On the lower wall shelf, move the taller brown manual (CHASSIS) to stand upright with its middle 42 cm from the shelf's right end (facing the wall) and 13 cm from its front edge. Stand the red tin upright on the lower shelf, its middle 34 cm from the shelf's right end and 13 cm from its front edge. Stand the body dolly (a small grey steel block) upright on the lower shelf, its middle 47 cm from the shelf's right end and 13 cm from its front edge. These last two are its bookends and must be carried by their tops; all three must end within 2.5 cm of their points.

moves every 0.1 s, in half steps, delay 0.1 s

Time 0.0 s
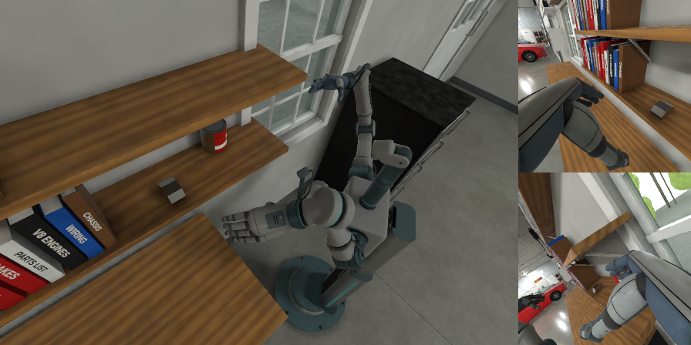C551 R577644474462516409408482535093t515490622i521603619m504605623r487605619l472601598e659719514 L505647335462580546587514548093t515510622i521397619m504395623r487394619l472398598e565679374

hold
R500494500 L500494500
R500480500e500480500 L500480500e499482498
R500464500e500464500 L502464499e500464500
R502458499e500458500 L502458499e501456502
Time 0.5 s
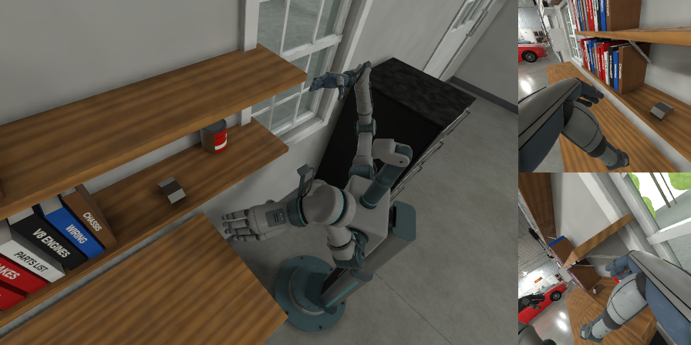C551 R577641474462516409408482535093t515490622i521603619m504605623r487605619l472601598e659717514 L505644335462580546587514548093t515510622i521397619m504395623r487394619l472398598e565677373

R500462500e500462500 L500462500e499460503
R500474500e503472501 L498474501e498470505
hold
hold
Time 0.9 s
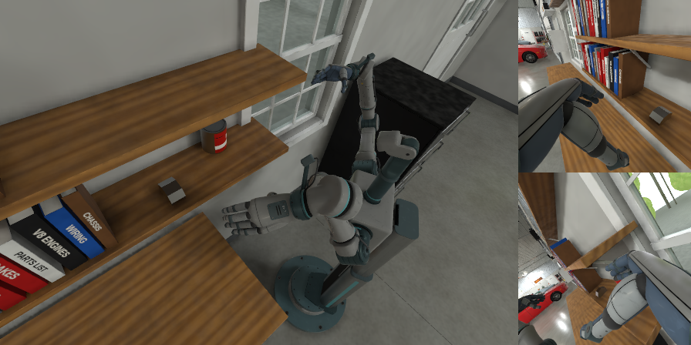C551 R578634474462516409408481535093t515490622i521603619m504605623r487605619l472601598e659709514 L505637334462580546587514548093t515510622i521397619m504395623r487394619l472398598e565669374

L500500500
hold
hold
L493502495501498506500
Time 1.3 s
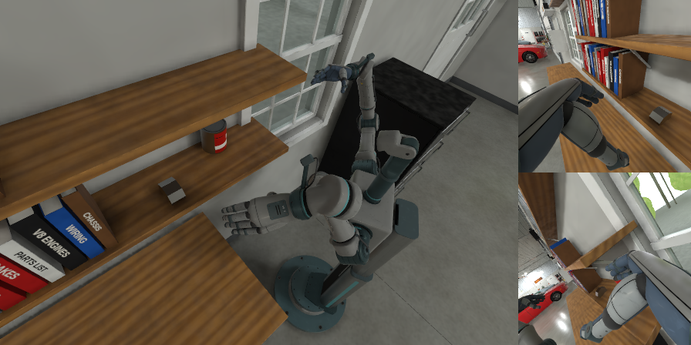C551 R577634474462516409408482535093t515490622i521603619m504605623r487605619l472601598e659709514 L505637335462580546587514548093t515510622i521397619m504395623r487394619l472398598e565669374

L482504491503496512500
L469508486504496518500
L462512481507494523500
L455514477508492530500
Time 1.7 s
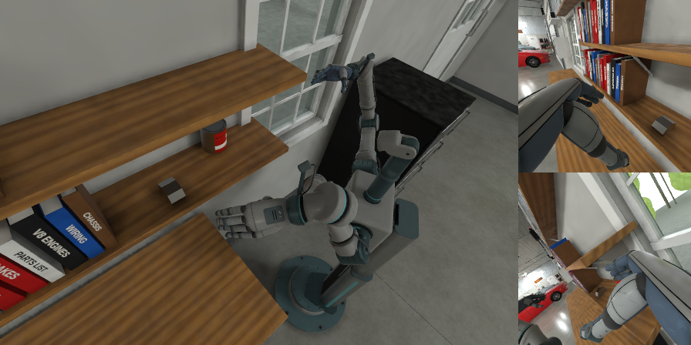C551 R578634474462516409408482535093t515490622i521603619m504605623r487605619l472601598e659709514 L500638332452575546583522551093t515510622i521397619m504395623r487394619l472398598e561672375

L454512478509490531500
L453512476509490531500
L453514476508490534500
L451516477508490534500
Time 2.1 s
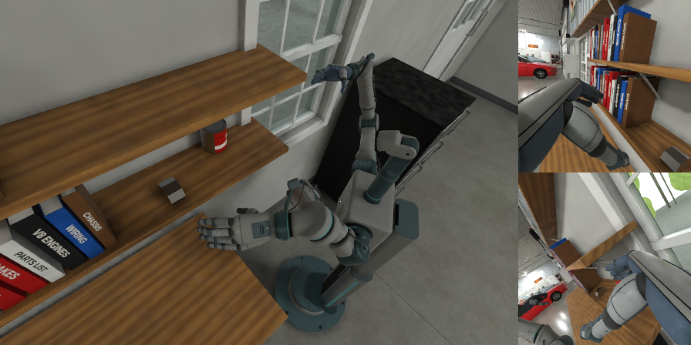C551 R577634474462516409408482535093t515490622i521603619m504605623r487605619l472601598e659709514 L489640327433558546573537558093t515510622i521397619m504395623r487394619l472398598e553682377

L451516477509492531500
L452514479508492530500e477548507
L457512481507492528500e481544507
L465510484508494525500e487536509
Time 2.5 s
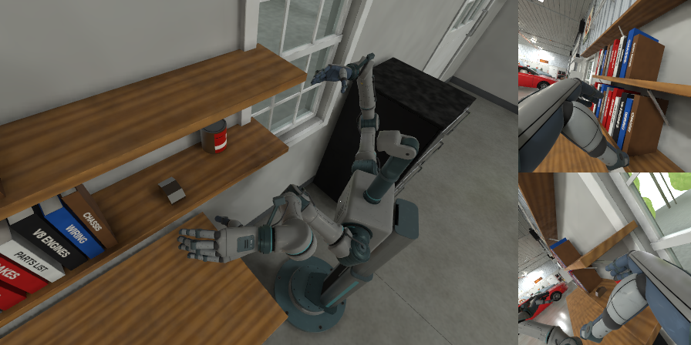C551 R577634474462516409408482535093t515490622i521603619m504605623r487605619l472601598e659709514 L478642322419539544558549564093t515510622i521397619m504395623r487394619l472398598e547692379

L471508487505494520500
L478506491503496514500
L486504494503498510500
L492504497503498505500
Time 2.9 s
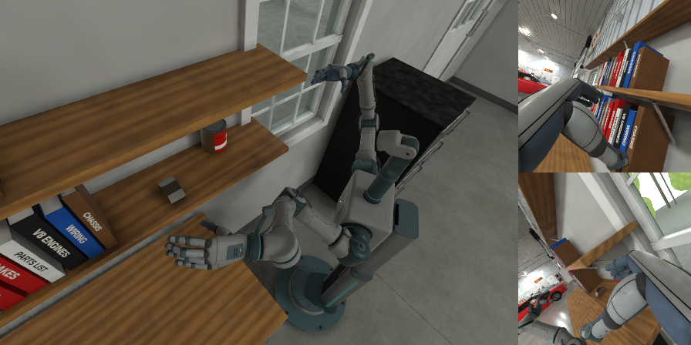C551 R577634474462516409408482535093t515490622i521603619m504605623r487605619l472601598e659709514 L472643319413526542549554568093t515510622i521397619m504395623r487394619l472398598e545698380

hold
hold
hold
hold
L499500494498500501500
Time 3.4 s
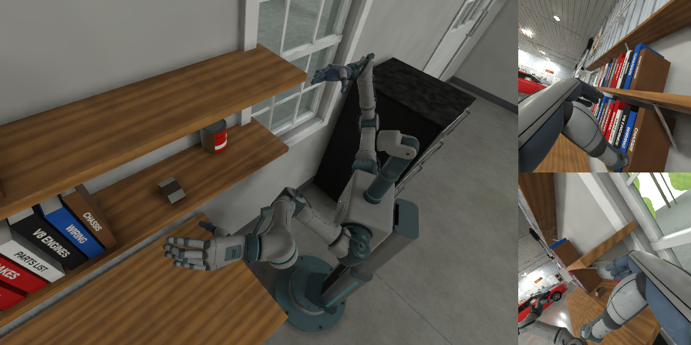C551 R577634474462516409408482535093t515490622i521603619m504605623r487605619l472601598e659709514 L472644319412524542548555569093t515510622i521397619m504395623r487394619l472398598e545699380

L496504482495500503500e498494492
L493508468491498504500e498488487
L490512456489498505500e497484481
L487514446486496507500e499478476
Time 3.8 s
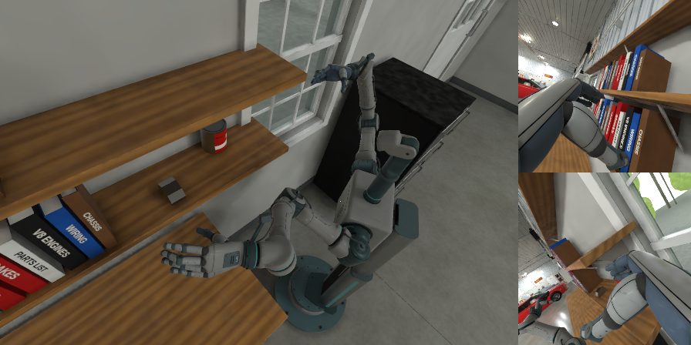C551 R577634474462516409408482535093t515490622i521603619m504605623r487605619l472601598e659709514 L470645314411524540546559566093t515510622i521397619m504395623r487394619l472398598e544698379

L487518437485494510500e500474473
L485524427484492512500e499470467
L483528424482490513500e499468462
L482532418481488516500e502468459
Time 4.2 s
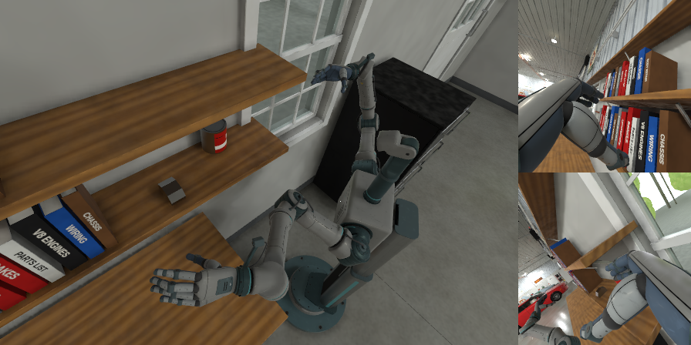C551 R577634474462516409408482535093t515490622i521603619m504605623r487605619l472601598e659709514 L467649299408522533538570560093t515510622i521397619m504395623r487394619l472398598e544692372

L479538417482484518500e507464454
L477542418486480516500e508464454
L477544420488476517500e511464450
L476546427490474516500e515464448
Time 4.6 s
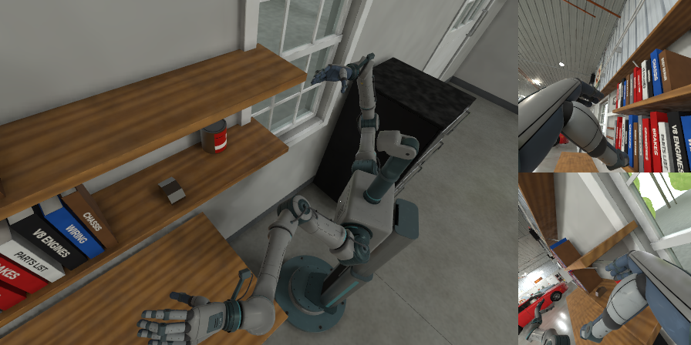C551 R577634474462516409408482535093t515490622i521603619m504605623r487605619l472601598e659709514 L462658280403513519521581555093t515510622i521397619m504395623r487394619l472398598e545685362

L473548435494470514500e517466449
L471546445496468511500e519468448
L467546456501468506500e521470447
L467540469504470503500e524472448
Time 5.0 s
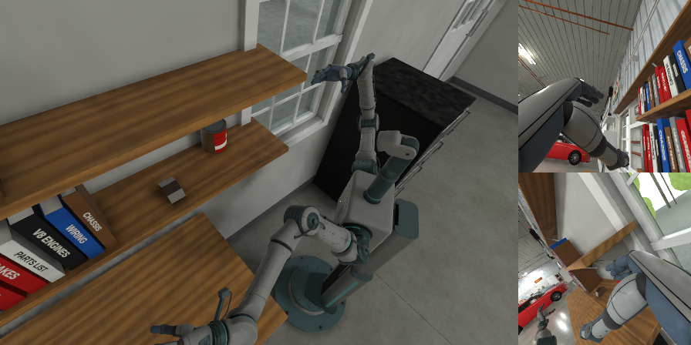C551 R577634474462516409408482535093t515490622i521603619m504605623r487605619l472601598e659709514 L456668266400503497501584554093t515510622i521397619m504395623r487394619l472398598e549678351

L466534481508474498500e525476452
L465528493511476495500e526478454
L466522503513480494500e527480456
L467514514514486493500e525484459
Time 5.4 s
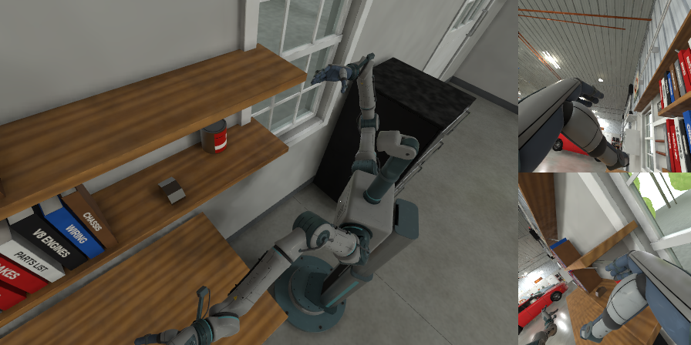C551 R577634474462516409408482535093t515490622i521603619m504605623r487605619l472601598e659709514 L448675262403505478491580559093t515510622i521397619m504395623r487394619l472398598e554672340

L467508527516490492500e524488464
L467506538517496494500e521490470
L469506546518500496500e514494478
L473506549517504498500e509496487
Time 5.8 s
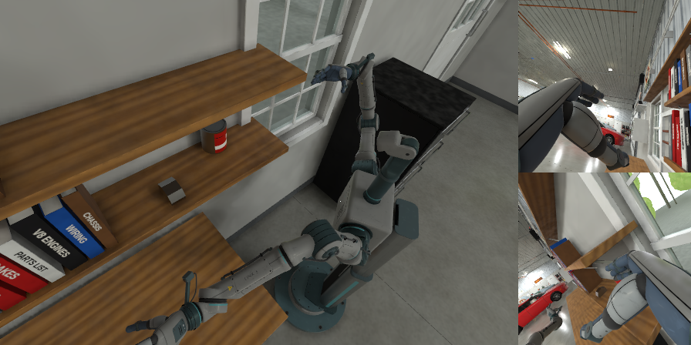C551 R577634474462516409408482535093t515490622i521603619m504605623r487605619l472601598e659709514 L441677269404512474490572568093t515510622i521397619m504395623r487394619l472398598e559670332

L477506549516506501500e505498493
L484508541514504502500e505498496
L490506529512502501500e503500496
L493502517
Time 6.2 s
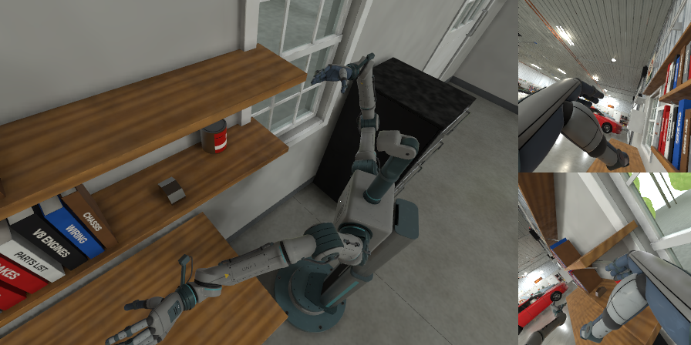C551 R577634474462516409408482535093t515490622i521603619m504605623r487605619l472601598e659709514 L436679279404514478492564577093t515510622i521397619m504395623r487394619l472398598e560669330

L496500506502502499500
hold
hold
L495502509504504500500t500491500i500508503m500509500r500510500l500507503
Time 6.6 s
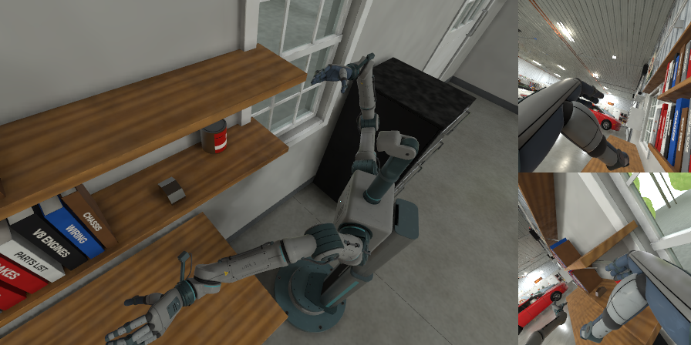C551 R577634474462516409408482535093t515490622i521603619m504605623r487605619l472601598e659709514 L436679280403515479493562578093t515510622i521397619m504395623r487394619l472398598e560669330

L488504521510510502500t500488500i500511503m500512500r500512500l500508504
L480506532514518502500t500489500i500511503m500512500r500511500
L475508539517522503500t500489500i500511502m500512500r500510499l500503502
L473510544521524501500t500488500i500510501m500511500r500511500l500505502
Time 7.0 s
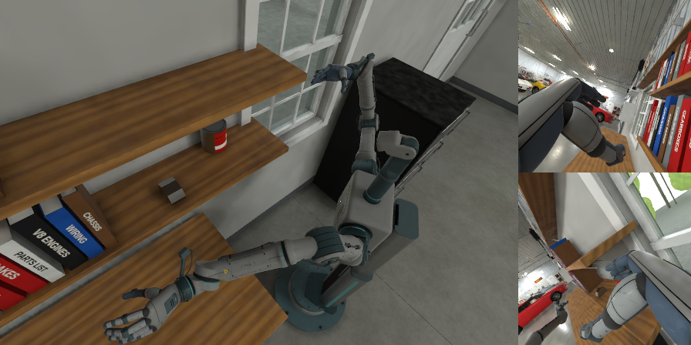C551 R577634474462516409408482535093t515490622i521603619m504605623r487605619l472601598e659709514 L432680286402515490500556583076t515499622i521407622m504407623r488406620l472406602e561669328

L468512549521526501500t500495500i500502500m500502500r500506500l501507503
L468510549521526503500t501483499i500507501m500503500r500504500l501507503
L469512551523528502500t500501500i500503500m500503500r500502500l500501501
L469512551523528502500t500501500i500503500m500504500l500503501
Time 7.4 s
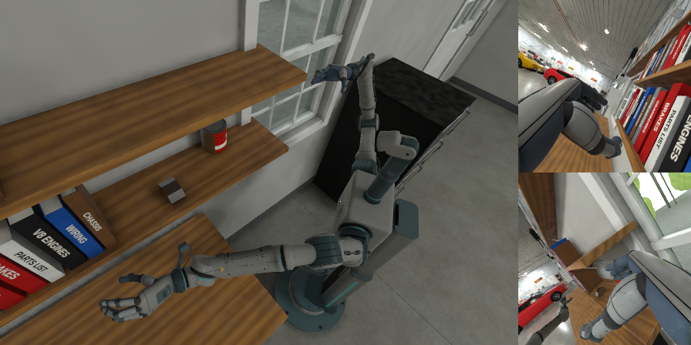C551 R577634474462516409408482535093t515490622i521603619m504605623r487605619l472601598e659709514 L426682298402514511516542590055t515485622i521415623m504414623r488415619l473413605e560672324

L466512550523526502500t499504500i500499500m500501500
L466512550521526503500t501486498i500505500m500504499
L467512552521528503500t500499500i500499500m500501500
L467512552523528502500m500499500
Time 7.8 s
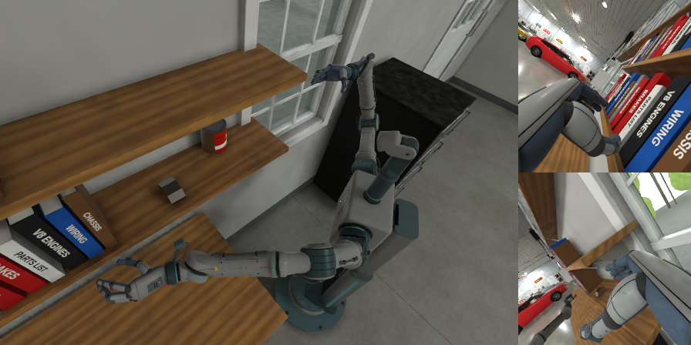C551 R577634474462516409408482535093t515490622i521603619m504605623r487605619l472601598e659709514 L419685310406508532533526591048t515482622i521419624m504418623r488416620l472415606e557677319

L466512550521528501500t500501500m500500501
L468512549521526501500t500504500i500500499m500499500
L469512546521524503500
L473512540517520503500
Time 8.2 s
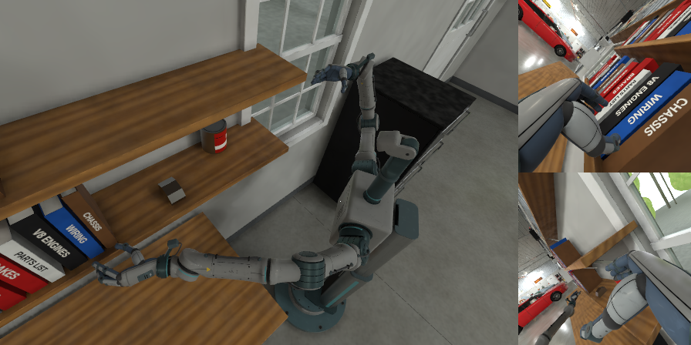C551 R577634474462516409408482535093t515490622i521603619m504605623r487605619l472601598e659709514 L412687322414500551551512585053t515485622i521417623m504417623r488416620l472415606e551686316

L479510530514516502500
L485506525512514501500
L490504516507510501500
hold
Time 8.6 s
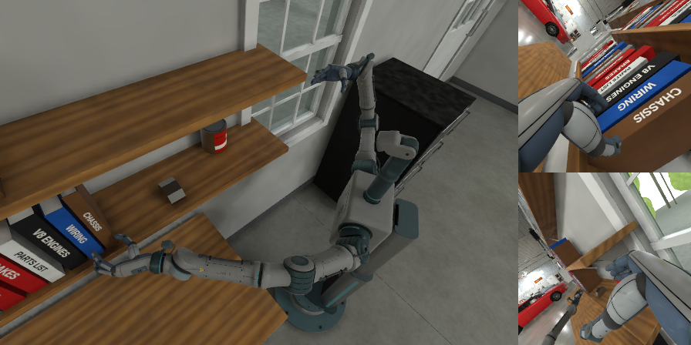C551 R577634474462516409408482535093t515490622i521603619m504605623r487605619l472601598e659709514 L408688328421494561560504580056t515488622i521417623m504417623r488416620l472415606e546695315

hold
hold
L492500511
L485500519
L479502526
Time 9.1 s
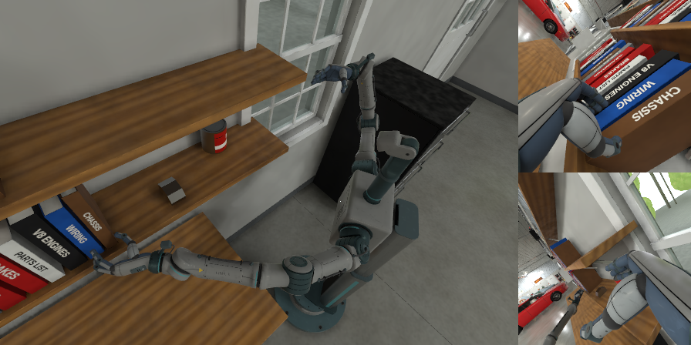C551 R578634474462516409408482535093t515490622i521603619m504605623r487605619l472601598e659709514 L407688329421493561561504579056t515488622i521417623m504417623r488416620l472415606e545698316

L479500526
L479500526
L480498523
L480500528
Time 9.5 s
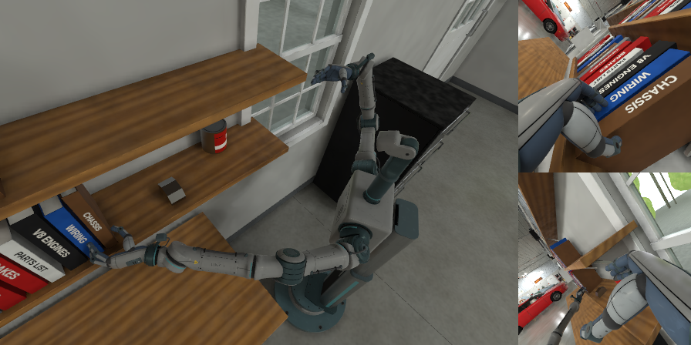C551 R577634474462516409408482535093t515490622i521603619m504605623r487605619l472601598e659709514 L402689334421493561561504579056t515488622i521417623m504417622r488416620l472415606e540700324

L478502533500502500500
hold
hold
hold
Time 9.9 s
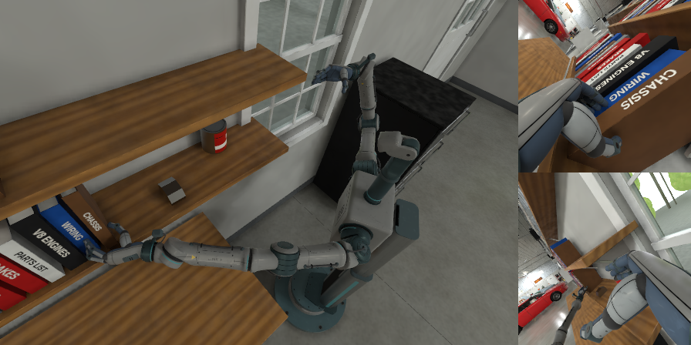C551 R578634473462516409408481535093t515490622i521603619m504605623r487605619l472601598e659709514 L399688337421493561560503580057t515488622i521417623m504415622r488416620l472415606e537704331

L497502512m500504501
hold
hold
Lm500504500
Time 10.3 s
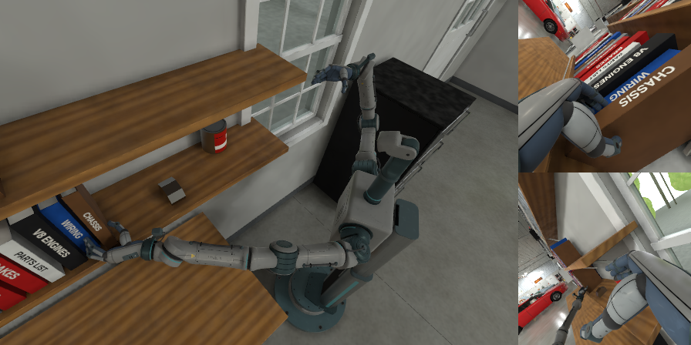C551 R578634474462516409408481535093t515490622i521603619m504605623r487605619l472601598e659709514 L399689338421493561561504579057t515488622i521417623m504415623r488416620l472415606e537705332

Lt500495500i500507500m500507499r500505500l500505501
Lm500506499
Li500507500m500506499r500505500
Li500505500m500505500r500505500
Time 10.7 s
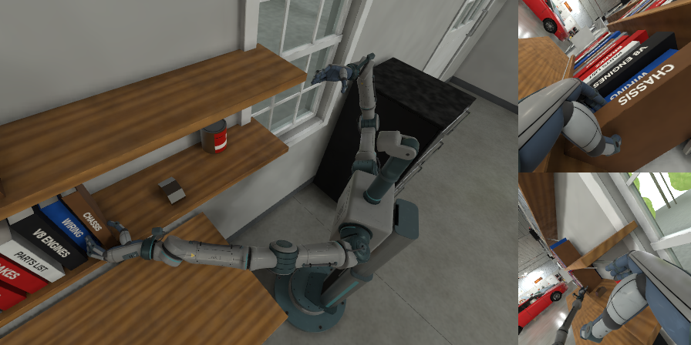C551 R577634474462516409408482535093t515490622i521603619m504605623r487605619l472601598e659709514 L399689338421493561561504579049t515485622i521422623m504419623r488420620l473419606e536705332

Li500504500m500505500r500505500l500507501
Lt500502500m500505500r500505500l500513501
Lt500504500i500503500m500505500r500505500l500512501
Lm500505500r500506500
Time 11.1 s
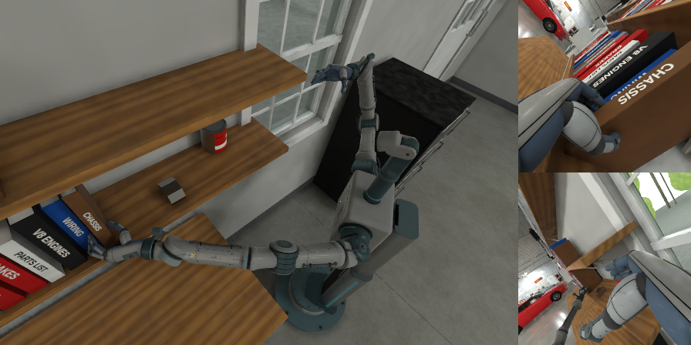C551 R577634474462516409408482535093t515490622i521603619m504605623r487605619l472601598e659709514 L399689339421493561561504579043t515483622i521427623m504423623r488425620l472426607e537705332

Lt500502500i500502500m500505500r500506500l500505500
Li500503500m500505500r500506500l500501500
Lm499505500r500506500
Lm499505500r500506500l500499500
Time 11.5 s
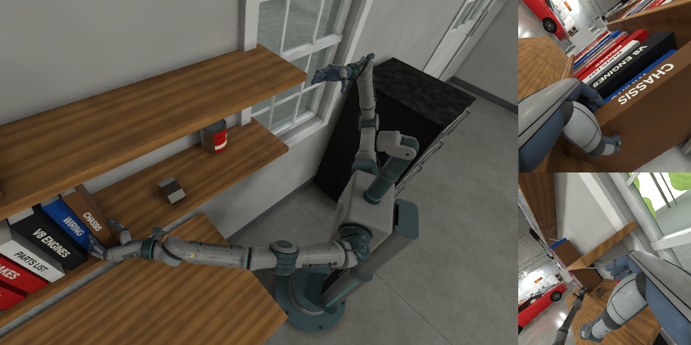C551 R577634474462516409408482535093t515490622i521603619m504605623r487605619l472601598e659709514 L399689339421493561561504579042t515487622i521430623m505428623r488432620l472433608e537705332

Li500503500m500505500r500506500
Lm500506500r500501499
Li500503500m500506500r500500499
Li500498500m500506500
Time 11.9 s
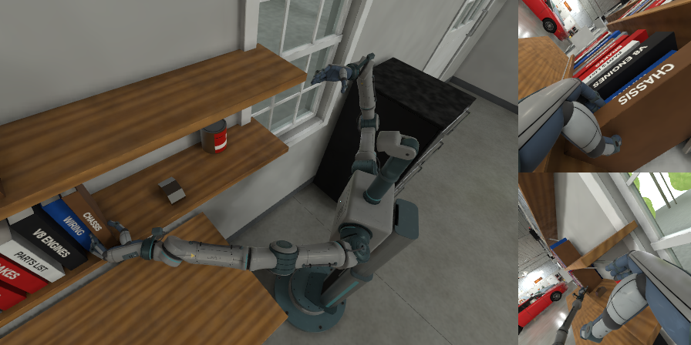C551 R577634474462516409408482535093t515490622i521603619m504605623r487605619l472601598e659709514 L399689338421493561561504579038t515487622i521433623m504434623r487436620l472432608e537705332

Lt500496500i499500500m500502499r500501500l500501500
Lt501484498i500506499m500504498r500502499
Lt502470492i499515496m501508496r500504499l500502500
Lt504461484i499522493m501513494r501506498l500503500
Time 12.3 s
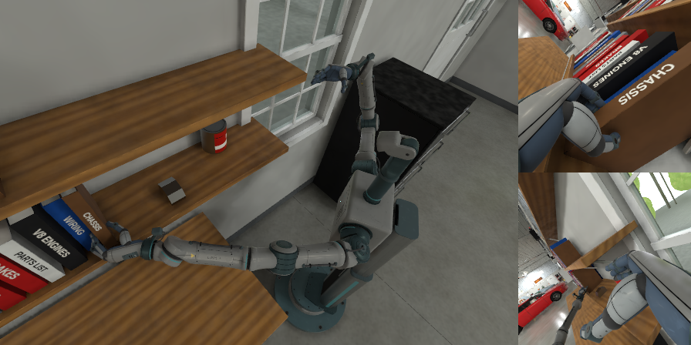C551 R577634474462516409408482535093t515490622i521603619m504605623r487605619l472601598e659709514 L399689338421493561561504579032t515482622i521434623m504435623r487435619l472433608e537705332

Lt504463485
Lt504461484i500524493m500517494r501506498l501504500
hold
Lt504460483i500523493m501516494l501505500
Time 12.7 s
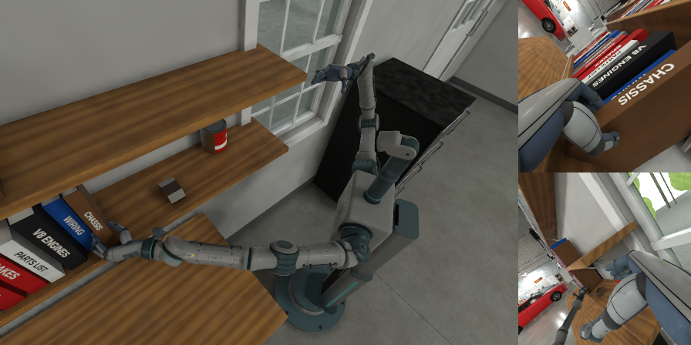C551 R578634474462516409408482535093t515490622i521603619m504605623r487605619l472601598e659709514 L399689339422493562562504579029t516481622i521436623m503437623r488437619l472435608e537705331

Lm502514494r500504499l500505499
L502498495
L512498483
L523498469t504457481i499520493l501500500
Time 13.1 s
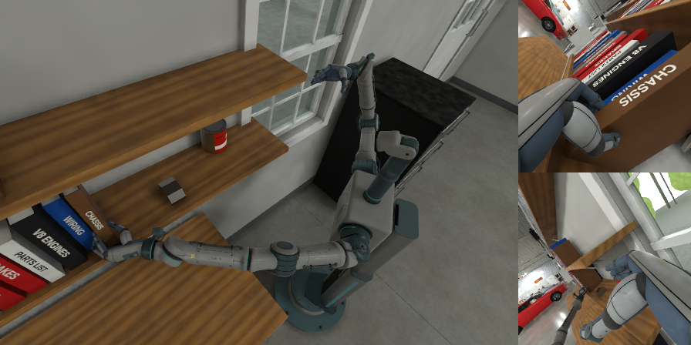C551 R577634474462516409408482535093t515490622i521603619m504605623r487605619l472601598e659709514 L399689339422493562562504578029t516482622i521438623m505439623r488438619l472438608e537704330

L533498455
L542498444
R509496491 L544498440
L542498446
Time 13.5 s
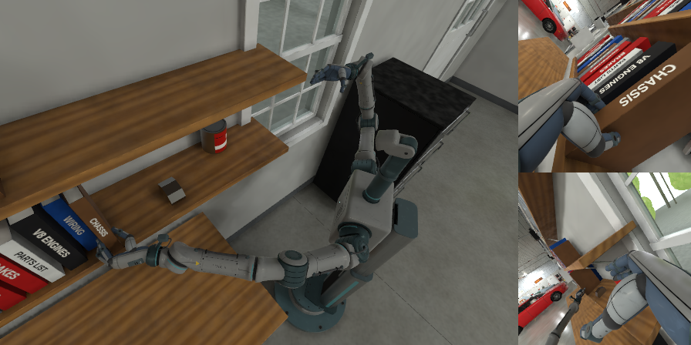C551 R577634475462516409408482535093t515490622i521603619m504605623r487605619l472601598e659709514 L405689333422493562562504579029t516482622i520438623m505438623r488438619l473437608e543698320

R503498496 L538500455
L534500465
L531498472
L525500474
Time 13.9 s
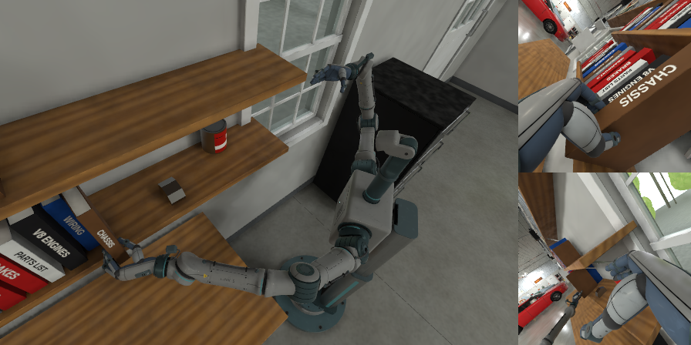C551 R577634475462516409408482535093t515490622i521603619m504605623r487605619l472601598e659709514 L412689326422493562562504579029t516482622i520438623m505438623r488438619l473437608e550696309

hold
L511498486
L506498490
hold
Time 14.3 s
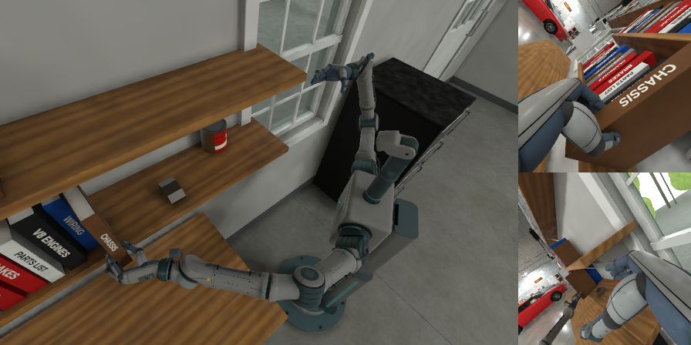C551 R577634474462516409408482535093t515490622i521603619m504605623r487605619l472601598e659709514 L414689324422493562562504579029t515482622i520438623m505438623r488438619l473437608e552695306

L502498499
hold
hold
hold
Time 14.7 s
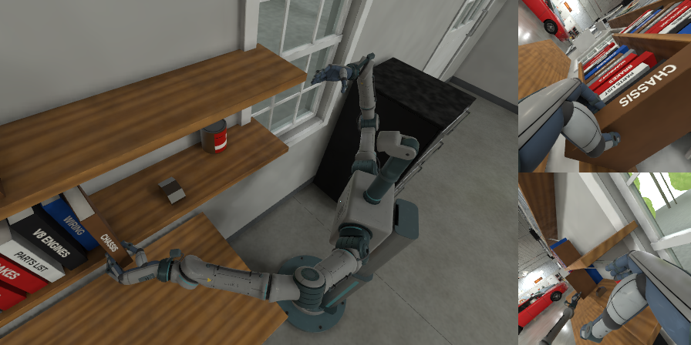C551 R577634474462516409408482535093t515490622i521603619m504605623r487605619l472601598e659709514 L414689324422493562562504579029t515482622i520438623m505438623r488438619l473437608e552695306

hold
R500500500 Lt502477494i500510498m500507498r500501500l500501500
Lt500501500i500501500m500501500r500501500l501500500
Lt500502500i500498500m500498500r500498500l500498500
Lt500503499i500494500m500496499r500496500l500495500
Lt500506499i500487500m500488499r500487500l500487499
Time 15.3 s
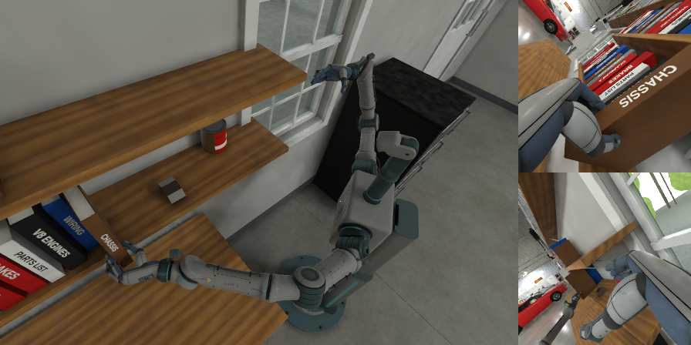C551 R577634474462516409408482535093t515490622i521603619m504605623r487605619l472601598e659709514 L414688324422493562562504579034t515485622i520436623m505437624r488437619l473436608e552695306

Lt500510499i500481499m500482499r500482500l499484499
Lt500503500i501487499m500484500r500485500l500485498
Lt500498500
L500502500t500495500i501499500m499497500l500496499
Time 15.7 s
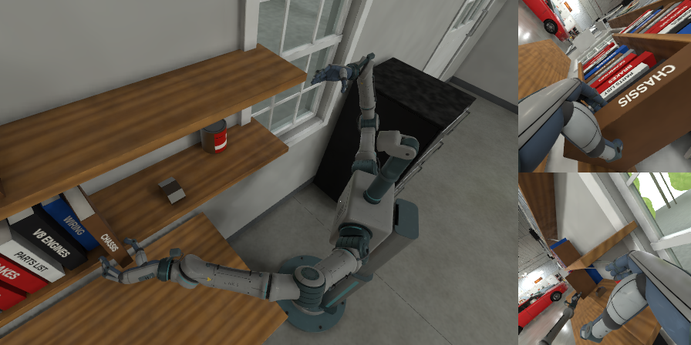C551 R577634474462516409408482535093t515490622i521603619m504605623r487605619l472601598e659709514 L414688324422493562562504579058t515492622i521418623m505419623r487419619l473419606e552695307

hold
Lt500498500
hold
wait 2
L496492502502502504500
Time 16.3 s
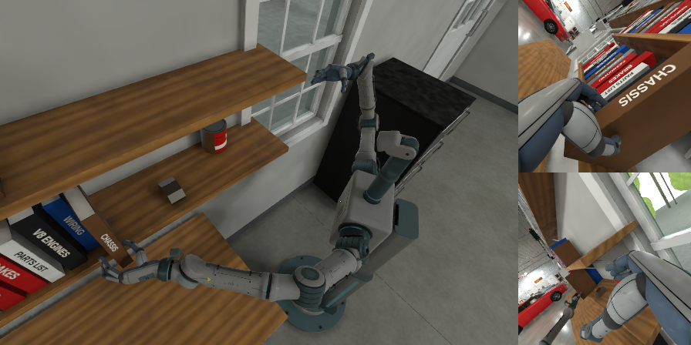C551 R577634474462516409408482535093t515490622i521603619m504605623r487605619l472601598e659709514 L414689324422493562562504579054t515487622i521418623m504418623r487418619l473416606e552695307

L490480507504504509500
L484470512506508517500
L480460519508510521500e466552517
L477462518508508521500e464544531
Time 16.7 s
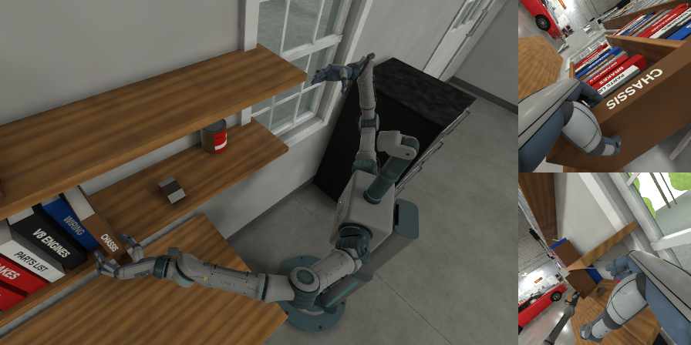C551 R578634474462516409408482535093t515490622i521603619m504605623r487605619l472601598e659709514 L412683326425484565565507576054t515487622i521418623m504418623r487418619l473416606e549700307

L478468524505506515500
L479480521504504509500
L480490519
L484498512501500502500
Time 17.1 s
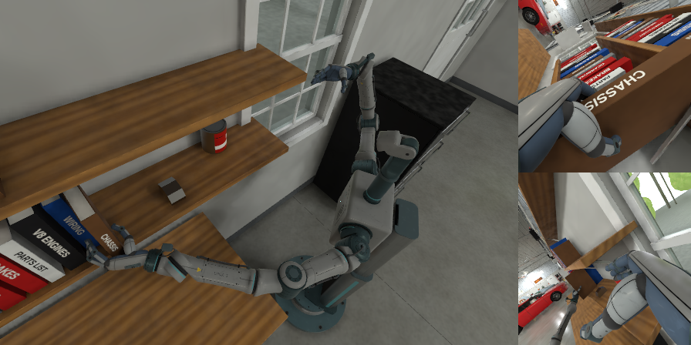C551 R577634474462516409408482535093t515490622i521603619m504605623r487605619l472601598e659709514 L407676331430475567567510574054t515487622i521418623m504418623r487418619l473416606e542708315

hold
hold
L495500509
hold
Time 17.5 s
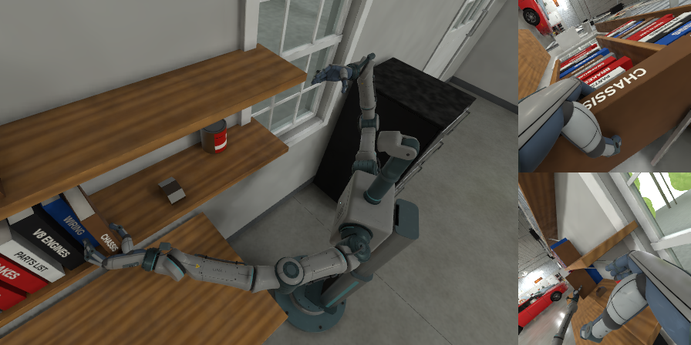C551 R578634474462516409408482535093t515490622i521603619m504605623r487605619l472601598e659709514 L406676331430475566566510574054t515487622i521418623m504418623r487418619l473416606e539709319

hold
hold
hold
Lt500496500i500507500m500505500r500505500l500504501
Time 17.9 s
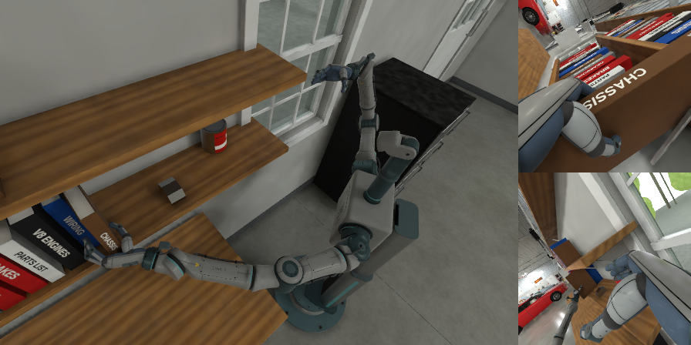C551 R578634474462516409408482535093t515490622i521603619m504605623r487605619l472601598e659709514 L406676332430475567566510574054t515487622i521418623m504418623r487418619l473416606e539709319

hold
Li500507500m500505500r500505500l500505501
Lt500502500i500505500m500505500r500505500l500505501
Lt500502500m500505500r500505500
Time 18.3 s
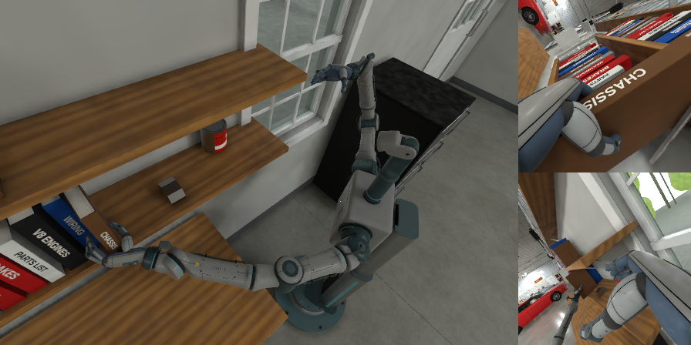C551 R578634474462516409408482535093t515490622i521603619m504605623r487605619l472601598e659709514 L406676332430474567567510574046t515486622i521425623m504423623r487423619l472421607e539709319

L499500498i500503500m500505500r500505500l500505501
Li500503500m500505500r500504500l500505500
Lm500505500r500504500l500505500
Li500503500m500505500r500504500l500504500
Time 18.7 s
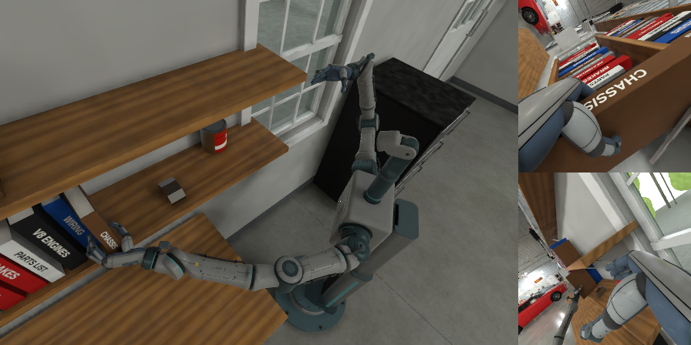C551 R577634474462516409408482535093t515490622i521603619m504605623r487605619l472601598e659709514 L406676332430474567567510574043t515487622i521429623m504429623r488429619l472428608e539709319

Li500503500m500505500r500504500l500506500
Lm500505500r500504500l500506500
Li500503500m500505500r500504500l500505500
Li500503500m500505500r500504500l500505500
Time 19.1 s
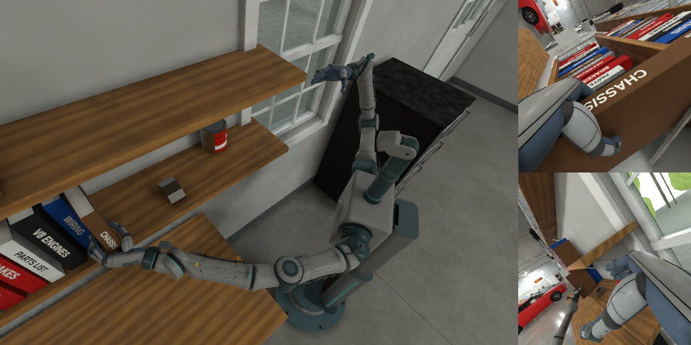C551 R577634474462516409408482535093t515490622i521603619m504605623r487605619l472601598e659709514 L406676332430474567567510574038t515487622i521432623m504436623r488434619l472434608e539709319

Li500503500m500505500r500504500l500504500
Li500503500m500505500r500504500l500504500
Li500503500m500503500r500504500l500504500
Li500503500m500499500r500504500l500504500
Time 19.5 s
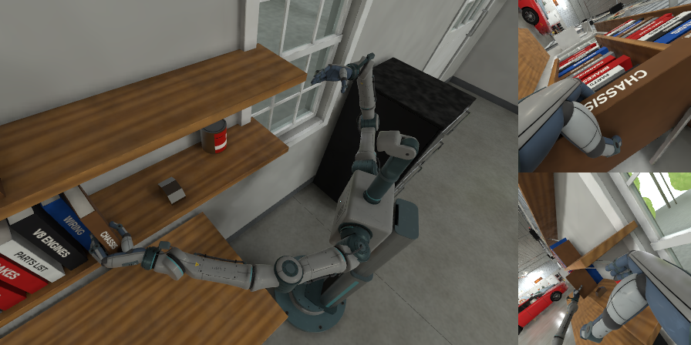C551 R577634474462516409408482535093t515490622i521603619m504605623r487605619l472601598e659709514 L406676332430474567567510574034t515488622i521436623m504440623r488439619l472439608e539709319

Li500504499r500504500l501504500
Li500504499m500499499r500504500l501505499
Lt500495500i500501500m500503499l501500500
Lt501478496i499509498m501507497
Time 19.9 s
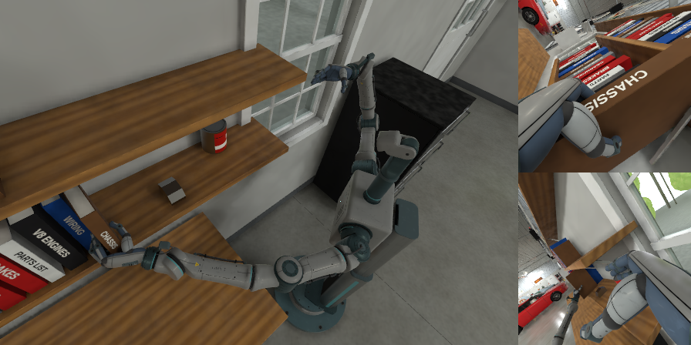C551 R577634474462516409408482535093t515490622i521603619m504605623r487605619l472601598e659709514 L406676332430474566566510574034t515488622i521439622m504439623r487443619l473444607e539709320

Lt503464490i499517495m501511496r501505498
Lt504459485i499522492m501512495r501507497l500499500
Lt504459484i499524491m500514494l500501500
Lt504457483i498525490m500517494l500505499
hold
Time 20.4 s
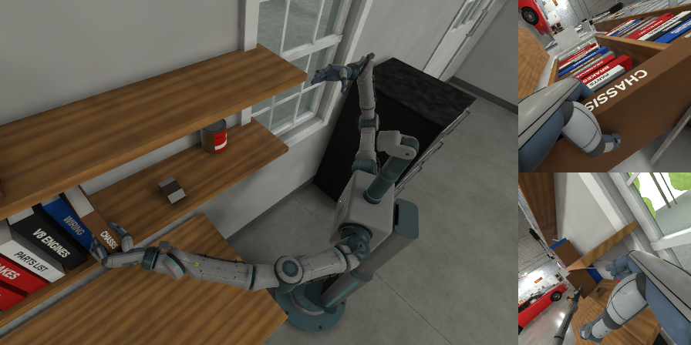C551 R577634474462516409408482535093t515490622i521603619m504605623r487605619l472601598e659709514 L406676332430474567567510574029t516484622i522439622m504441623r488443619l473442608e539709319

Lt504457482
Ll500498500
hold
L501492497
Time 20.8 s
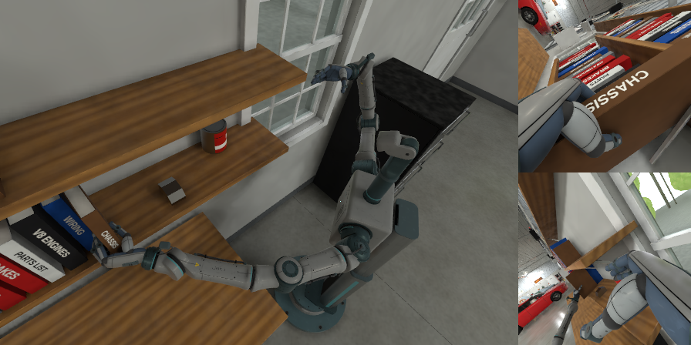C551 R577634474462516409408482535093t515490622i521603619m504605623r487605619l472601598e659709514 L406676332430474567567511574028t516485623i523441622m501443624r488444619l472445607e539709319

L502478495503500501500m504516492r501505498l500498500
L513470485504500505500
L530466470e518504460
L549472454t503455481m505517491l500498500e535500434
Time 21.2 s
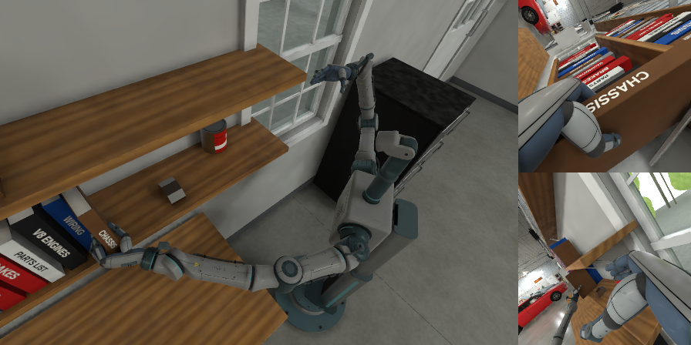C551 R576634474462516409408482535093t515490622i521603619m504605623r487605619l472601598e659709514 L406674330430473567567510574028t515485623i523441622m500443624r488444619l473442607e541709315

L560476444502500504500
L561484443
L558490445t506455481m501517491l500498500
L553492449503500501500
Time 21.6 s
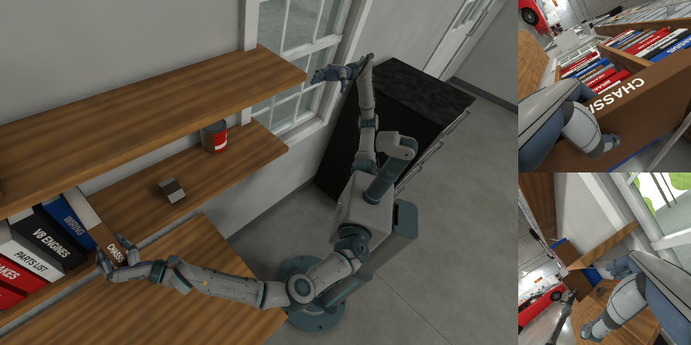C551 R577634474462516409408482535093t515490622i521603619m504605623r487605619l472601598e658709514 L416672320431472566567511574029t513485623i524441622m506442624r488443619l473440607e549708304

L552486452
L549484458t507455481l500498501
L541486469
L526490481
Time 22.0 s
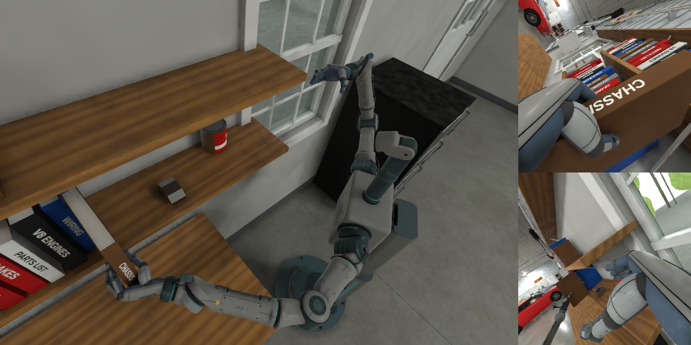C551 R576634474462516409408482535093t515490622i521603619m504605623r487605619l472601598e658709514 L425672309430472566566510574029t513485623i524441622m506442624r488443619l473438607e558709294

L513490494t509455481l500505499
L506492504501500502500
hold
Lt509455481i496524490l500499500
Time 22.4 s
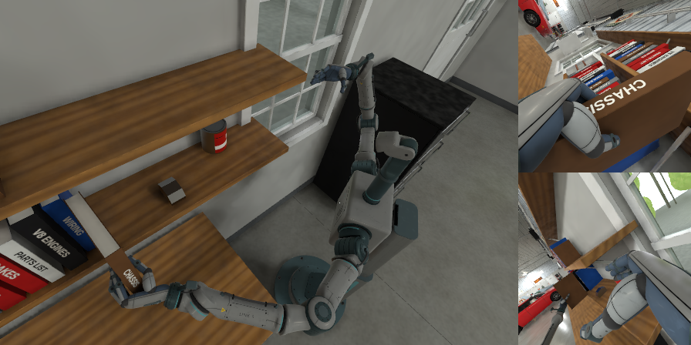C551 R577634474462516409408482535093t515490622i521603619m504605623r487605619l472601598e658709514 L428672307431471566566510574029t513485623i524441622m506442624r488443619l473441607e561711291

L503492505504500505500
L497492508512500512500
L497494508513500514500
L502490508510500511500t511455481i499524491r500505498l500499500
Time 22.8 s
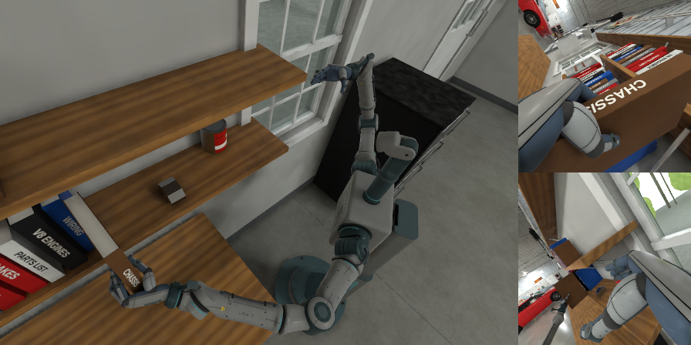C551 R577634473462517409408482535093t515490622i521603619m504605623r487605619l472601598e659709514 L428672307431467565566510575029t513485623i521441622m505442624r488443619l473441607e560712292

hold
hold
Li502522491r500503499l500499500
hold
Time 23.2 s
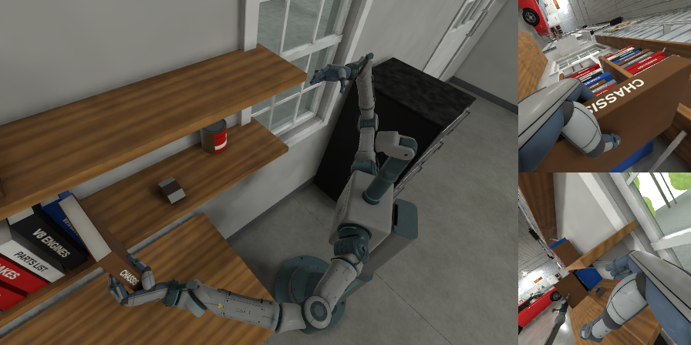C551 R577634474462517409408482535093t515490622i521603619m504605623r487605619l472601598e659709514 L428672307433463564565511575029t514485623i518441622m505442624r487445619l473440607e559713292

R504502503 L504490505
R492508497502504499500 L512482512504502505500
R477514489504510498500 L525474523507502510500
R459522480506516495500 L543470537
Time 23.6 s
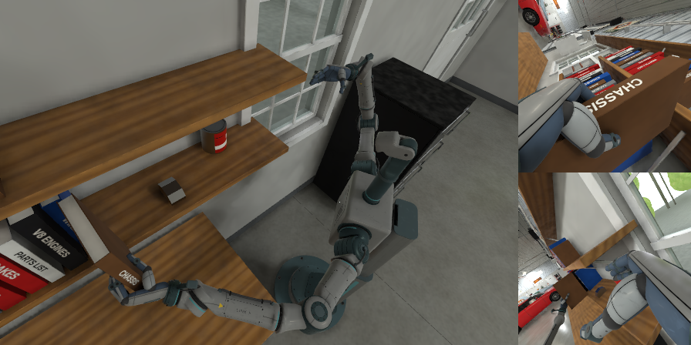C551 R575635473461517410409482536093t515490622i521603619m504605623r487605619l472602598e658709514 L428671308433463564566511575029t514485623i516440622m505442624r487445619l473439607e559713292

R447530474508520494500 L557476548504500507500i504523492m500518491r501501500l500499500
R439534470510522493500 L568484558
R436534469510522493500 L571488559504502505500
R434536470508524494500 L572490561t508456481i503525491m500519490r500502499l500499500
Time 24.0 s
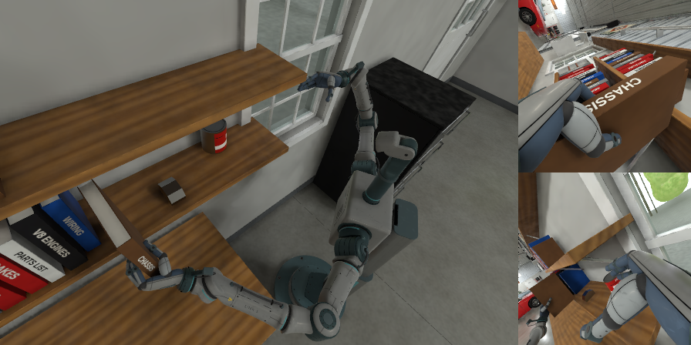C551 R562641468450525417414484548093t515490622i521603619m504605623r487605619l472602598e656706514 L438668317434459564565512575029t515484623i516439622m505442624r488445619l473438607e566714287

R434536470508524494500 L570488561
R433536468510524493500 L574486564
R434534470510524493500 L575486561
R433534468510524493500 L575488561
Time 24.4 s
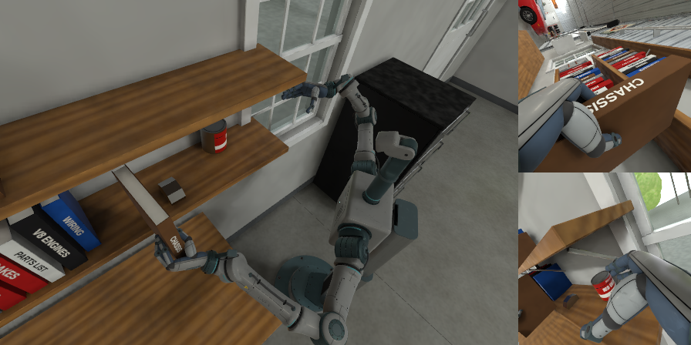C551 R544651460437535431423484562093t515490622i521603619m504605623r487605619l472602598e648696511 L455668332435459564565512575029t516485623i521440622m506442624r488445619l473437607e573722282

R434534470510524493500e454452483 L571488559504502503500i498523491r500501500
R430532472507526492500e447450477 L569488560
R427532473507526492500 L570488561
R427530478507528492500 L569490560503502505500
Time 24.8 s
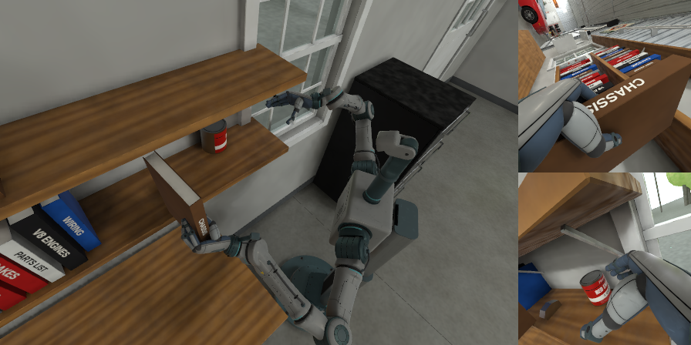C551 R529658455429542444433484573093t515490622i521603619m504605623r487605619l472602598e640688508 L468668343435459564566511574029t516485623i524440622m506442624r487444619l473437607e575724281

R423526480506530490500 L571488559
R422524482505530488500 L567488554
R424522486505532488500e429452432 L556490546
R421520488505534488500e423460424 L543492537
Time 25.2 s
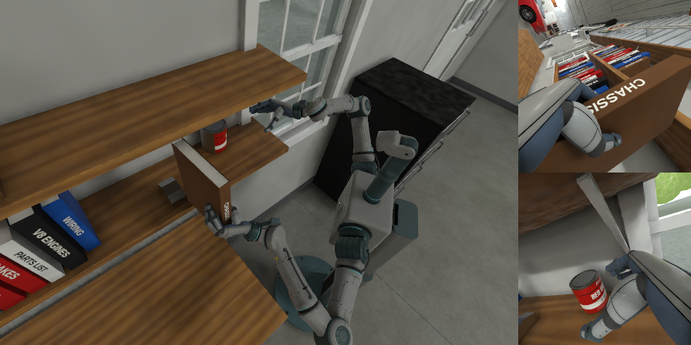C551 R512664451423551462449485585093t515490622i521603619m504605623r487605619l472602598e627675497 L482668355436459564566512574029t516485623i525440622m506442624r487444619l473437607e576724281

R420518490504532489500 L528492524504502503500
R429516490503528492500 L515492513
R443514492503524492500
R458508496502520495500 Lt508455480i494524490m499519489r501503499
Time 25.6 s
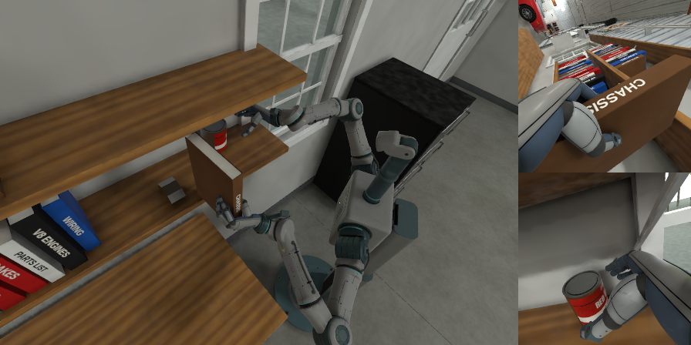C551 R494669449421558482469486594093t515490622i521603619m504605623r487605619l472602598e611668480 L488668361436459565567512574029t516485623i525440622m506442624r487444619l473437607e575723281

R472504498503514496500
R488502499501508497500 L505492502504500505500
hold
hold
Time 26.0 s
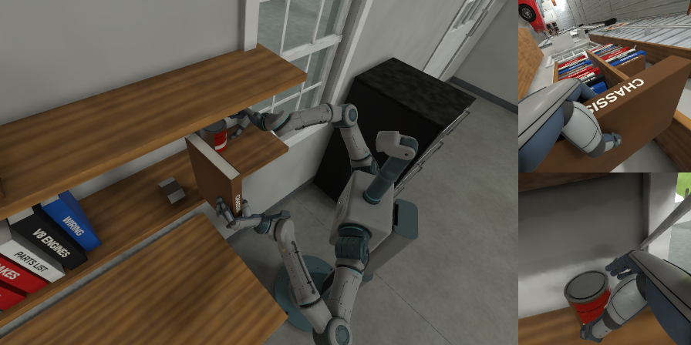C551 R486671449422562492479485597093t515490622i521603619m504605623r487605619l472602598e603668470 L488668361436458565567512573029t515485623i523440622m504443623r488445619l472437607e575723281

hold
hold
hold
L504490500506500504500
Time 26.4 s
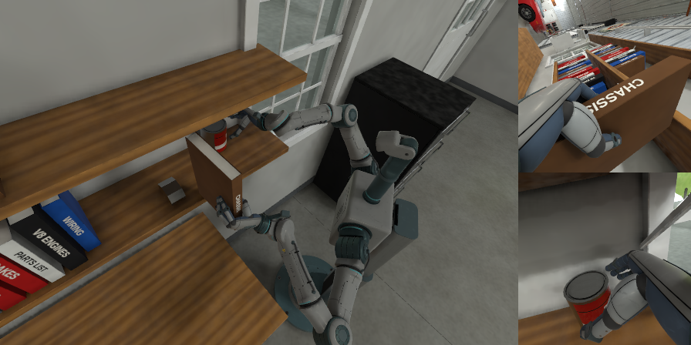C551 R486671449422562492479486597093t515490622i521603619m504605623r487605619l472602598e603667470 L488668361436458565567512573029t515485623i523440622m504443623r488445619l472437607e575723281

R507496501 L507488501
R508496503 L507488501504500503500
L507490501t510455480m501519490r500501500
hold
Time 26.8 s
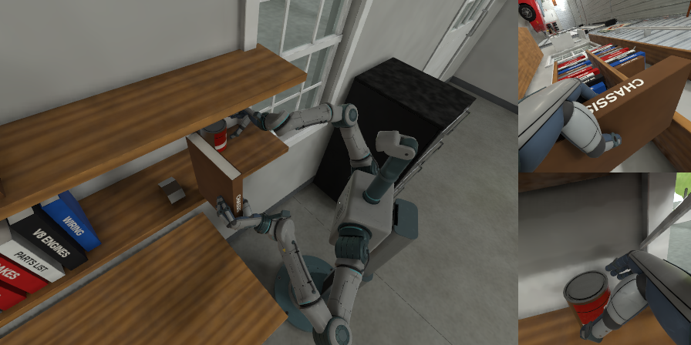C551 R486671449422562492479486597093t515490622i521603619m504605623r487605619l472602598e603667470 L489667361436458564567512574029t515485623i523440622m504443623r488445619l472437607e575723281

hold
L492494515
L480494532503502505500m502518490r500503499
L467496552
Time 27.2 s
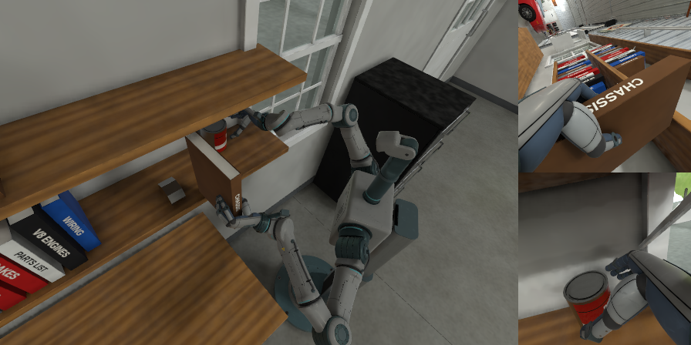C551 R487671449422562492479485597093t515490622i521603619m504605623r487605619l472602598e603667470 L487667362437457565567512573029t516485623i523439622m503443623r488444619l472437607e574722282

L460498560503502505500
L457496563503502505500
L456496560502502504500
L457494557502502504500
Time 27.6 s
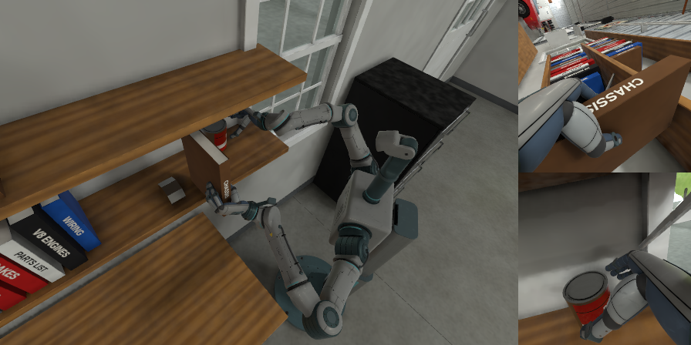C551 R486671449422562492479486597093t515490622i521603619m504605623r487605619l472602598e603667470 L478668375439457566568514572029t517485623i523439622m505443623r488445619l472437607e565710288

L458494556t508455480m501519489
L457492559504502503500
L456492560
L457492557
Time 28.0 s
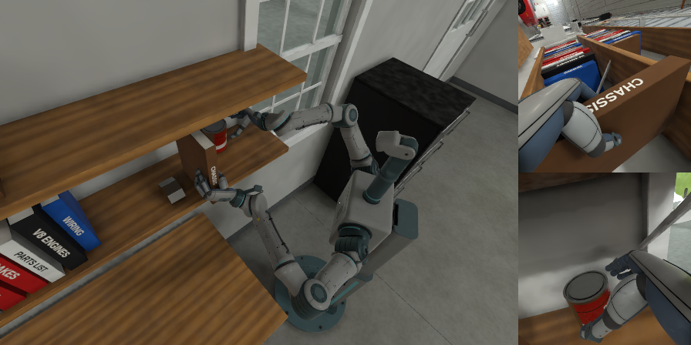C551 R486671449422562492479485597093t515490622i521603619m504605623r487605619l472602598e603667470 L467669388440457568569515571028t516485623i523439622m502443623r488445619l472437607e555700300

L458492556504502503500m503518490
L460492551
L466492544
L476498529503500501500e481502534
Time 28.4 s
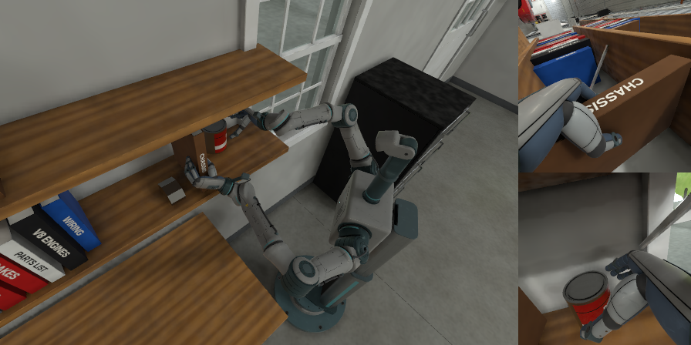C551 R486671449422562492479486597093t515490622i521603619m504605623r487605619l472602598e603667470 L457670400441457569570516570029t517485623i523440622m505443623r488445619l472437607e548695313

L488504517501500502500
L497508504
L504504498
L505498497
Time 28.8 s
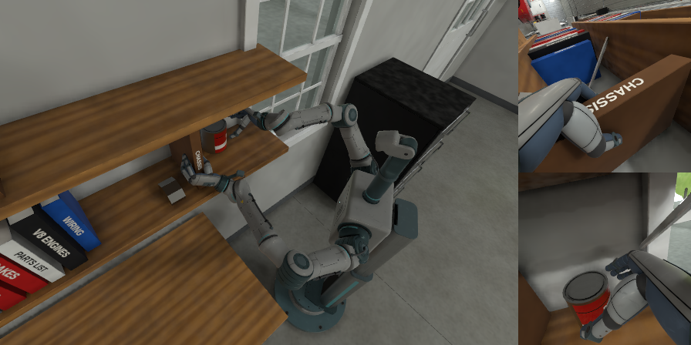C551 R486671449422562492479486597093t515490622i521603619m504605623r487605619l472602598e603667470 L454673404441458569570517569029t517485623i523440622m505443623r488445619l472437607e545695318

Lt507455480m500519489r500502500
hold
hold
Lm502519490r501503499
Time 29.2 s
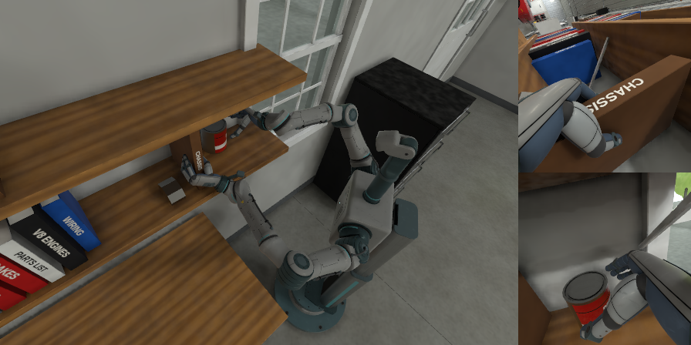C551 R486671449422562492479486597093t515490622i521603619m504605623r487605619l472602598e603667470 L454673404441458569570517569028t516485623i523440622m503443623r487445620l472437607e544696318

Rt500496499i500505498m500502499 L505494497
Rt499487497i500514493m500510495r500506497l500502499
Rt499479491i500520488m500515491r500512494l499509494
Rt499478486i500520485m500521485r500522485l498516486
Rt501483485i500514487m500514488r500518486l497517484
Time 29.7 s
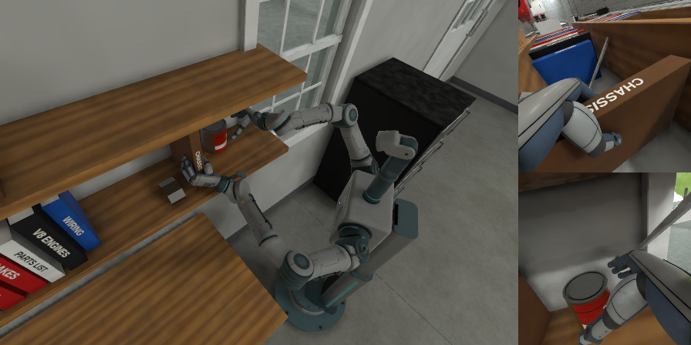C551 R486671449422562492479486597093t514480620i521616613m504614619r487611617l471604597e603667470 L454673404441458569570517569028t517485623i523440622m503443623r488445620l472437607e544696318

Ri500508490m500509491r500514487l497514484
Rm500506494
Rr500504496
R504498498t500504502i500493506m500496504r500495504l502496505 L505500497500500500500t505462487i497519493m502515492r500502499
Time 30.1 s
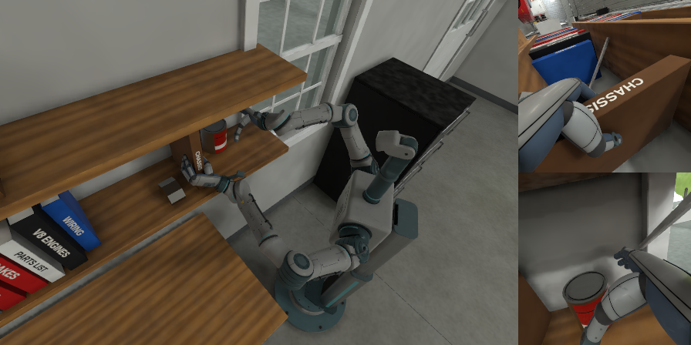C551 R486671449422562492479486597093t515463606i521630600m504629605r487630601l468623578e603667470 L454673404441458569570517569028t517485623i523439622m503443623r488445620l472437607e544696318

R491502500498510501500i500494505m500495504r500495505l502496505 Lt502487498i499506498m501505498r500501500
R479508502495520503500t500505503i500494505m500495505r500495505 Lt500501500i500499500m500499500r500499500l500499500
R464514500493526504500t500500499i500499500m500499500l501499502 L500502496t500503499i501497500m499497500r500497500l500496500
R457516503494530505500t500506504i500496503m500498501 L498504496t501504499i501495501m499495500r500495500l500494500
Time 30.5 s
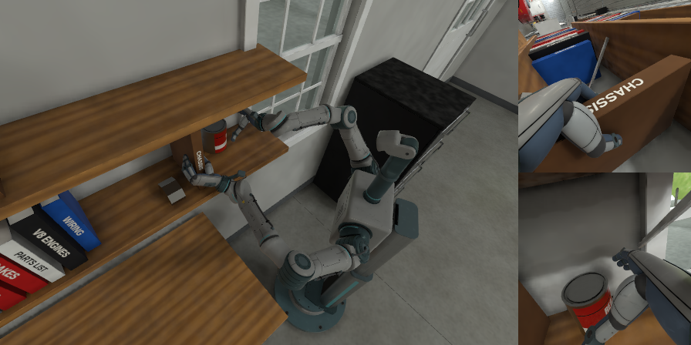C551 R484672450421561497486488598093t515467608i521625604m504626608r487627605l470620582e600668466 L455673404441459570570517569031t516487623i522439622m504442624r488445620l472437607e545696318

R455518504494530505500t500502501i500499501m500499501 Lt500506498i500482500m500481499r500478500l500486500
R458518505495524503500t500507505i500497502m500497502 Lt499514498i500472500m500470499r500471500l499479498
R466518503496514502500t500500499i500501499m500501500 L498504501t499517498i499474499m501474500r500472500l500480497
R473518504499508503500t500499499 Lt499514499i498485499m501481500l501486496
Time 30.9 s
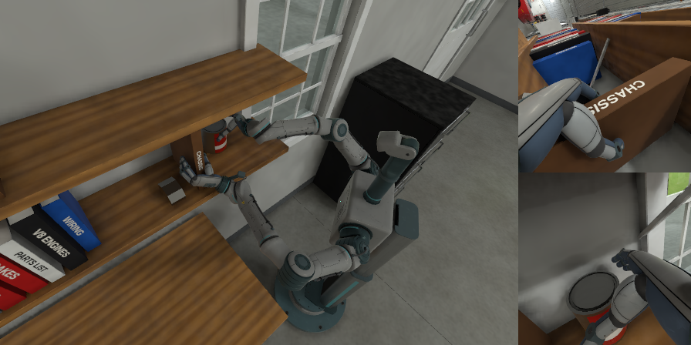C551 R475675451420559510507492599093t515470610i521622606m504624610r487626606l470619583e589674452 L454673404441458569570517569056t516495621i523422623m503425623r488426621l472423607e545696318

R478514506m500501499 Lm501491500r500489499l500491497
R481514503500500500500i500501500 Lt499501500l500494498
R489508501 Lt499494501i500499500
Lt500492502
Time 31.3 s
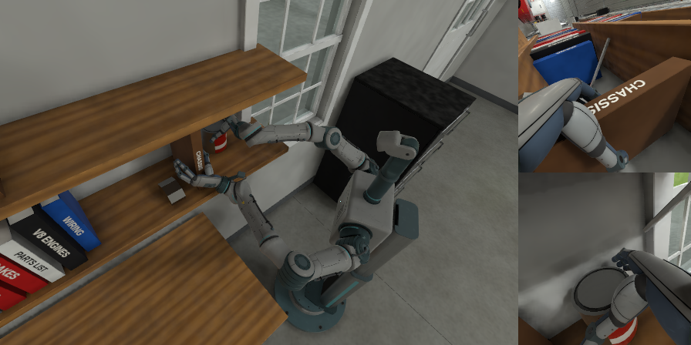C551 R470679452420559513511493599093t515470609i521623605m504625609r487626606l470619583e584679447 L454673404441458569570517569086t515508620i521407622m504406623r488407620l472408603e545696318

Lt500493502
Lt500496501
Lt500498500
hold
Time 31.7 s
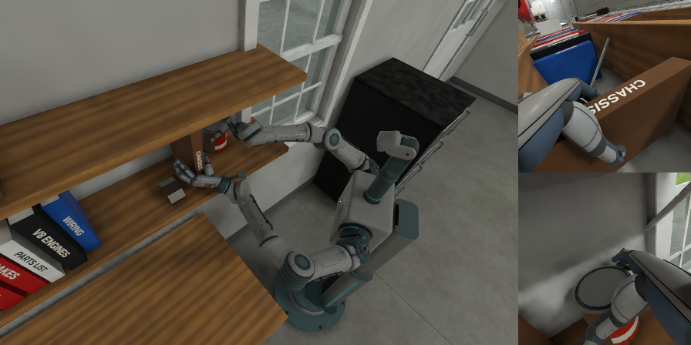C551 R469679452420559513510493599093t515470609i521624605m504625609r487626606l470619583e584680446 L454674404441458569570517569079t515500622i521407622m504406623r488406619l472406602e545696318

R497500499 L498502501
R496502500 L496502502
R496502500 L496502502
hold
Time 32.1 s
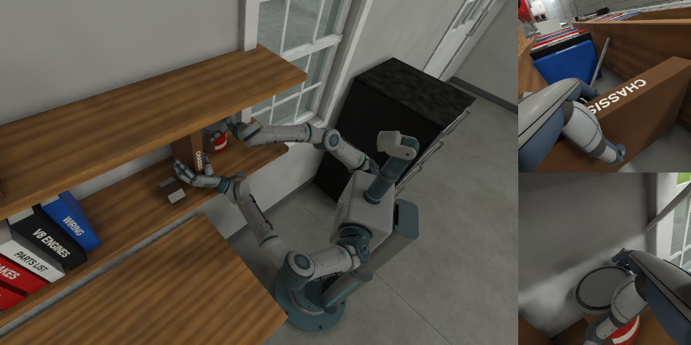C551 R469679452420559513510493599093t515469609i521624605m504625609r487626606l470619583e583680446 L454674404441458569570517569078t515499622i521407622m504406623r488406619l472406602e544696318

L498502501
hold
Rt500502502i500495504m500496503r500494505l501496505 L502500499
Rt500504505i500494504r500493505 L511500490
Rt500505505i500494504m500496503r500493505l501495505 L524498477
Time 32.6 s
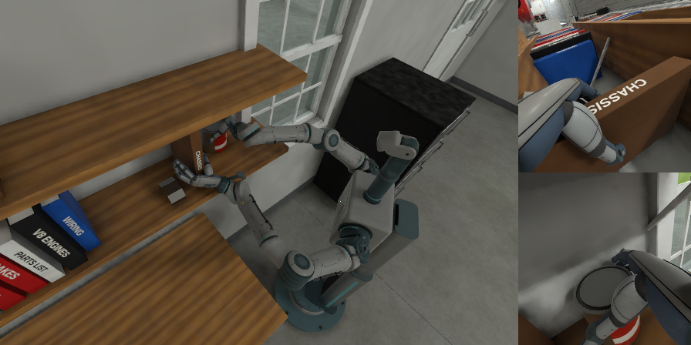C551 R469680452420559513510493599093t515470610i521622607m504623610r487623608l470617586e583680446 L454674404441458569570517569078t515499622i521407622m504406623r488406619l472406602e544696318

Rt500506504i500495504m500497503r500493505l501495505 L533496464
Rm500497503 L539496457
Ri500501499m500497503r500494504l500496504 L542498450
Rt500502500m500496503r500493504l500495504 L543498446
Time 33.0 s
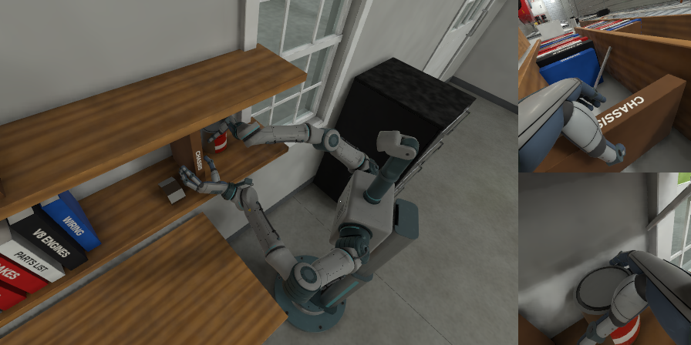C551 R469679453420559513510493599093t515478616i521617611m504618614r487615614l472611592e583680446 L463674394441458569570517569078t515499622i521407622m504406623r488406619l472406602e550698306

Rt500502500m500495503r500498501 L533500444495502494500
Rt501504502m500495504l500496503 L523502442488502488500
Rt500504502i500501499m500496503l500496503 L502504454482504482500
Rt500504502m500501499l500495503 L483506470478504477500
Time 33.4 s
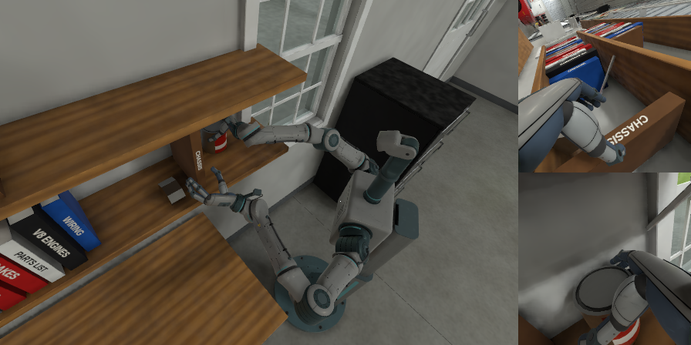C551 R469679452420559513510493599093t515481617i521619609m504615618r487614615l471606596e583680446 L468674383439469573572516567078t515499622i521406622m504406623r488406619l472406602e559704294

Rm500500499l500494504 L472506480475504477500
Rt500503501i500502499 L469506482474504475500
Rt500502501 L471504481474504475500
Rr500499500l500501500 L472506480474504475500
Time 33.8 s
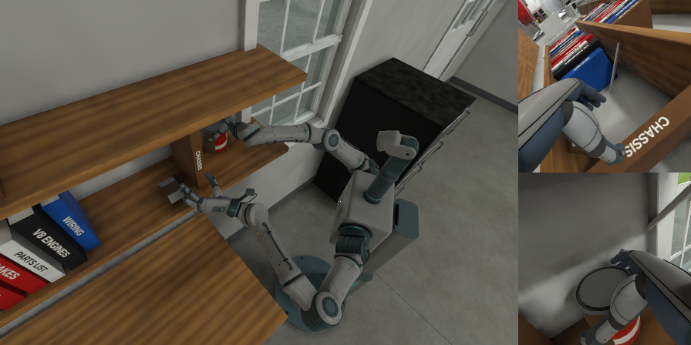C551 R469679453420559513510493599093t515484618i521620608m504616617r487614615l471600599e583680446 L463676380438491578577515562078t515499622i521406622m504406623r488406619l472406602e562703292

Rt501506501i500497501m500497501l500509494 L472506483476504474500
Rt501520504i499491504m500492502r500497501 L472506483476504474500
Rt502535503i499485506m500488503r501495502 L472506483474504475500
Rt502536502i499485506m500487503r501495502 L472506483474504475500
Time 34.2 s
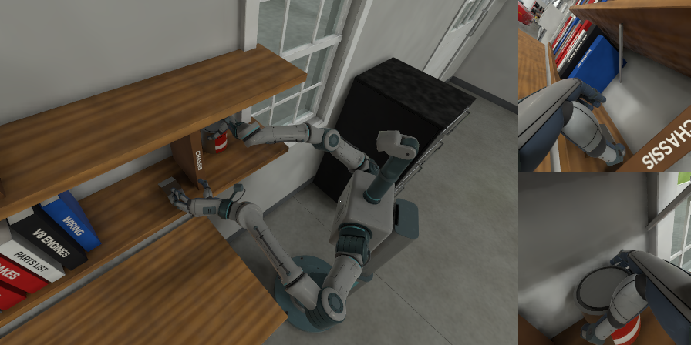C551 R469679453420559513510493599093t515496621i521616610m504615617r487614615l471608594e583680446 L457678376442517579581511557078t515499622i521406622m504406623r488406619l472406602e564698293

Rt502530500i500486505m501487503 L471506481476504474500e494468523
Rt502528500r501495502 L472508483477504476500
Rt502529500i497492503m501485504l500499500 L474506488479504479500
Rt501529499m502483504r501494502l500499501 L479506493480504483500
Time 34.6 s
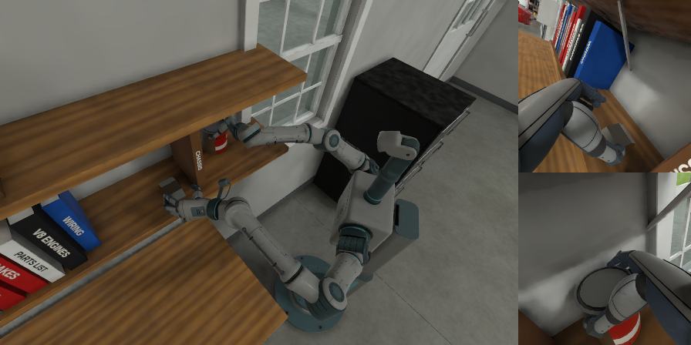C551 R469679451420559513510492599093t516500623i524608613m503615617r487613615l471609593e583680446 L451680371449541576584506553078t515499622i521406622m504406623r488406619l472406602e563691298

Rt500530498 L483504497484502486500
Rt499531498i496494502m502483504r502495502l500498501 L488504499490500489500
Rr502497501 L494502501496500495500
hold
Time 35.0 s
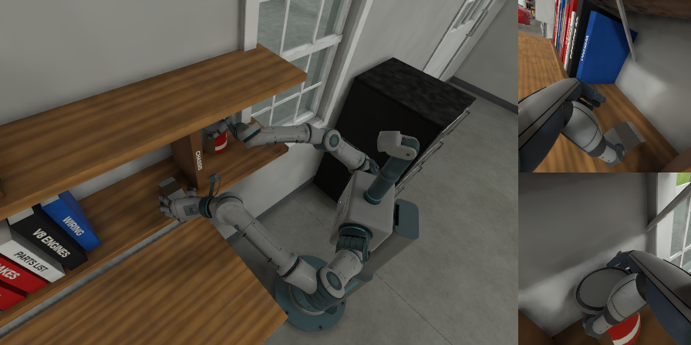C551 R469679451420559513510492599093t517500623i523607614m503614618r487612615l471607595e583680446 L448681370455553572586503552078t515499622i521406622m504406623r488406619l472406602e560686303

Rt499532498m503482504r502496502l500499501
hold
hold
Rt500539497i495489504m503476506r502494502l500495503
L497502504
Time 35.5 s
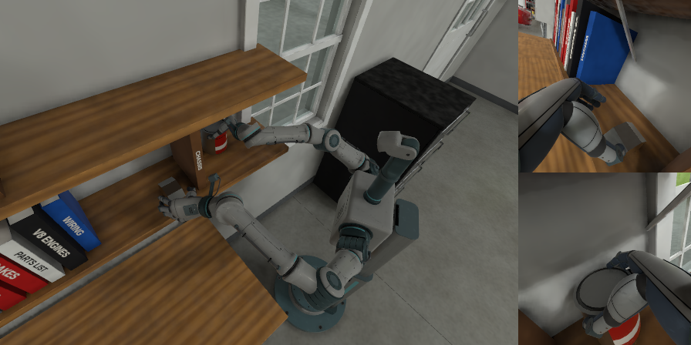C551 R469679451420559513510492599093t516499623i523607614m503614618r487612615l472605596e583680446 L448681370455553572586503552078t515499622i521406622m504406623r488406619l472406602e560686304

hold
L495502504
Rt500541496i495492502r501497501 L495502504
hold
hold
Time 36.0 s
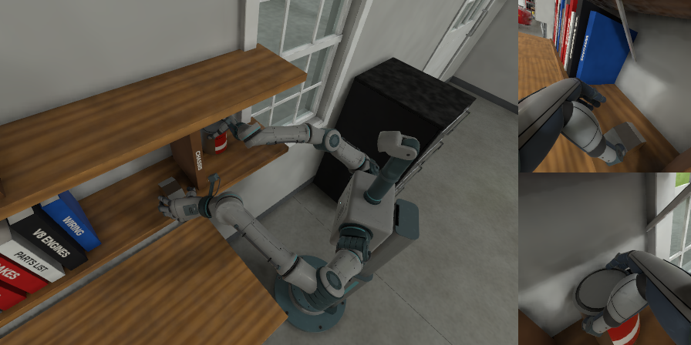C551 R469679451420558513510492599093t516499624i523605616m503613620r487611616l472601598e583680446 L448681370455553572586503552078t515499622i521406622m504406623r488406619l472406602e560686304

R498492501497498499500i494493502m504477504r502496502
R502478495498496501500
R504466485501492502500t502540496m505476504r502494502
R507460470501488502500m505475504r502492503 L501500502
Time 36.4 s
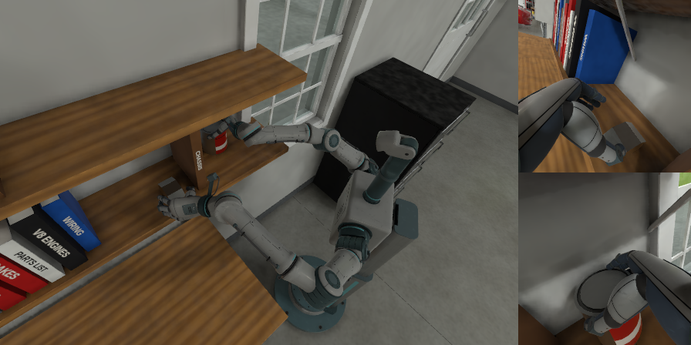C551 R468677451420559511508493599093t513500624i521606616m502614620r487612615l472601598e584680445 L447682371455553572586503552078t515499622i521406622m504406623r488406619l472406602e560686304

R508468452501478502500t506541496i497495501r502491503e507490505 L498504510
R505478442500470500500e508488516 L490510525
R495490445500468500500e507490514 L478520542
R488498444500468500500e508492512 L468528553
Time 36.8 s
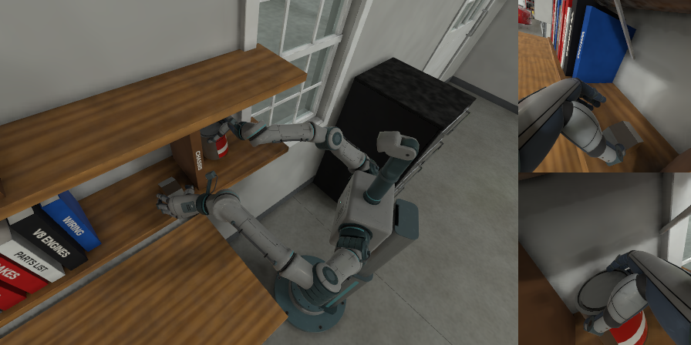C551 R468673439419558496490492599093t514499624i519602617m503614620r487611616l472601598e585678446 L445684375455553572586503552078t515499622i521406622m504406623r488406619l472406602e558686306

R489504445500470500500i499500500m504475504r501492503 L469530551
R494504452501476502500 L477530540500500500500
R500508469501484502500 L488528526
R506512484 L493528517
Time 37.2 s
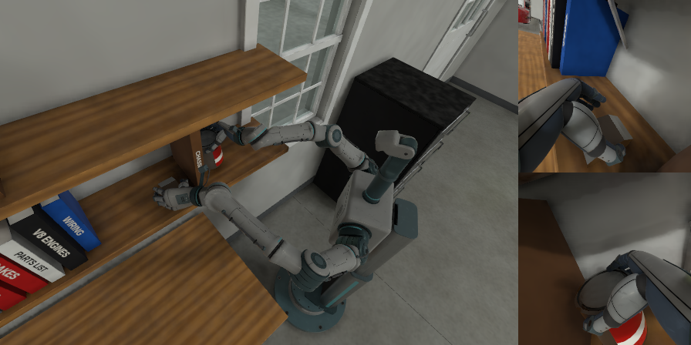C551 R465675428421558480470492595093t515499624i519602617m503614620r487611616l472601598e586677447 L438691385455553572586502551078t515499622i521406622m504406623r488406619l472406602e553685315

R505512497 L495528513
R502512499i499499500r501491503 L498524510
L498516505
hold
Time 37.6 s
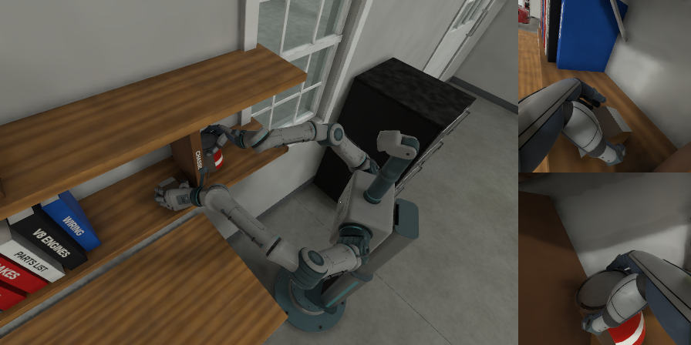C551 R466677427421557479469492595093t517500624i520602617m503614620r487610616l472601598e586676449 L438696388455553572586503551078t515499622i521406622m504406623r488406619l472406602e551686317

Rt500541495m503474504r500491503
hold
R496508500t499541495i499498500
hold
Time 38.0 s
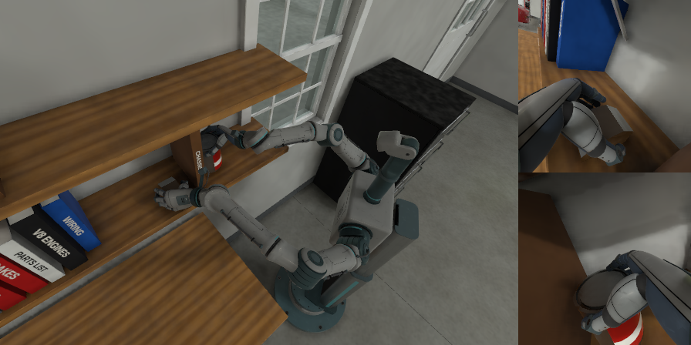C551 R465677427421557479469492595093t517500624i520603617m503614620r486610616l472601598e586677449 L437697388455553572586503552078t515499622i521406622m504406623r488406619l472406602e551686317

L501498497
Rt498541495i499498501r501490503
hold
hold
R497502499503500505500 Lt500495500i500505501m500504500r500505500l500504502
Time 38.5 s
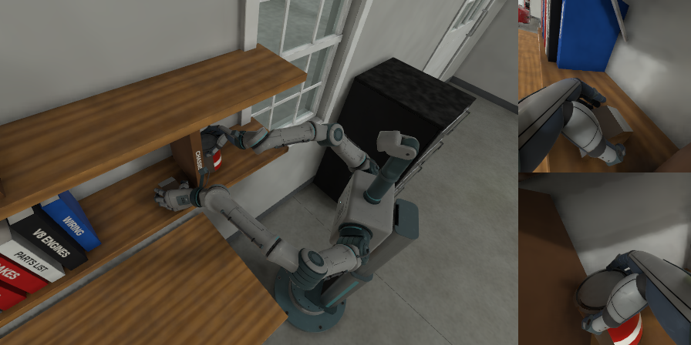C551 R465677426421557479469492595093t517500624i520603617m503614620r486610616l472601598e586677449 L437696387455553572586503552078t515499622i521406622m504406623r488406619l472406602e551686316

R496500500506500513500t497542495m504474504r502490503
R496504502504500509500 L499500498i500505501r500505500
R499506503502500504500 Lt500497500i500505501m500504500r500505500l500504501
R500504500 Li500505500m500504500r500505500l500504501
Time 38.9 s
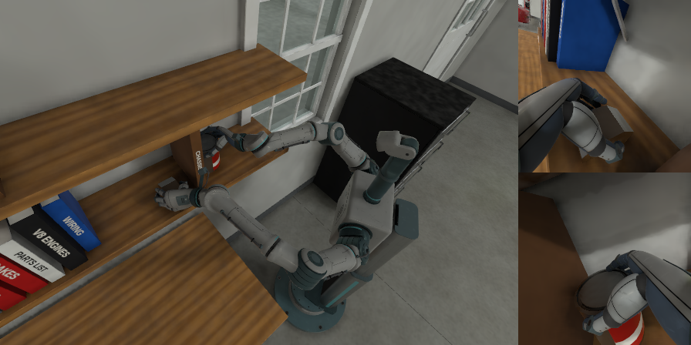C551 R465678426417553481470487594093t515499624i520602617m503614620r486610616l472601598e588675450 L437697387455553572586503552070t515495622i521411623m504409623r488410619l472410604e551686316

Lt500497500m500504500r500505500
R498504496502500499500 Lt500497500m500505500r500505500l500499500
Ri500499500r501488504 L497502499t500497500i500504500m500505500r500505500
Lt500497500i500506500m500505500r500505500l500499500
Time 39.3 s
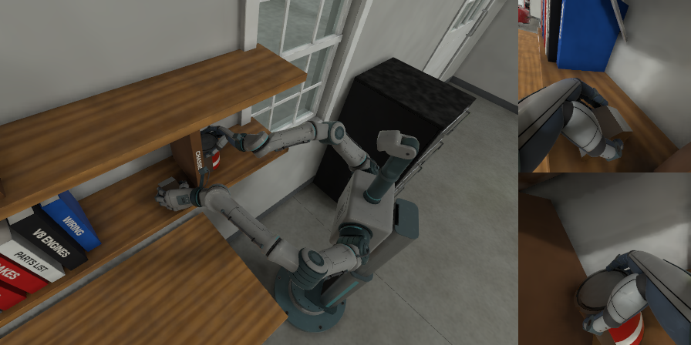C551 R465678427417552481470487595093t515500624i520602617m503614620r487610616l472601598e588675451 L438696388455553572586503551062t515492622i521416623m504414623r488416619l472413605e551686316

Lt500496500m500505500r500505500l500503501
Lt500496500i499500500m500506500r500505500l500504501
Lt500501500i500499500m500506500r500505500l500504501
Lm500503500r500505500l500504501
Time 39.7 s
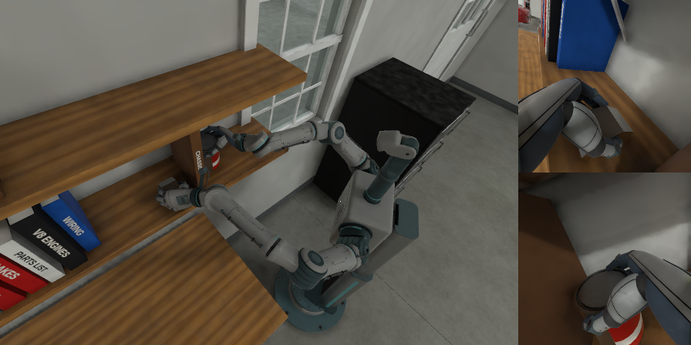C551 R465678427417552481470487595093t515500624i521602617m504614620r487610616l472601598e588675451 L437696388455553572586503552055t515489622i521419623m504420623r488422619l472414605e551686316

Lt501484498i500510500m500505499r500502500l501508502
Lt502466492i499518498m500508497r500503499
Lt503455485i499523496m500512496r500505499
Rt499542495m503473504r501487504 Lt503457485r500506499
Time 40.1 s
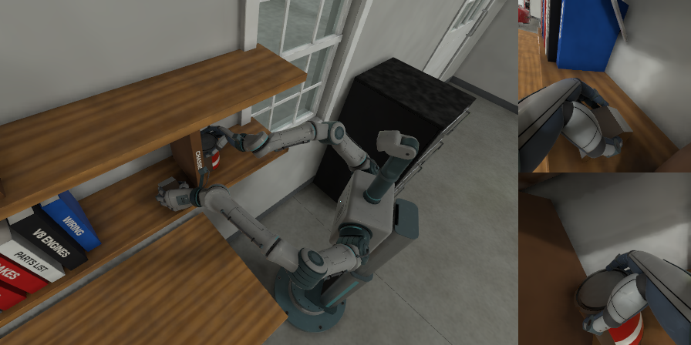C551 R465678427417552481470487595093t515500624i521602617m504614620r487610616l472601598e588675451 L437696388455553572586503551052t516488622i521421623m504422623r488424620l473422607e551686316

Lt504457485i500525496m500514497l500503500
Lr500493500l499492498
Lr501483500l500488497
Lt503458484m501515496l500486496
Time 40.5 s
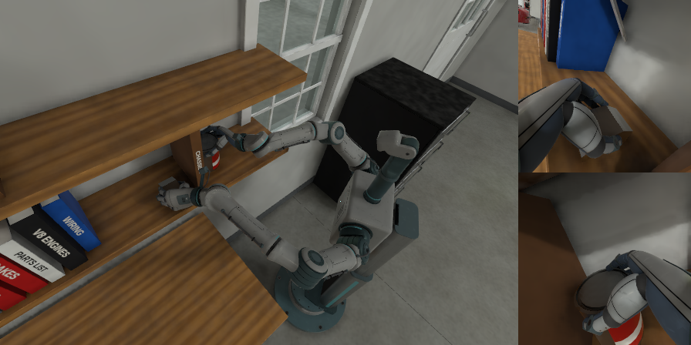C551 R465678427417552481470487595093t515500624i521602617m504614620r487610616l472601598e588675451 L438696388455553572586503551050t516486623i521420623m504422623r488423619l473424607e551686316

Lr500484499l500491498
Lr500495500
Lt503459485r499500500
Ll500498499
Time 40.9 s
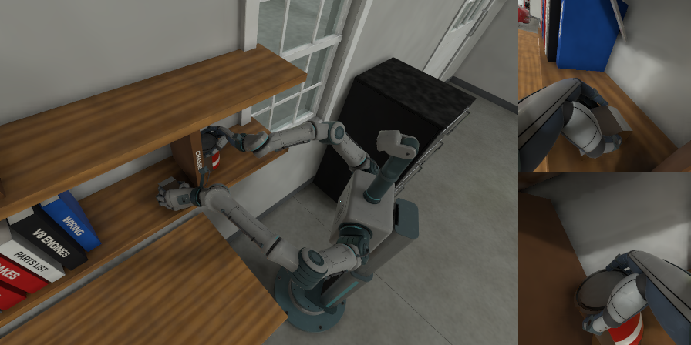C551 R465678427417552481470487595093t515500624i521602617m504614620r487610616l472601598e588675451 L438696388455553572586503551050t516486622i521419623m504421623r488404619l472409604e551686316

hold
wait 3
R501496497500500500500
hold
hold
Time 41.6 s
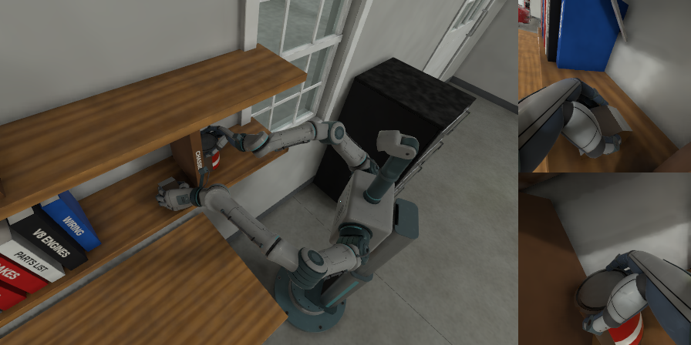C551 R465678427417552481470487595093t515500624i521602617m504614620r487610616l472601598e588675451 L437696388455553572586503552050t515485622i521419623m505421623r487407619l472407603e551686316

hold
R502496499500500500500 L500500496
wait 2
Ri499498501m502472504r502488504
R501500497t499530499i499499501m502483504r501492503
Rt500509501i500499500m501495502r500498501
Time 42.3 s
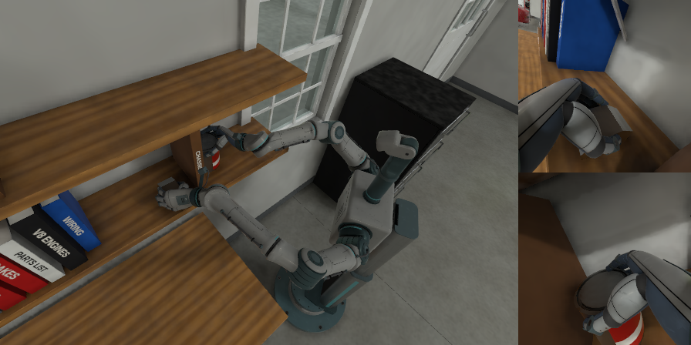C551 R465678427417552481470488595093t515499624i521602617m503614620r486610616l472601598e588675451 L437696388455553572586503551050t515485622i521419623m505421623r487407619l472407603e551686316

Rt500499500i500502499m500501499r500501499l500501499
Rt500497499i500504498m501503498r500503498l500504498
Rt500495498i500507496m501505496r501503498l500506496
Rt501482494i500522486m501512488r501518486l498517486
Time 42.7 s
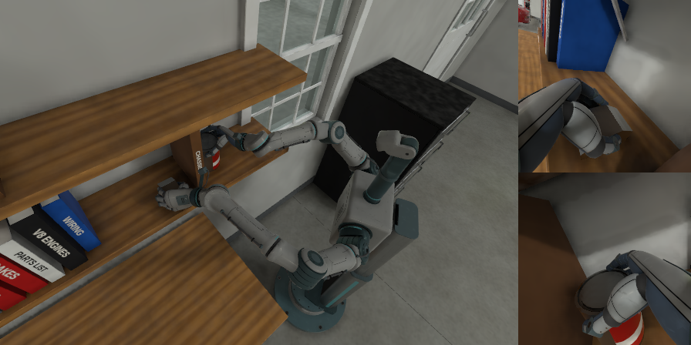C551 R465678428417552481470487595093t514497623i521604616m503617618r486613615l471603597e588675451 L437696387455553572586503552050t515485622i521419623m505421623r487407619l472407603e551686316

Rt501475489i500521487m501509490r502519485
Rt499477488i500514491m500508491r501513489l498511489
Rt499486489m500502497r501502498l499505494 L500500500
Rt500495494r500497502
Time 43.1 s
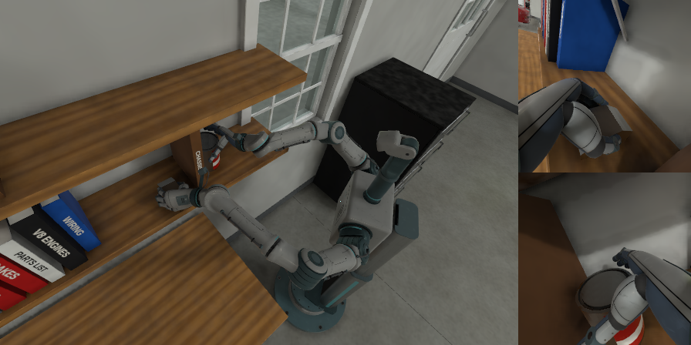C551 R465678427417552481470487595093t515471613i521625603m504628607r487631601l469619584e588675451 L437696387455553572586503552050t515485622i521419623m505421623r487407619l472407603e551686316

Rt501498497
Ri500501500
Rt500499499r500500501
hold
L500496500500502500500
R499500498502500499500 L499482503500508500500
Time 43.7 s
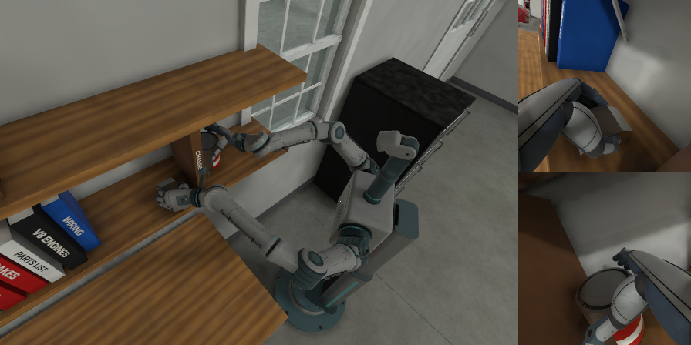C551 R465678427417552481470487595093t515467608i521626603m504628607r488628604l469621581e588675451 L437696387455553572586503551050t515485622i521419623m505420623r487407619l472407603e551686316

L496468506500514500500
R500496500 L495458513501522502500
R504492503 L496458520501530502500
L499464525502536504500
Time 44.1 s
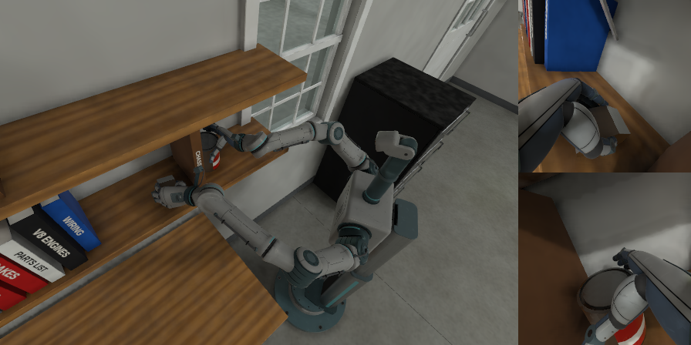C551 R464678427417553481470487595093t515467608i521626603m504628607r488628604l469621581e588675450 L435692390465554577592502540050t508485621i521420623m504419623r487407619l472407603e549688318

R512492503 L497476530502538504500
R525488506 L492488533499536503500
R542480508 L491494536499536503500
R563474516500498500500 L495500540501530502500
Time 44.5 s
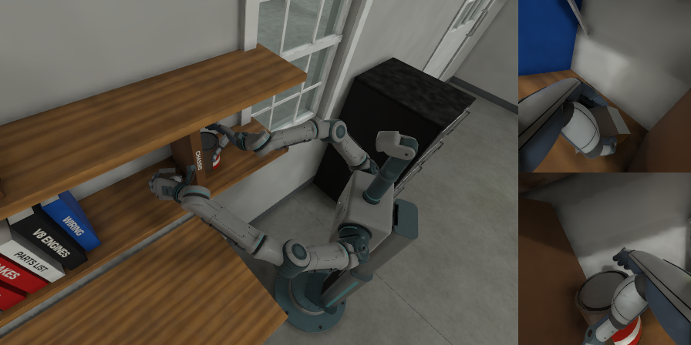C551 R467676428417553481470487595093t515467608i521626603m504628607r488628604l469621581e589674452 L434690397487553584599502513050t508485621i521420623m504419623r487407619l472407603e542694326

R582470518499494498500e559462556 L501506538501520502500
R590476516497490499500e564470567 L506510526501510502500
R593486512496486497500e567478569 L507510510501504502500
R591492509496484495500e568486571 L504510500
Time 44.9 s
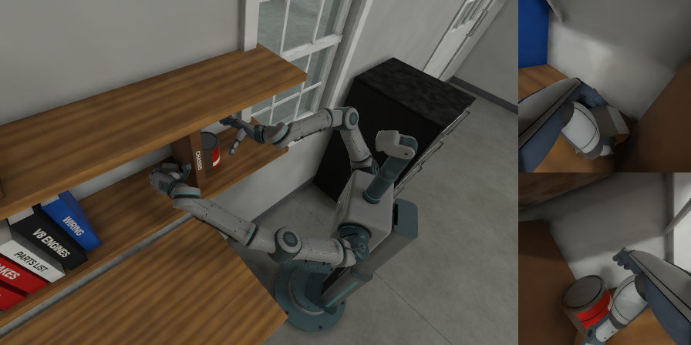C551 R483671431418553476465488593093t515467608i521626603m504628607r488628604l469621581e602666463 L433694404499553585600502500050t508485621i521420623m504419623r487407619l472407603e537698338

R587494509497484495500e565494569 L504506494
R580496510498484496500e559500560 L505504496
R569498509496486497500e550506551
R553498508496490497500e536508538
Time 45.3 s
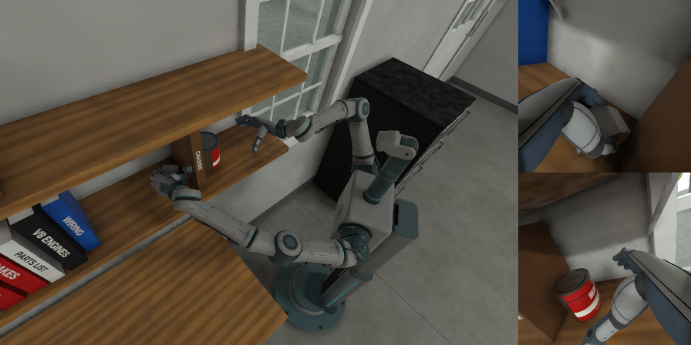C551 R501671433423554466454491589093t515467608i521626603m504628607r488628604l469621581e616664477 L433696404499553585600503500050t512484622i521419623m504419623r487407619l472407603e537699336

R535498503498492496500
R518498500
hold
hold
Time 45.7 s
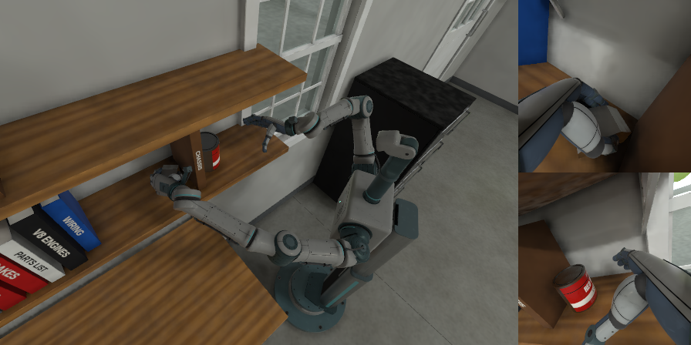C551 R508670433425554462450493586093t515467608i521626603m504628607r488628604l469621581e622665483 L433696404499553585600503500050t513484622i521419623m504419623r487407619l472407603e537699336

hold
hold
R504498500
R506498499
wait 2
Lt505464489i500522497m500513497l500499500
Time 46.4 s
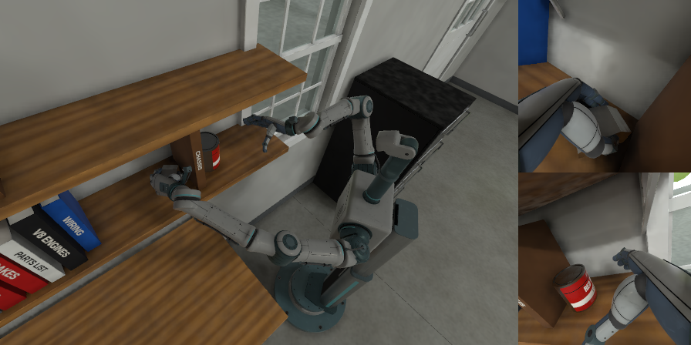C551 R508670433426555462450493586093t515467608i521626603m504628607r488628604l469621581e622665483 L433696404499553585600503500050t513484622i521419623m504419623r487407619l472407603e537699336

Lt519490500i500497500m500490500l500495498
Lm500486499
Lt518491499i499501500m501485499
Lt516493498i499504501m500494500
L500510504t514497498i499507501m500504501
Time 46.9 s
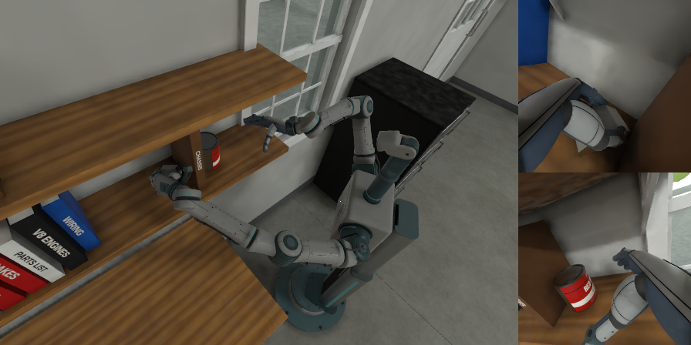C551 R508670433425554462450493586093t515467608i521626603m504628607r488628604l469621581e622665483 L434695404499553585600503500052t530477622i521413623m504407623r487407619l472403601e537699336

Lt513498498i500507501m500508501
Lt512498497i501507501
Lt512499496i502503500
Lt512499496i502499500
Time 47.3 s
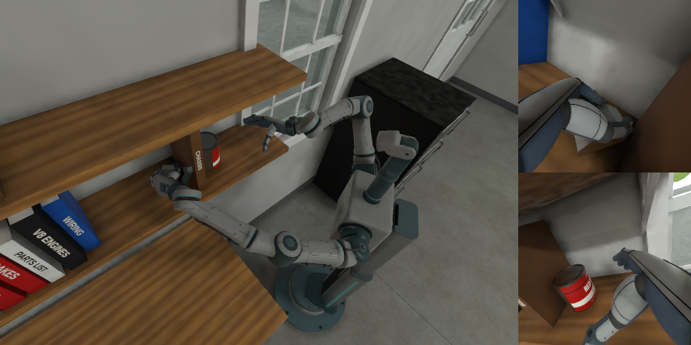C551 R508670433426555462450493586093t515467608i521626603m504628607r488628604l469621581e622665483 L433696404498553585600503500045t547474619i521417623m505412624r487407619l472403601e537699336

L503498501t511499496i502493499m500501500
Lt511499495i501493499
Lt511498495i499493499
L499500498t511498494i498499500
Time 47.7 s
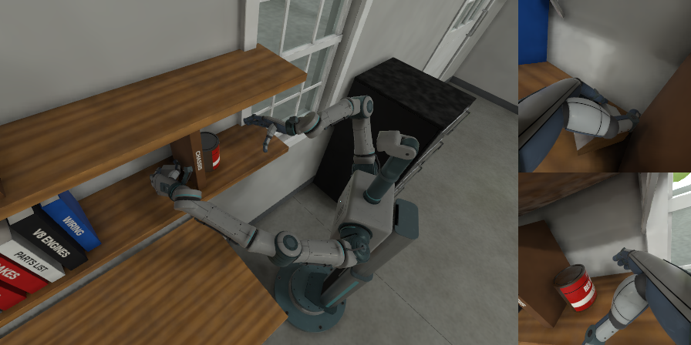C551 R508670433425554462450493586093t515467608i521626603m504628607r488628604l469621581e622665483 L434696404499553585600503500046t561473614i523411623m505413624r487407619l472403601e537699336

L499500489t510498493i498503500
R500500500 L499498480t510498493m500500499
L502494477500498500500t510498493
L505494478t509497493
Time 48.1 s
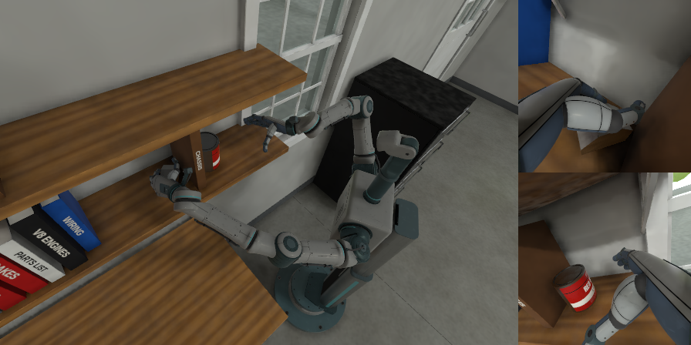C551 R508670433425554462450493586093t515467608i521626603m504628607r488628604l469621581e622665483 L434696402499553585600503500043t574470606i521412623m505413624r487407619l472403601e538699335

L510496484500498500500t509497492
L514498493500496500500t508496492
L517500498t508497491m499500500
L521500501500498500500t508496491i501505501m499503500
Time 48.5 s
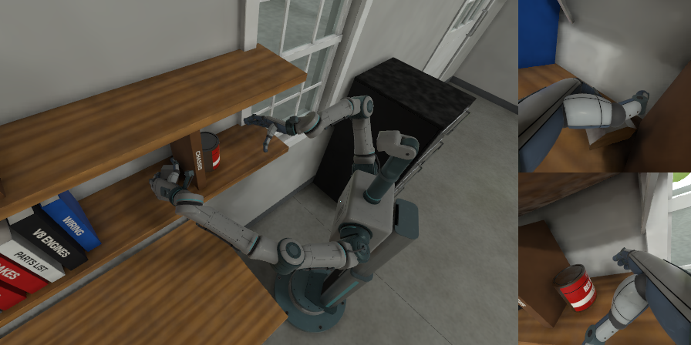C551 R508670433425554462450493586093t515467608i521626603m504628607r488628604l469621581e622665483 L435695399496553585600503502040t586466597i521412622m505410623r487407619l472403601e539699329

L523500502499498498500t510494487i500507501m498508500
L524500504499498498500t510493485i500507501m499515499
L525500506499498498500t509493484i499506500m499516499
L523502506499498498500t507493485i498505500
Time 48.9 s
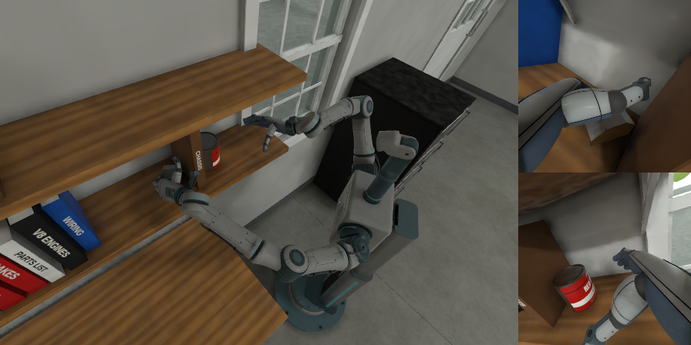C551 R508670433426555461450493586093t515467608i521626603m504628607r488628604l469621581e622665483 L439695399495553585600503504035t598460582i522414623m503406623r487406619l471403601e541698323

L523502506499498498500t506493486i498503500
L524502508t504494488i498503500
Lt503494489i498503500
Lt502495490
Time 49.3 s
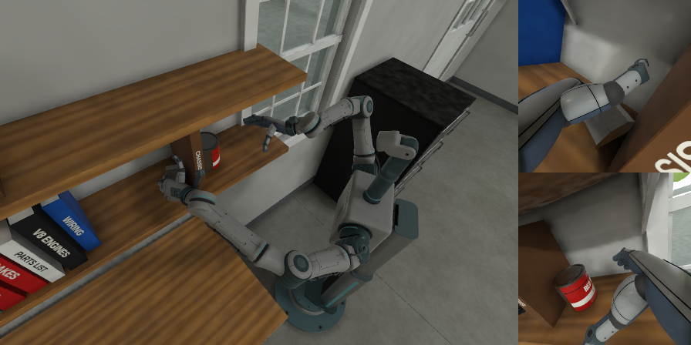C551 R508670433426555462450493586093t515467608i521626603m504628607r488628604l469621581e622665483 L442695399492553584600504507024t606452564i521416623m502410623r487407619l471403600e544697319

hold
Li500503501
Lt500499499i501502500
Li502499500
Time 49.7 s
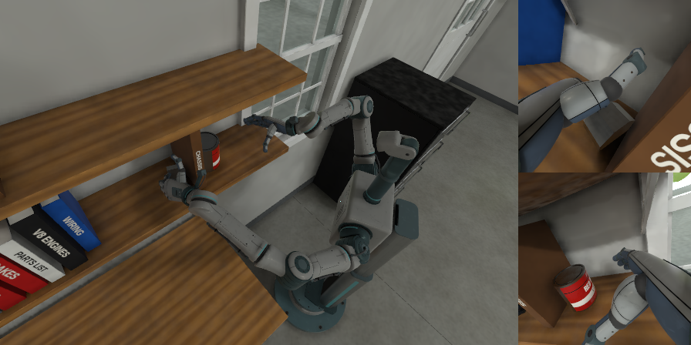C551 R508670433425554462450493586093t515467608i521626603m504628607r488628604l469621581e622665483 L443695399493553584600504506016t608447555i520418623m502413623r487407619l471403600e544697318

Li502492499
L504500503i501493500m501505500
L503494488500500500500i499500500m500501500l501500500
L502486468502498499500t501501499m500497500r500498500l500499499
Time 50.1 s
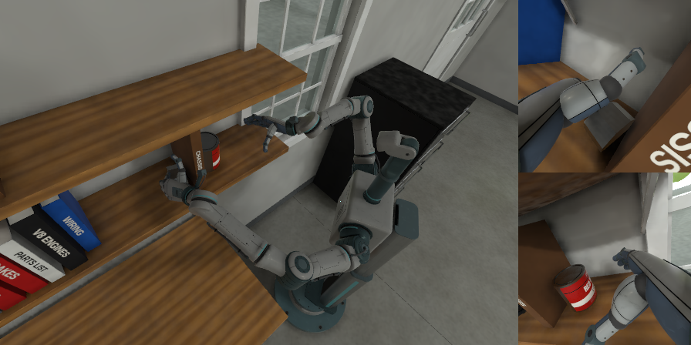C551 R508670433425554462450493586093t515467608i521626603m504628607r488628604l469621581e622665483 L443695399493553584600503506017t608446555i522413623m502415623r487407619l471403600e544696318

L503478447500496500500t500501500i499503500l500501500
L508474434500494500500t495515521i500494499m500489500r500498500l500501501
L518472422499492498500t478531544i500491498m501491500l501502501
L528472417497490499500t451542557i500491499m501494500l501503502
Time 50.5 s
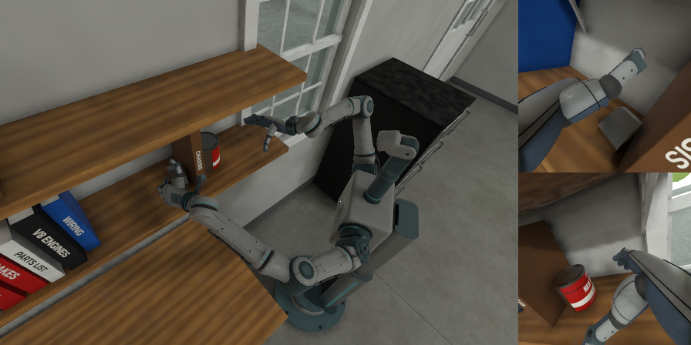C551 R508670433425554461450493586093t515467608i521626603m504628607r488628604l469621581e622665483 L444691389490553584600503509021t608450558i521415623m502411623r487405619l471403601e547696313

L533472417497488499500t428538547m501498500l501502501
L533470417497488499500t433524526
L532472420497488499500t455511509i500499500
L529476423497488499500t477504501
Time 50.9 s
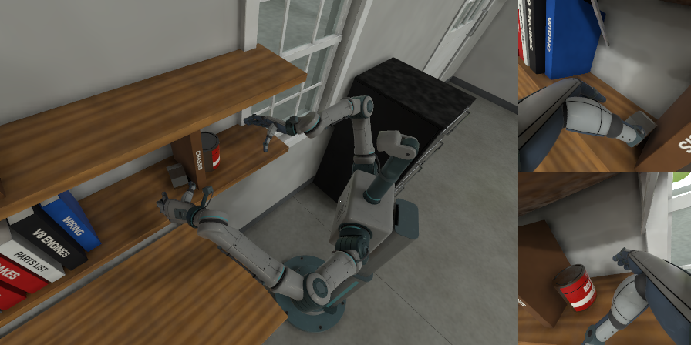C551 R508670433425554461450493586093t515467608i521626603m504628607r488628604l469621581e622665483 L450684370483554582598503518075t540496621i521406622m503405623r487405619l471406602e555697302

L524480435497490499500
L518484451497494499500t495501500l501500500
L513488467497496499500t497500500l500499500
L509492478t498500500
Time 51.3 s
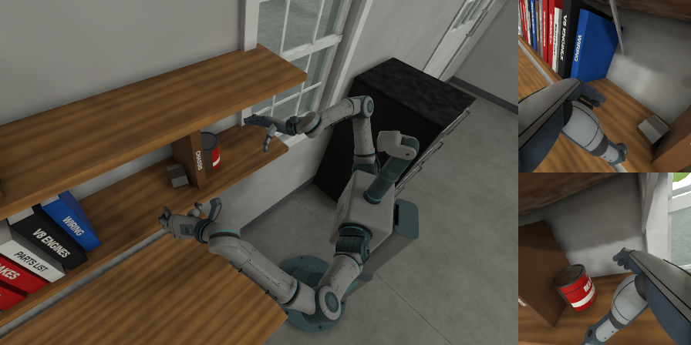C551 R508670433425554461450493586093t515467608i521626603m504628607r488628604l469621581e622665483 L456680356477555580597503525079t517500622i521406622m503405623r487405619l472406602e561698295

L504496489500498500500
hold
hold
hold
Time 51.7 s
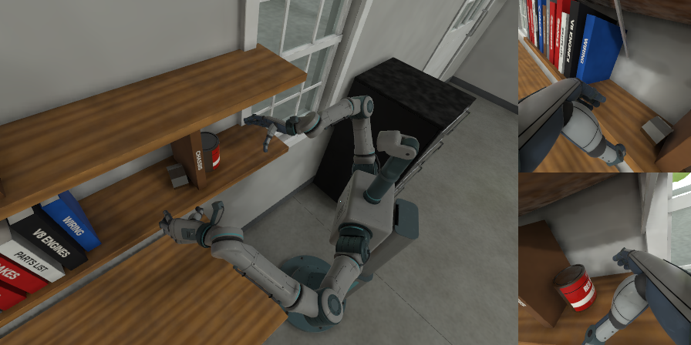C551 R508670433425554462450493586093t515467608i521626603m504628607r488628604l469621581e622665483 L457679353476556579596503527079t515500622i521406622m503405623r487405619l472405602e562699294

hold
hold
hold
hold
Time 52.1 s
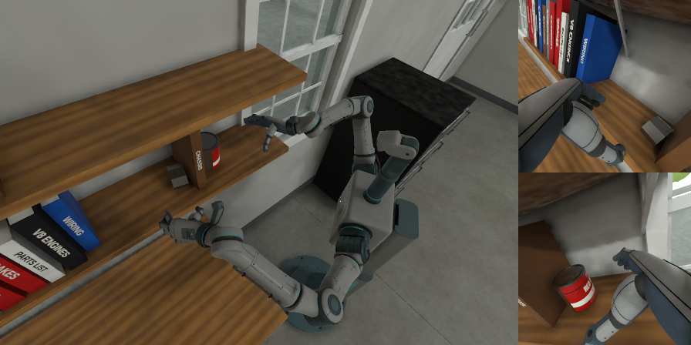C551 R508670433425554462450493586093t515467608i521626603m504628607r488628604l469621581e622665483 L457679353476556579596503527079t515500622i521406622m503405623r487405619l472405602e562699294

hold
hold
hold
hold
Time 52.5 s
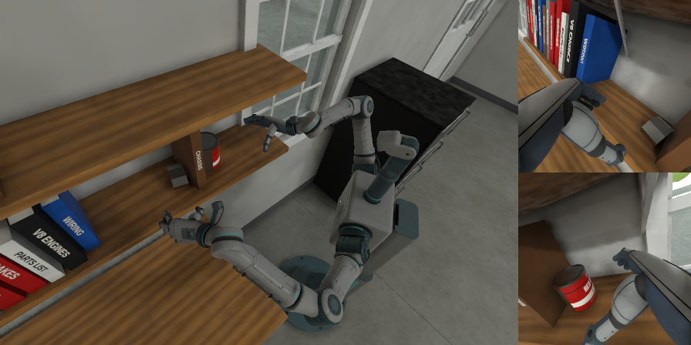C551 R508670433425554462450493586093t515467608i521626603m504628607r488628604l469621581e622665483 L457679353476556579596503527079t515500622i521406622m503405623r487405619l472405602e562699294

done
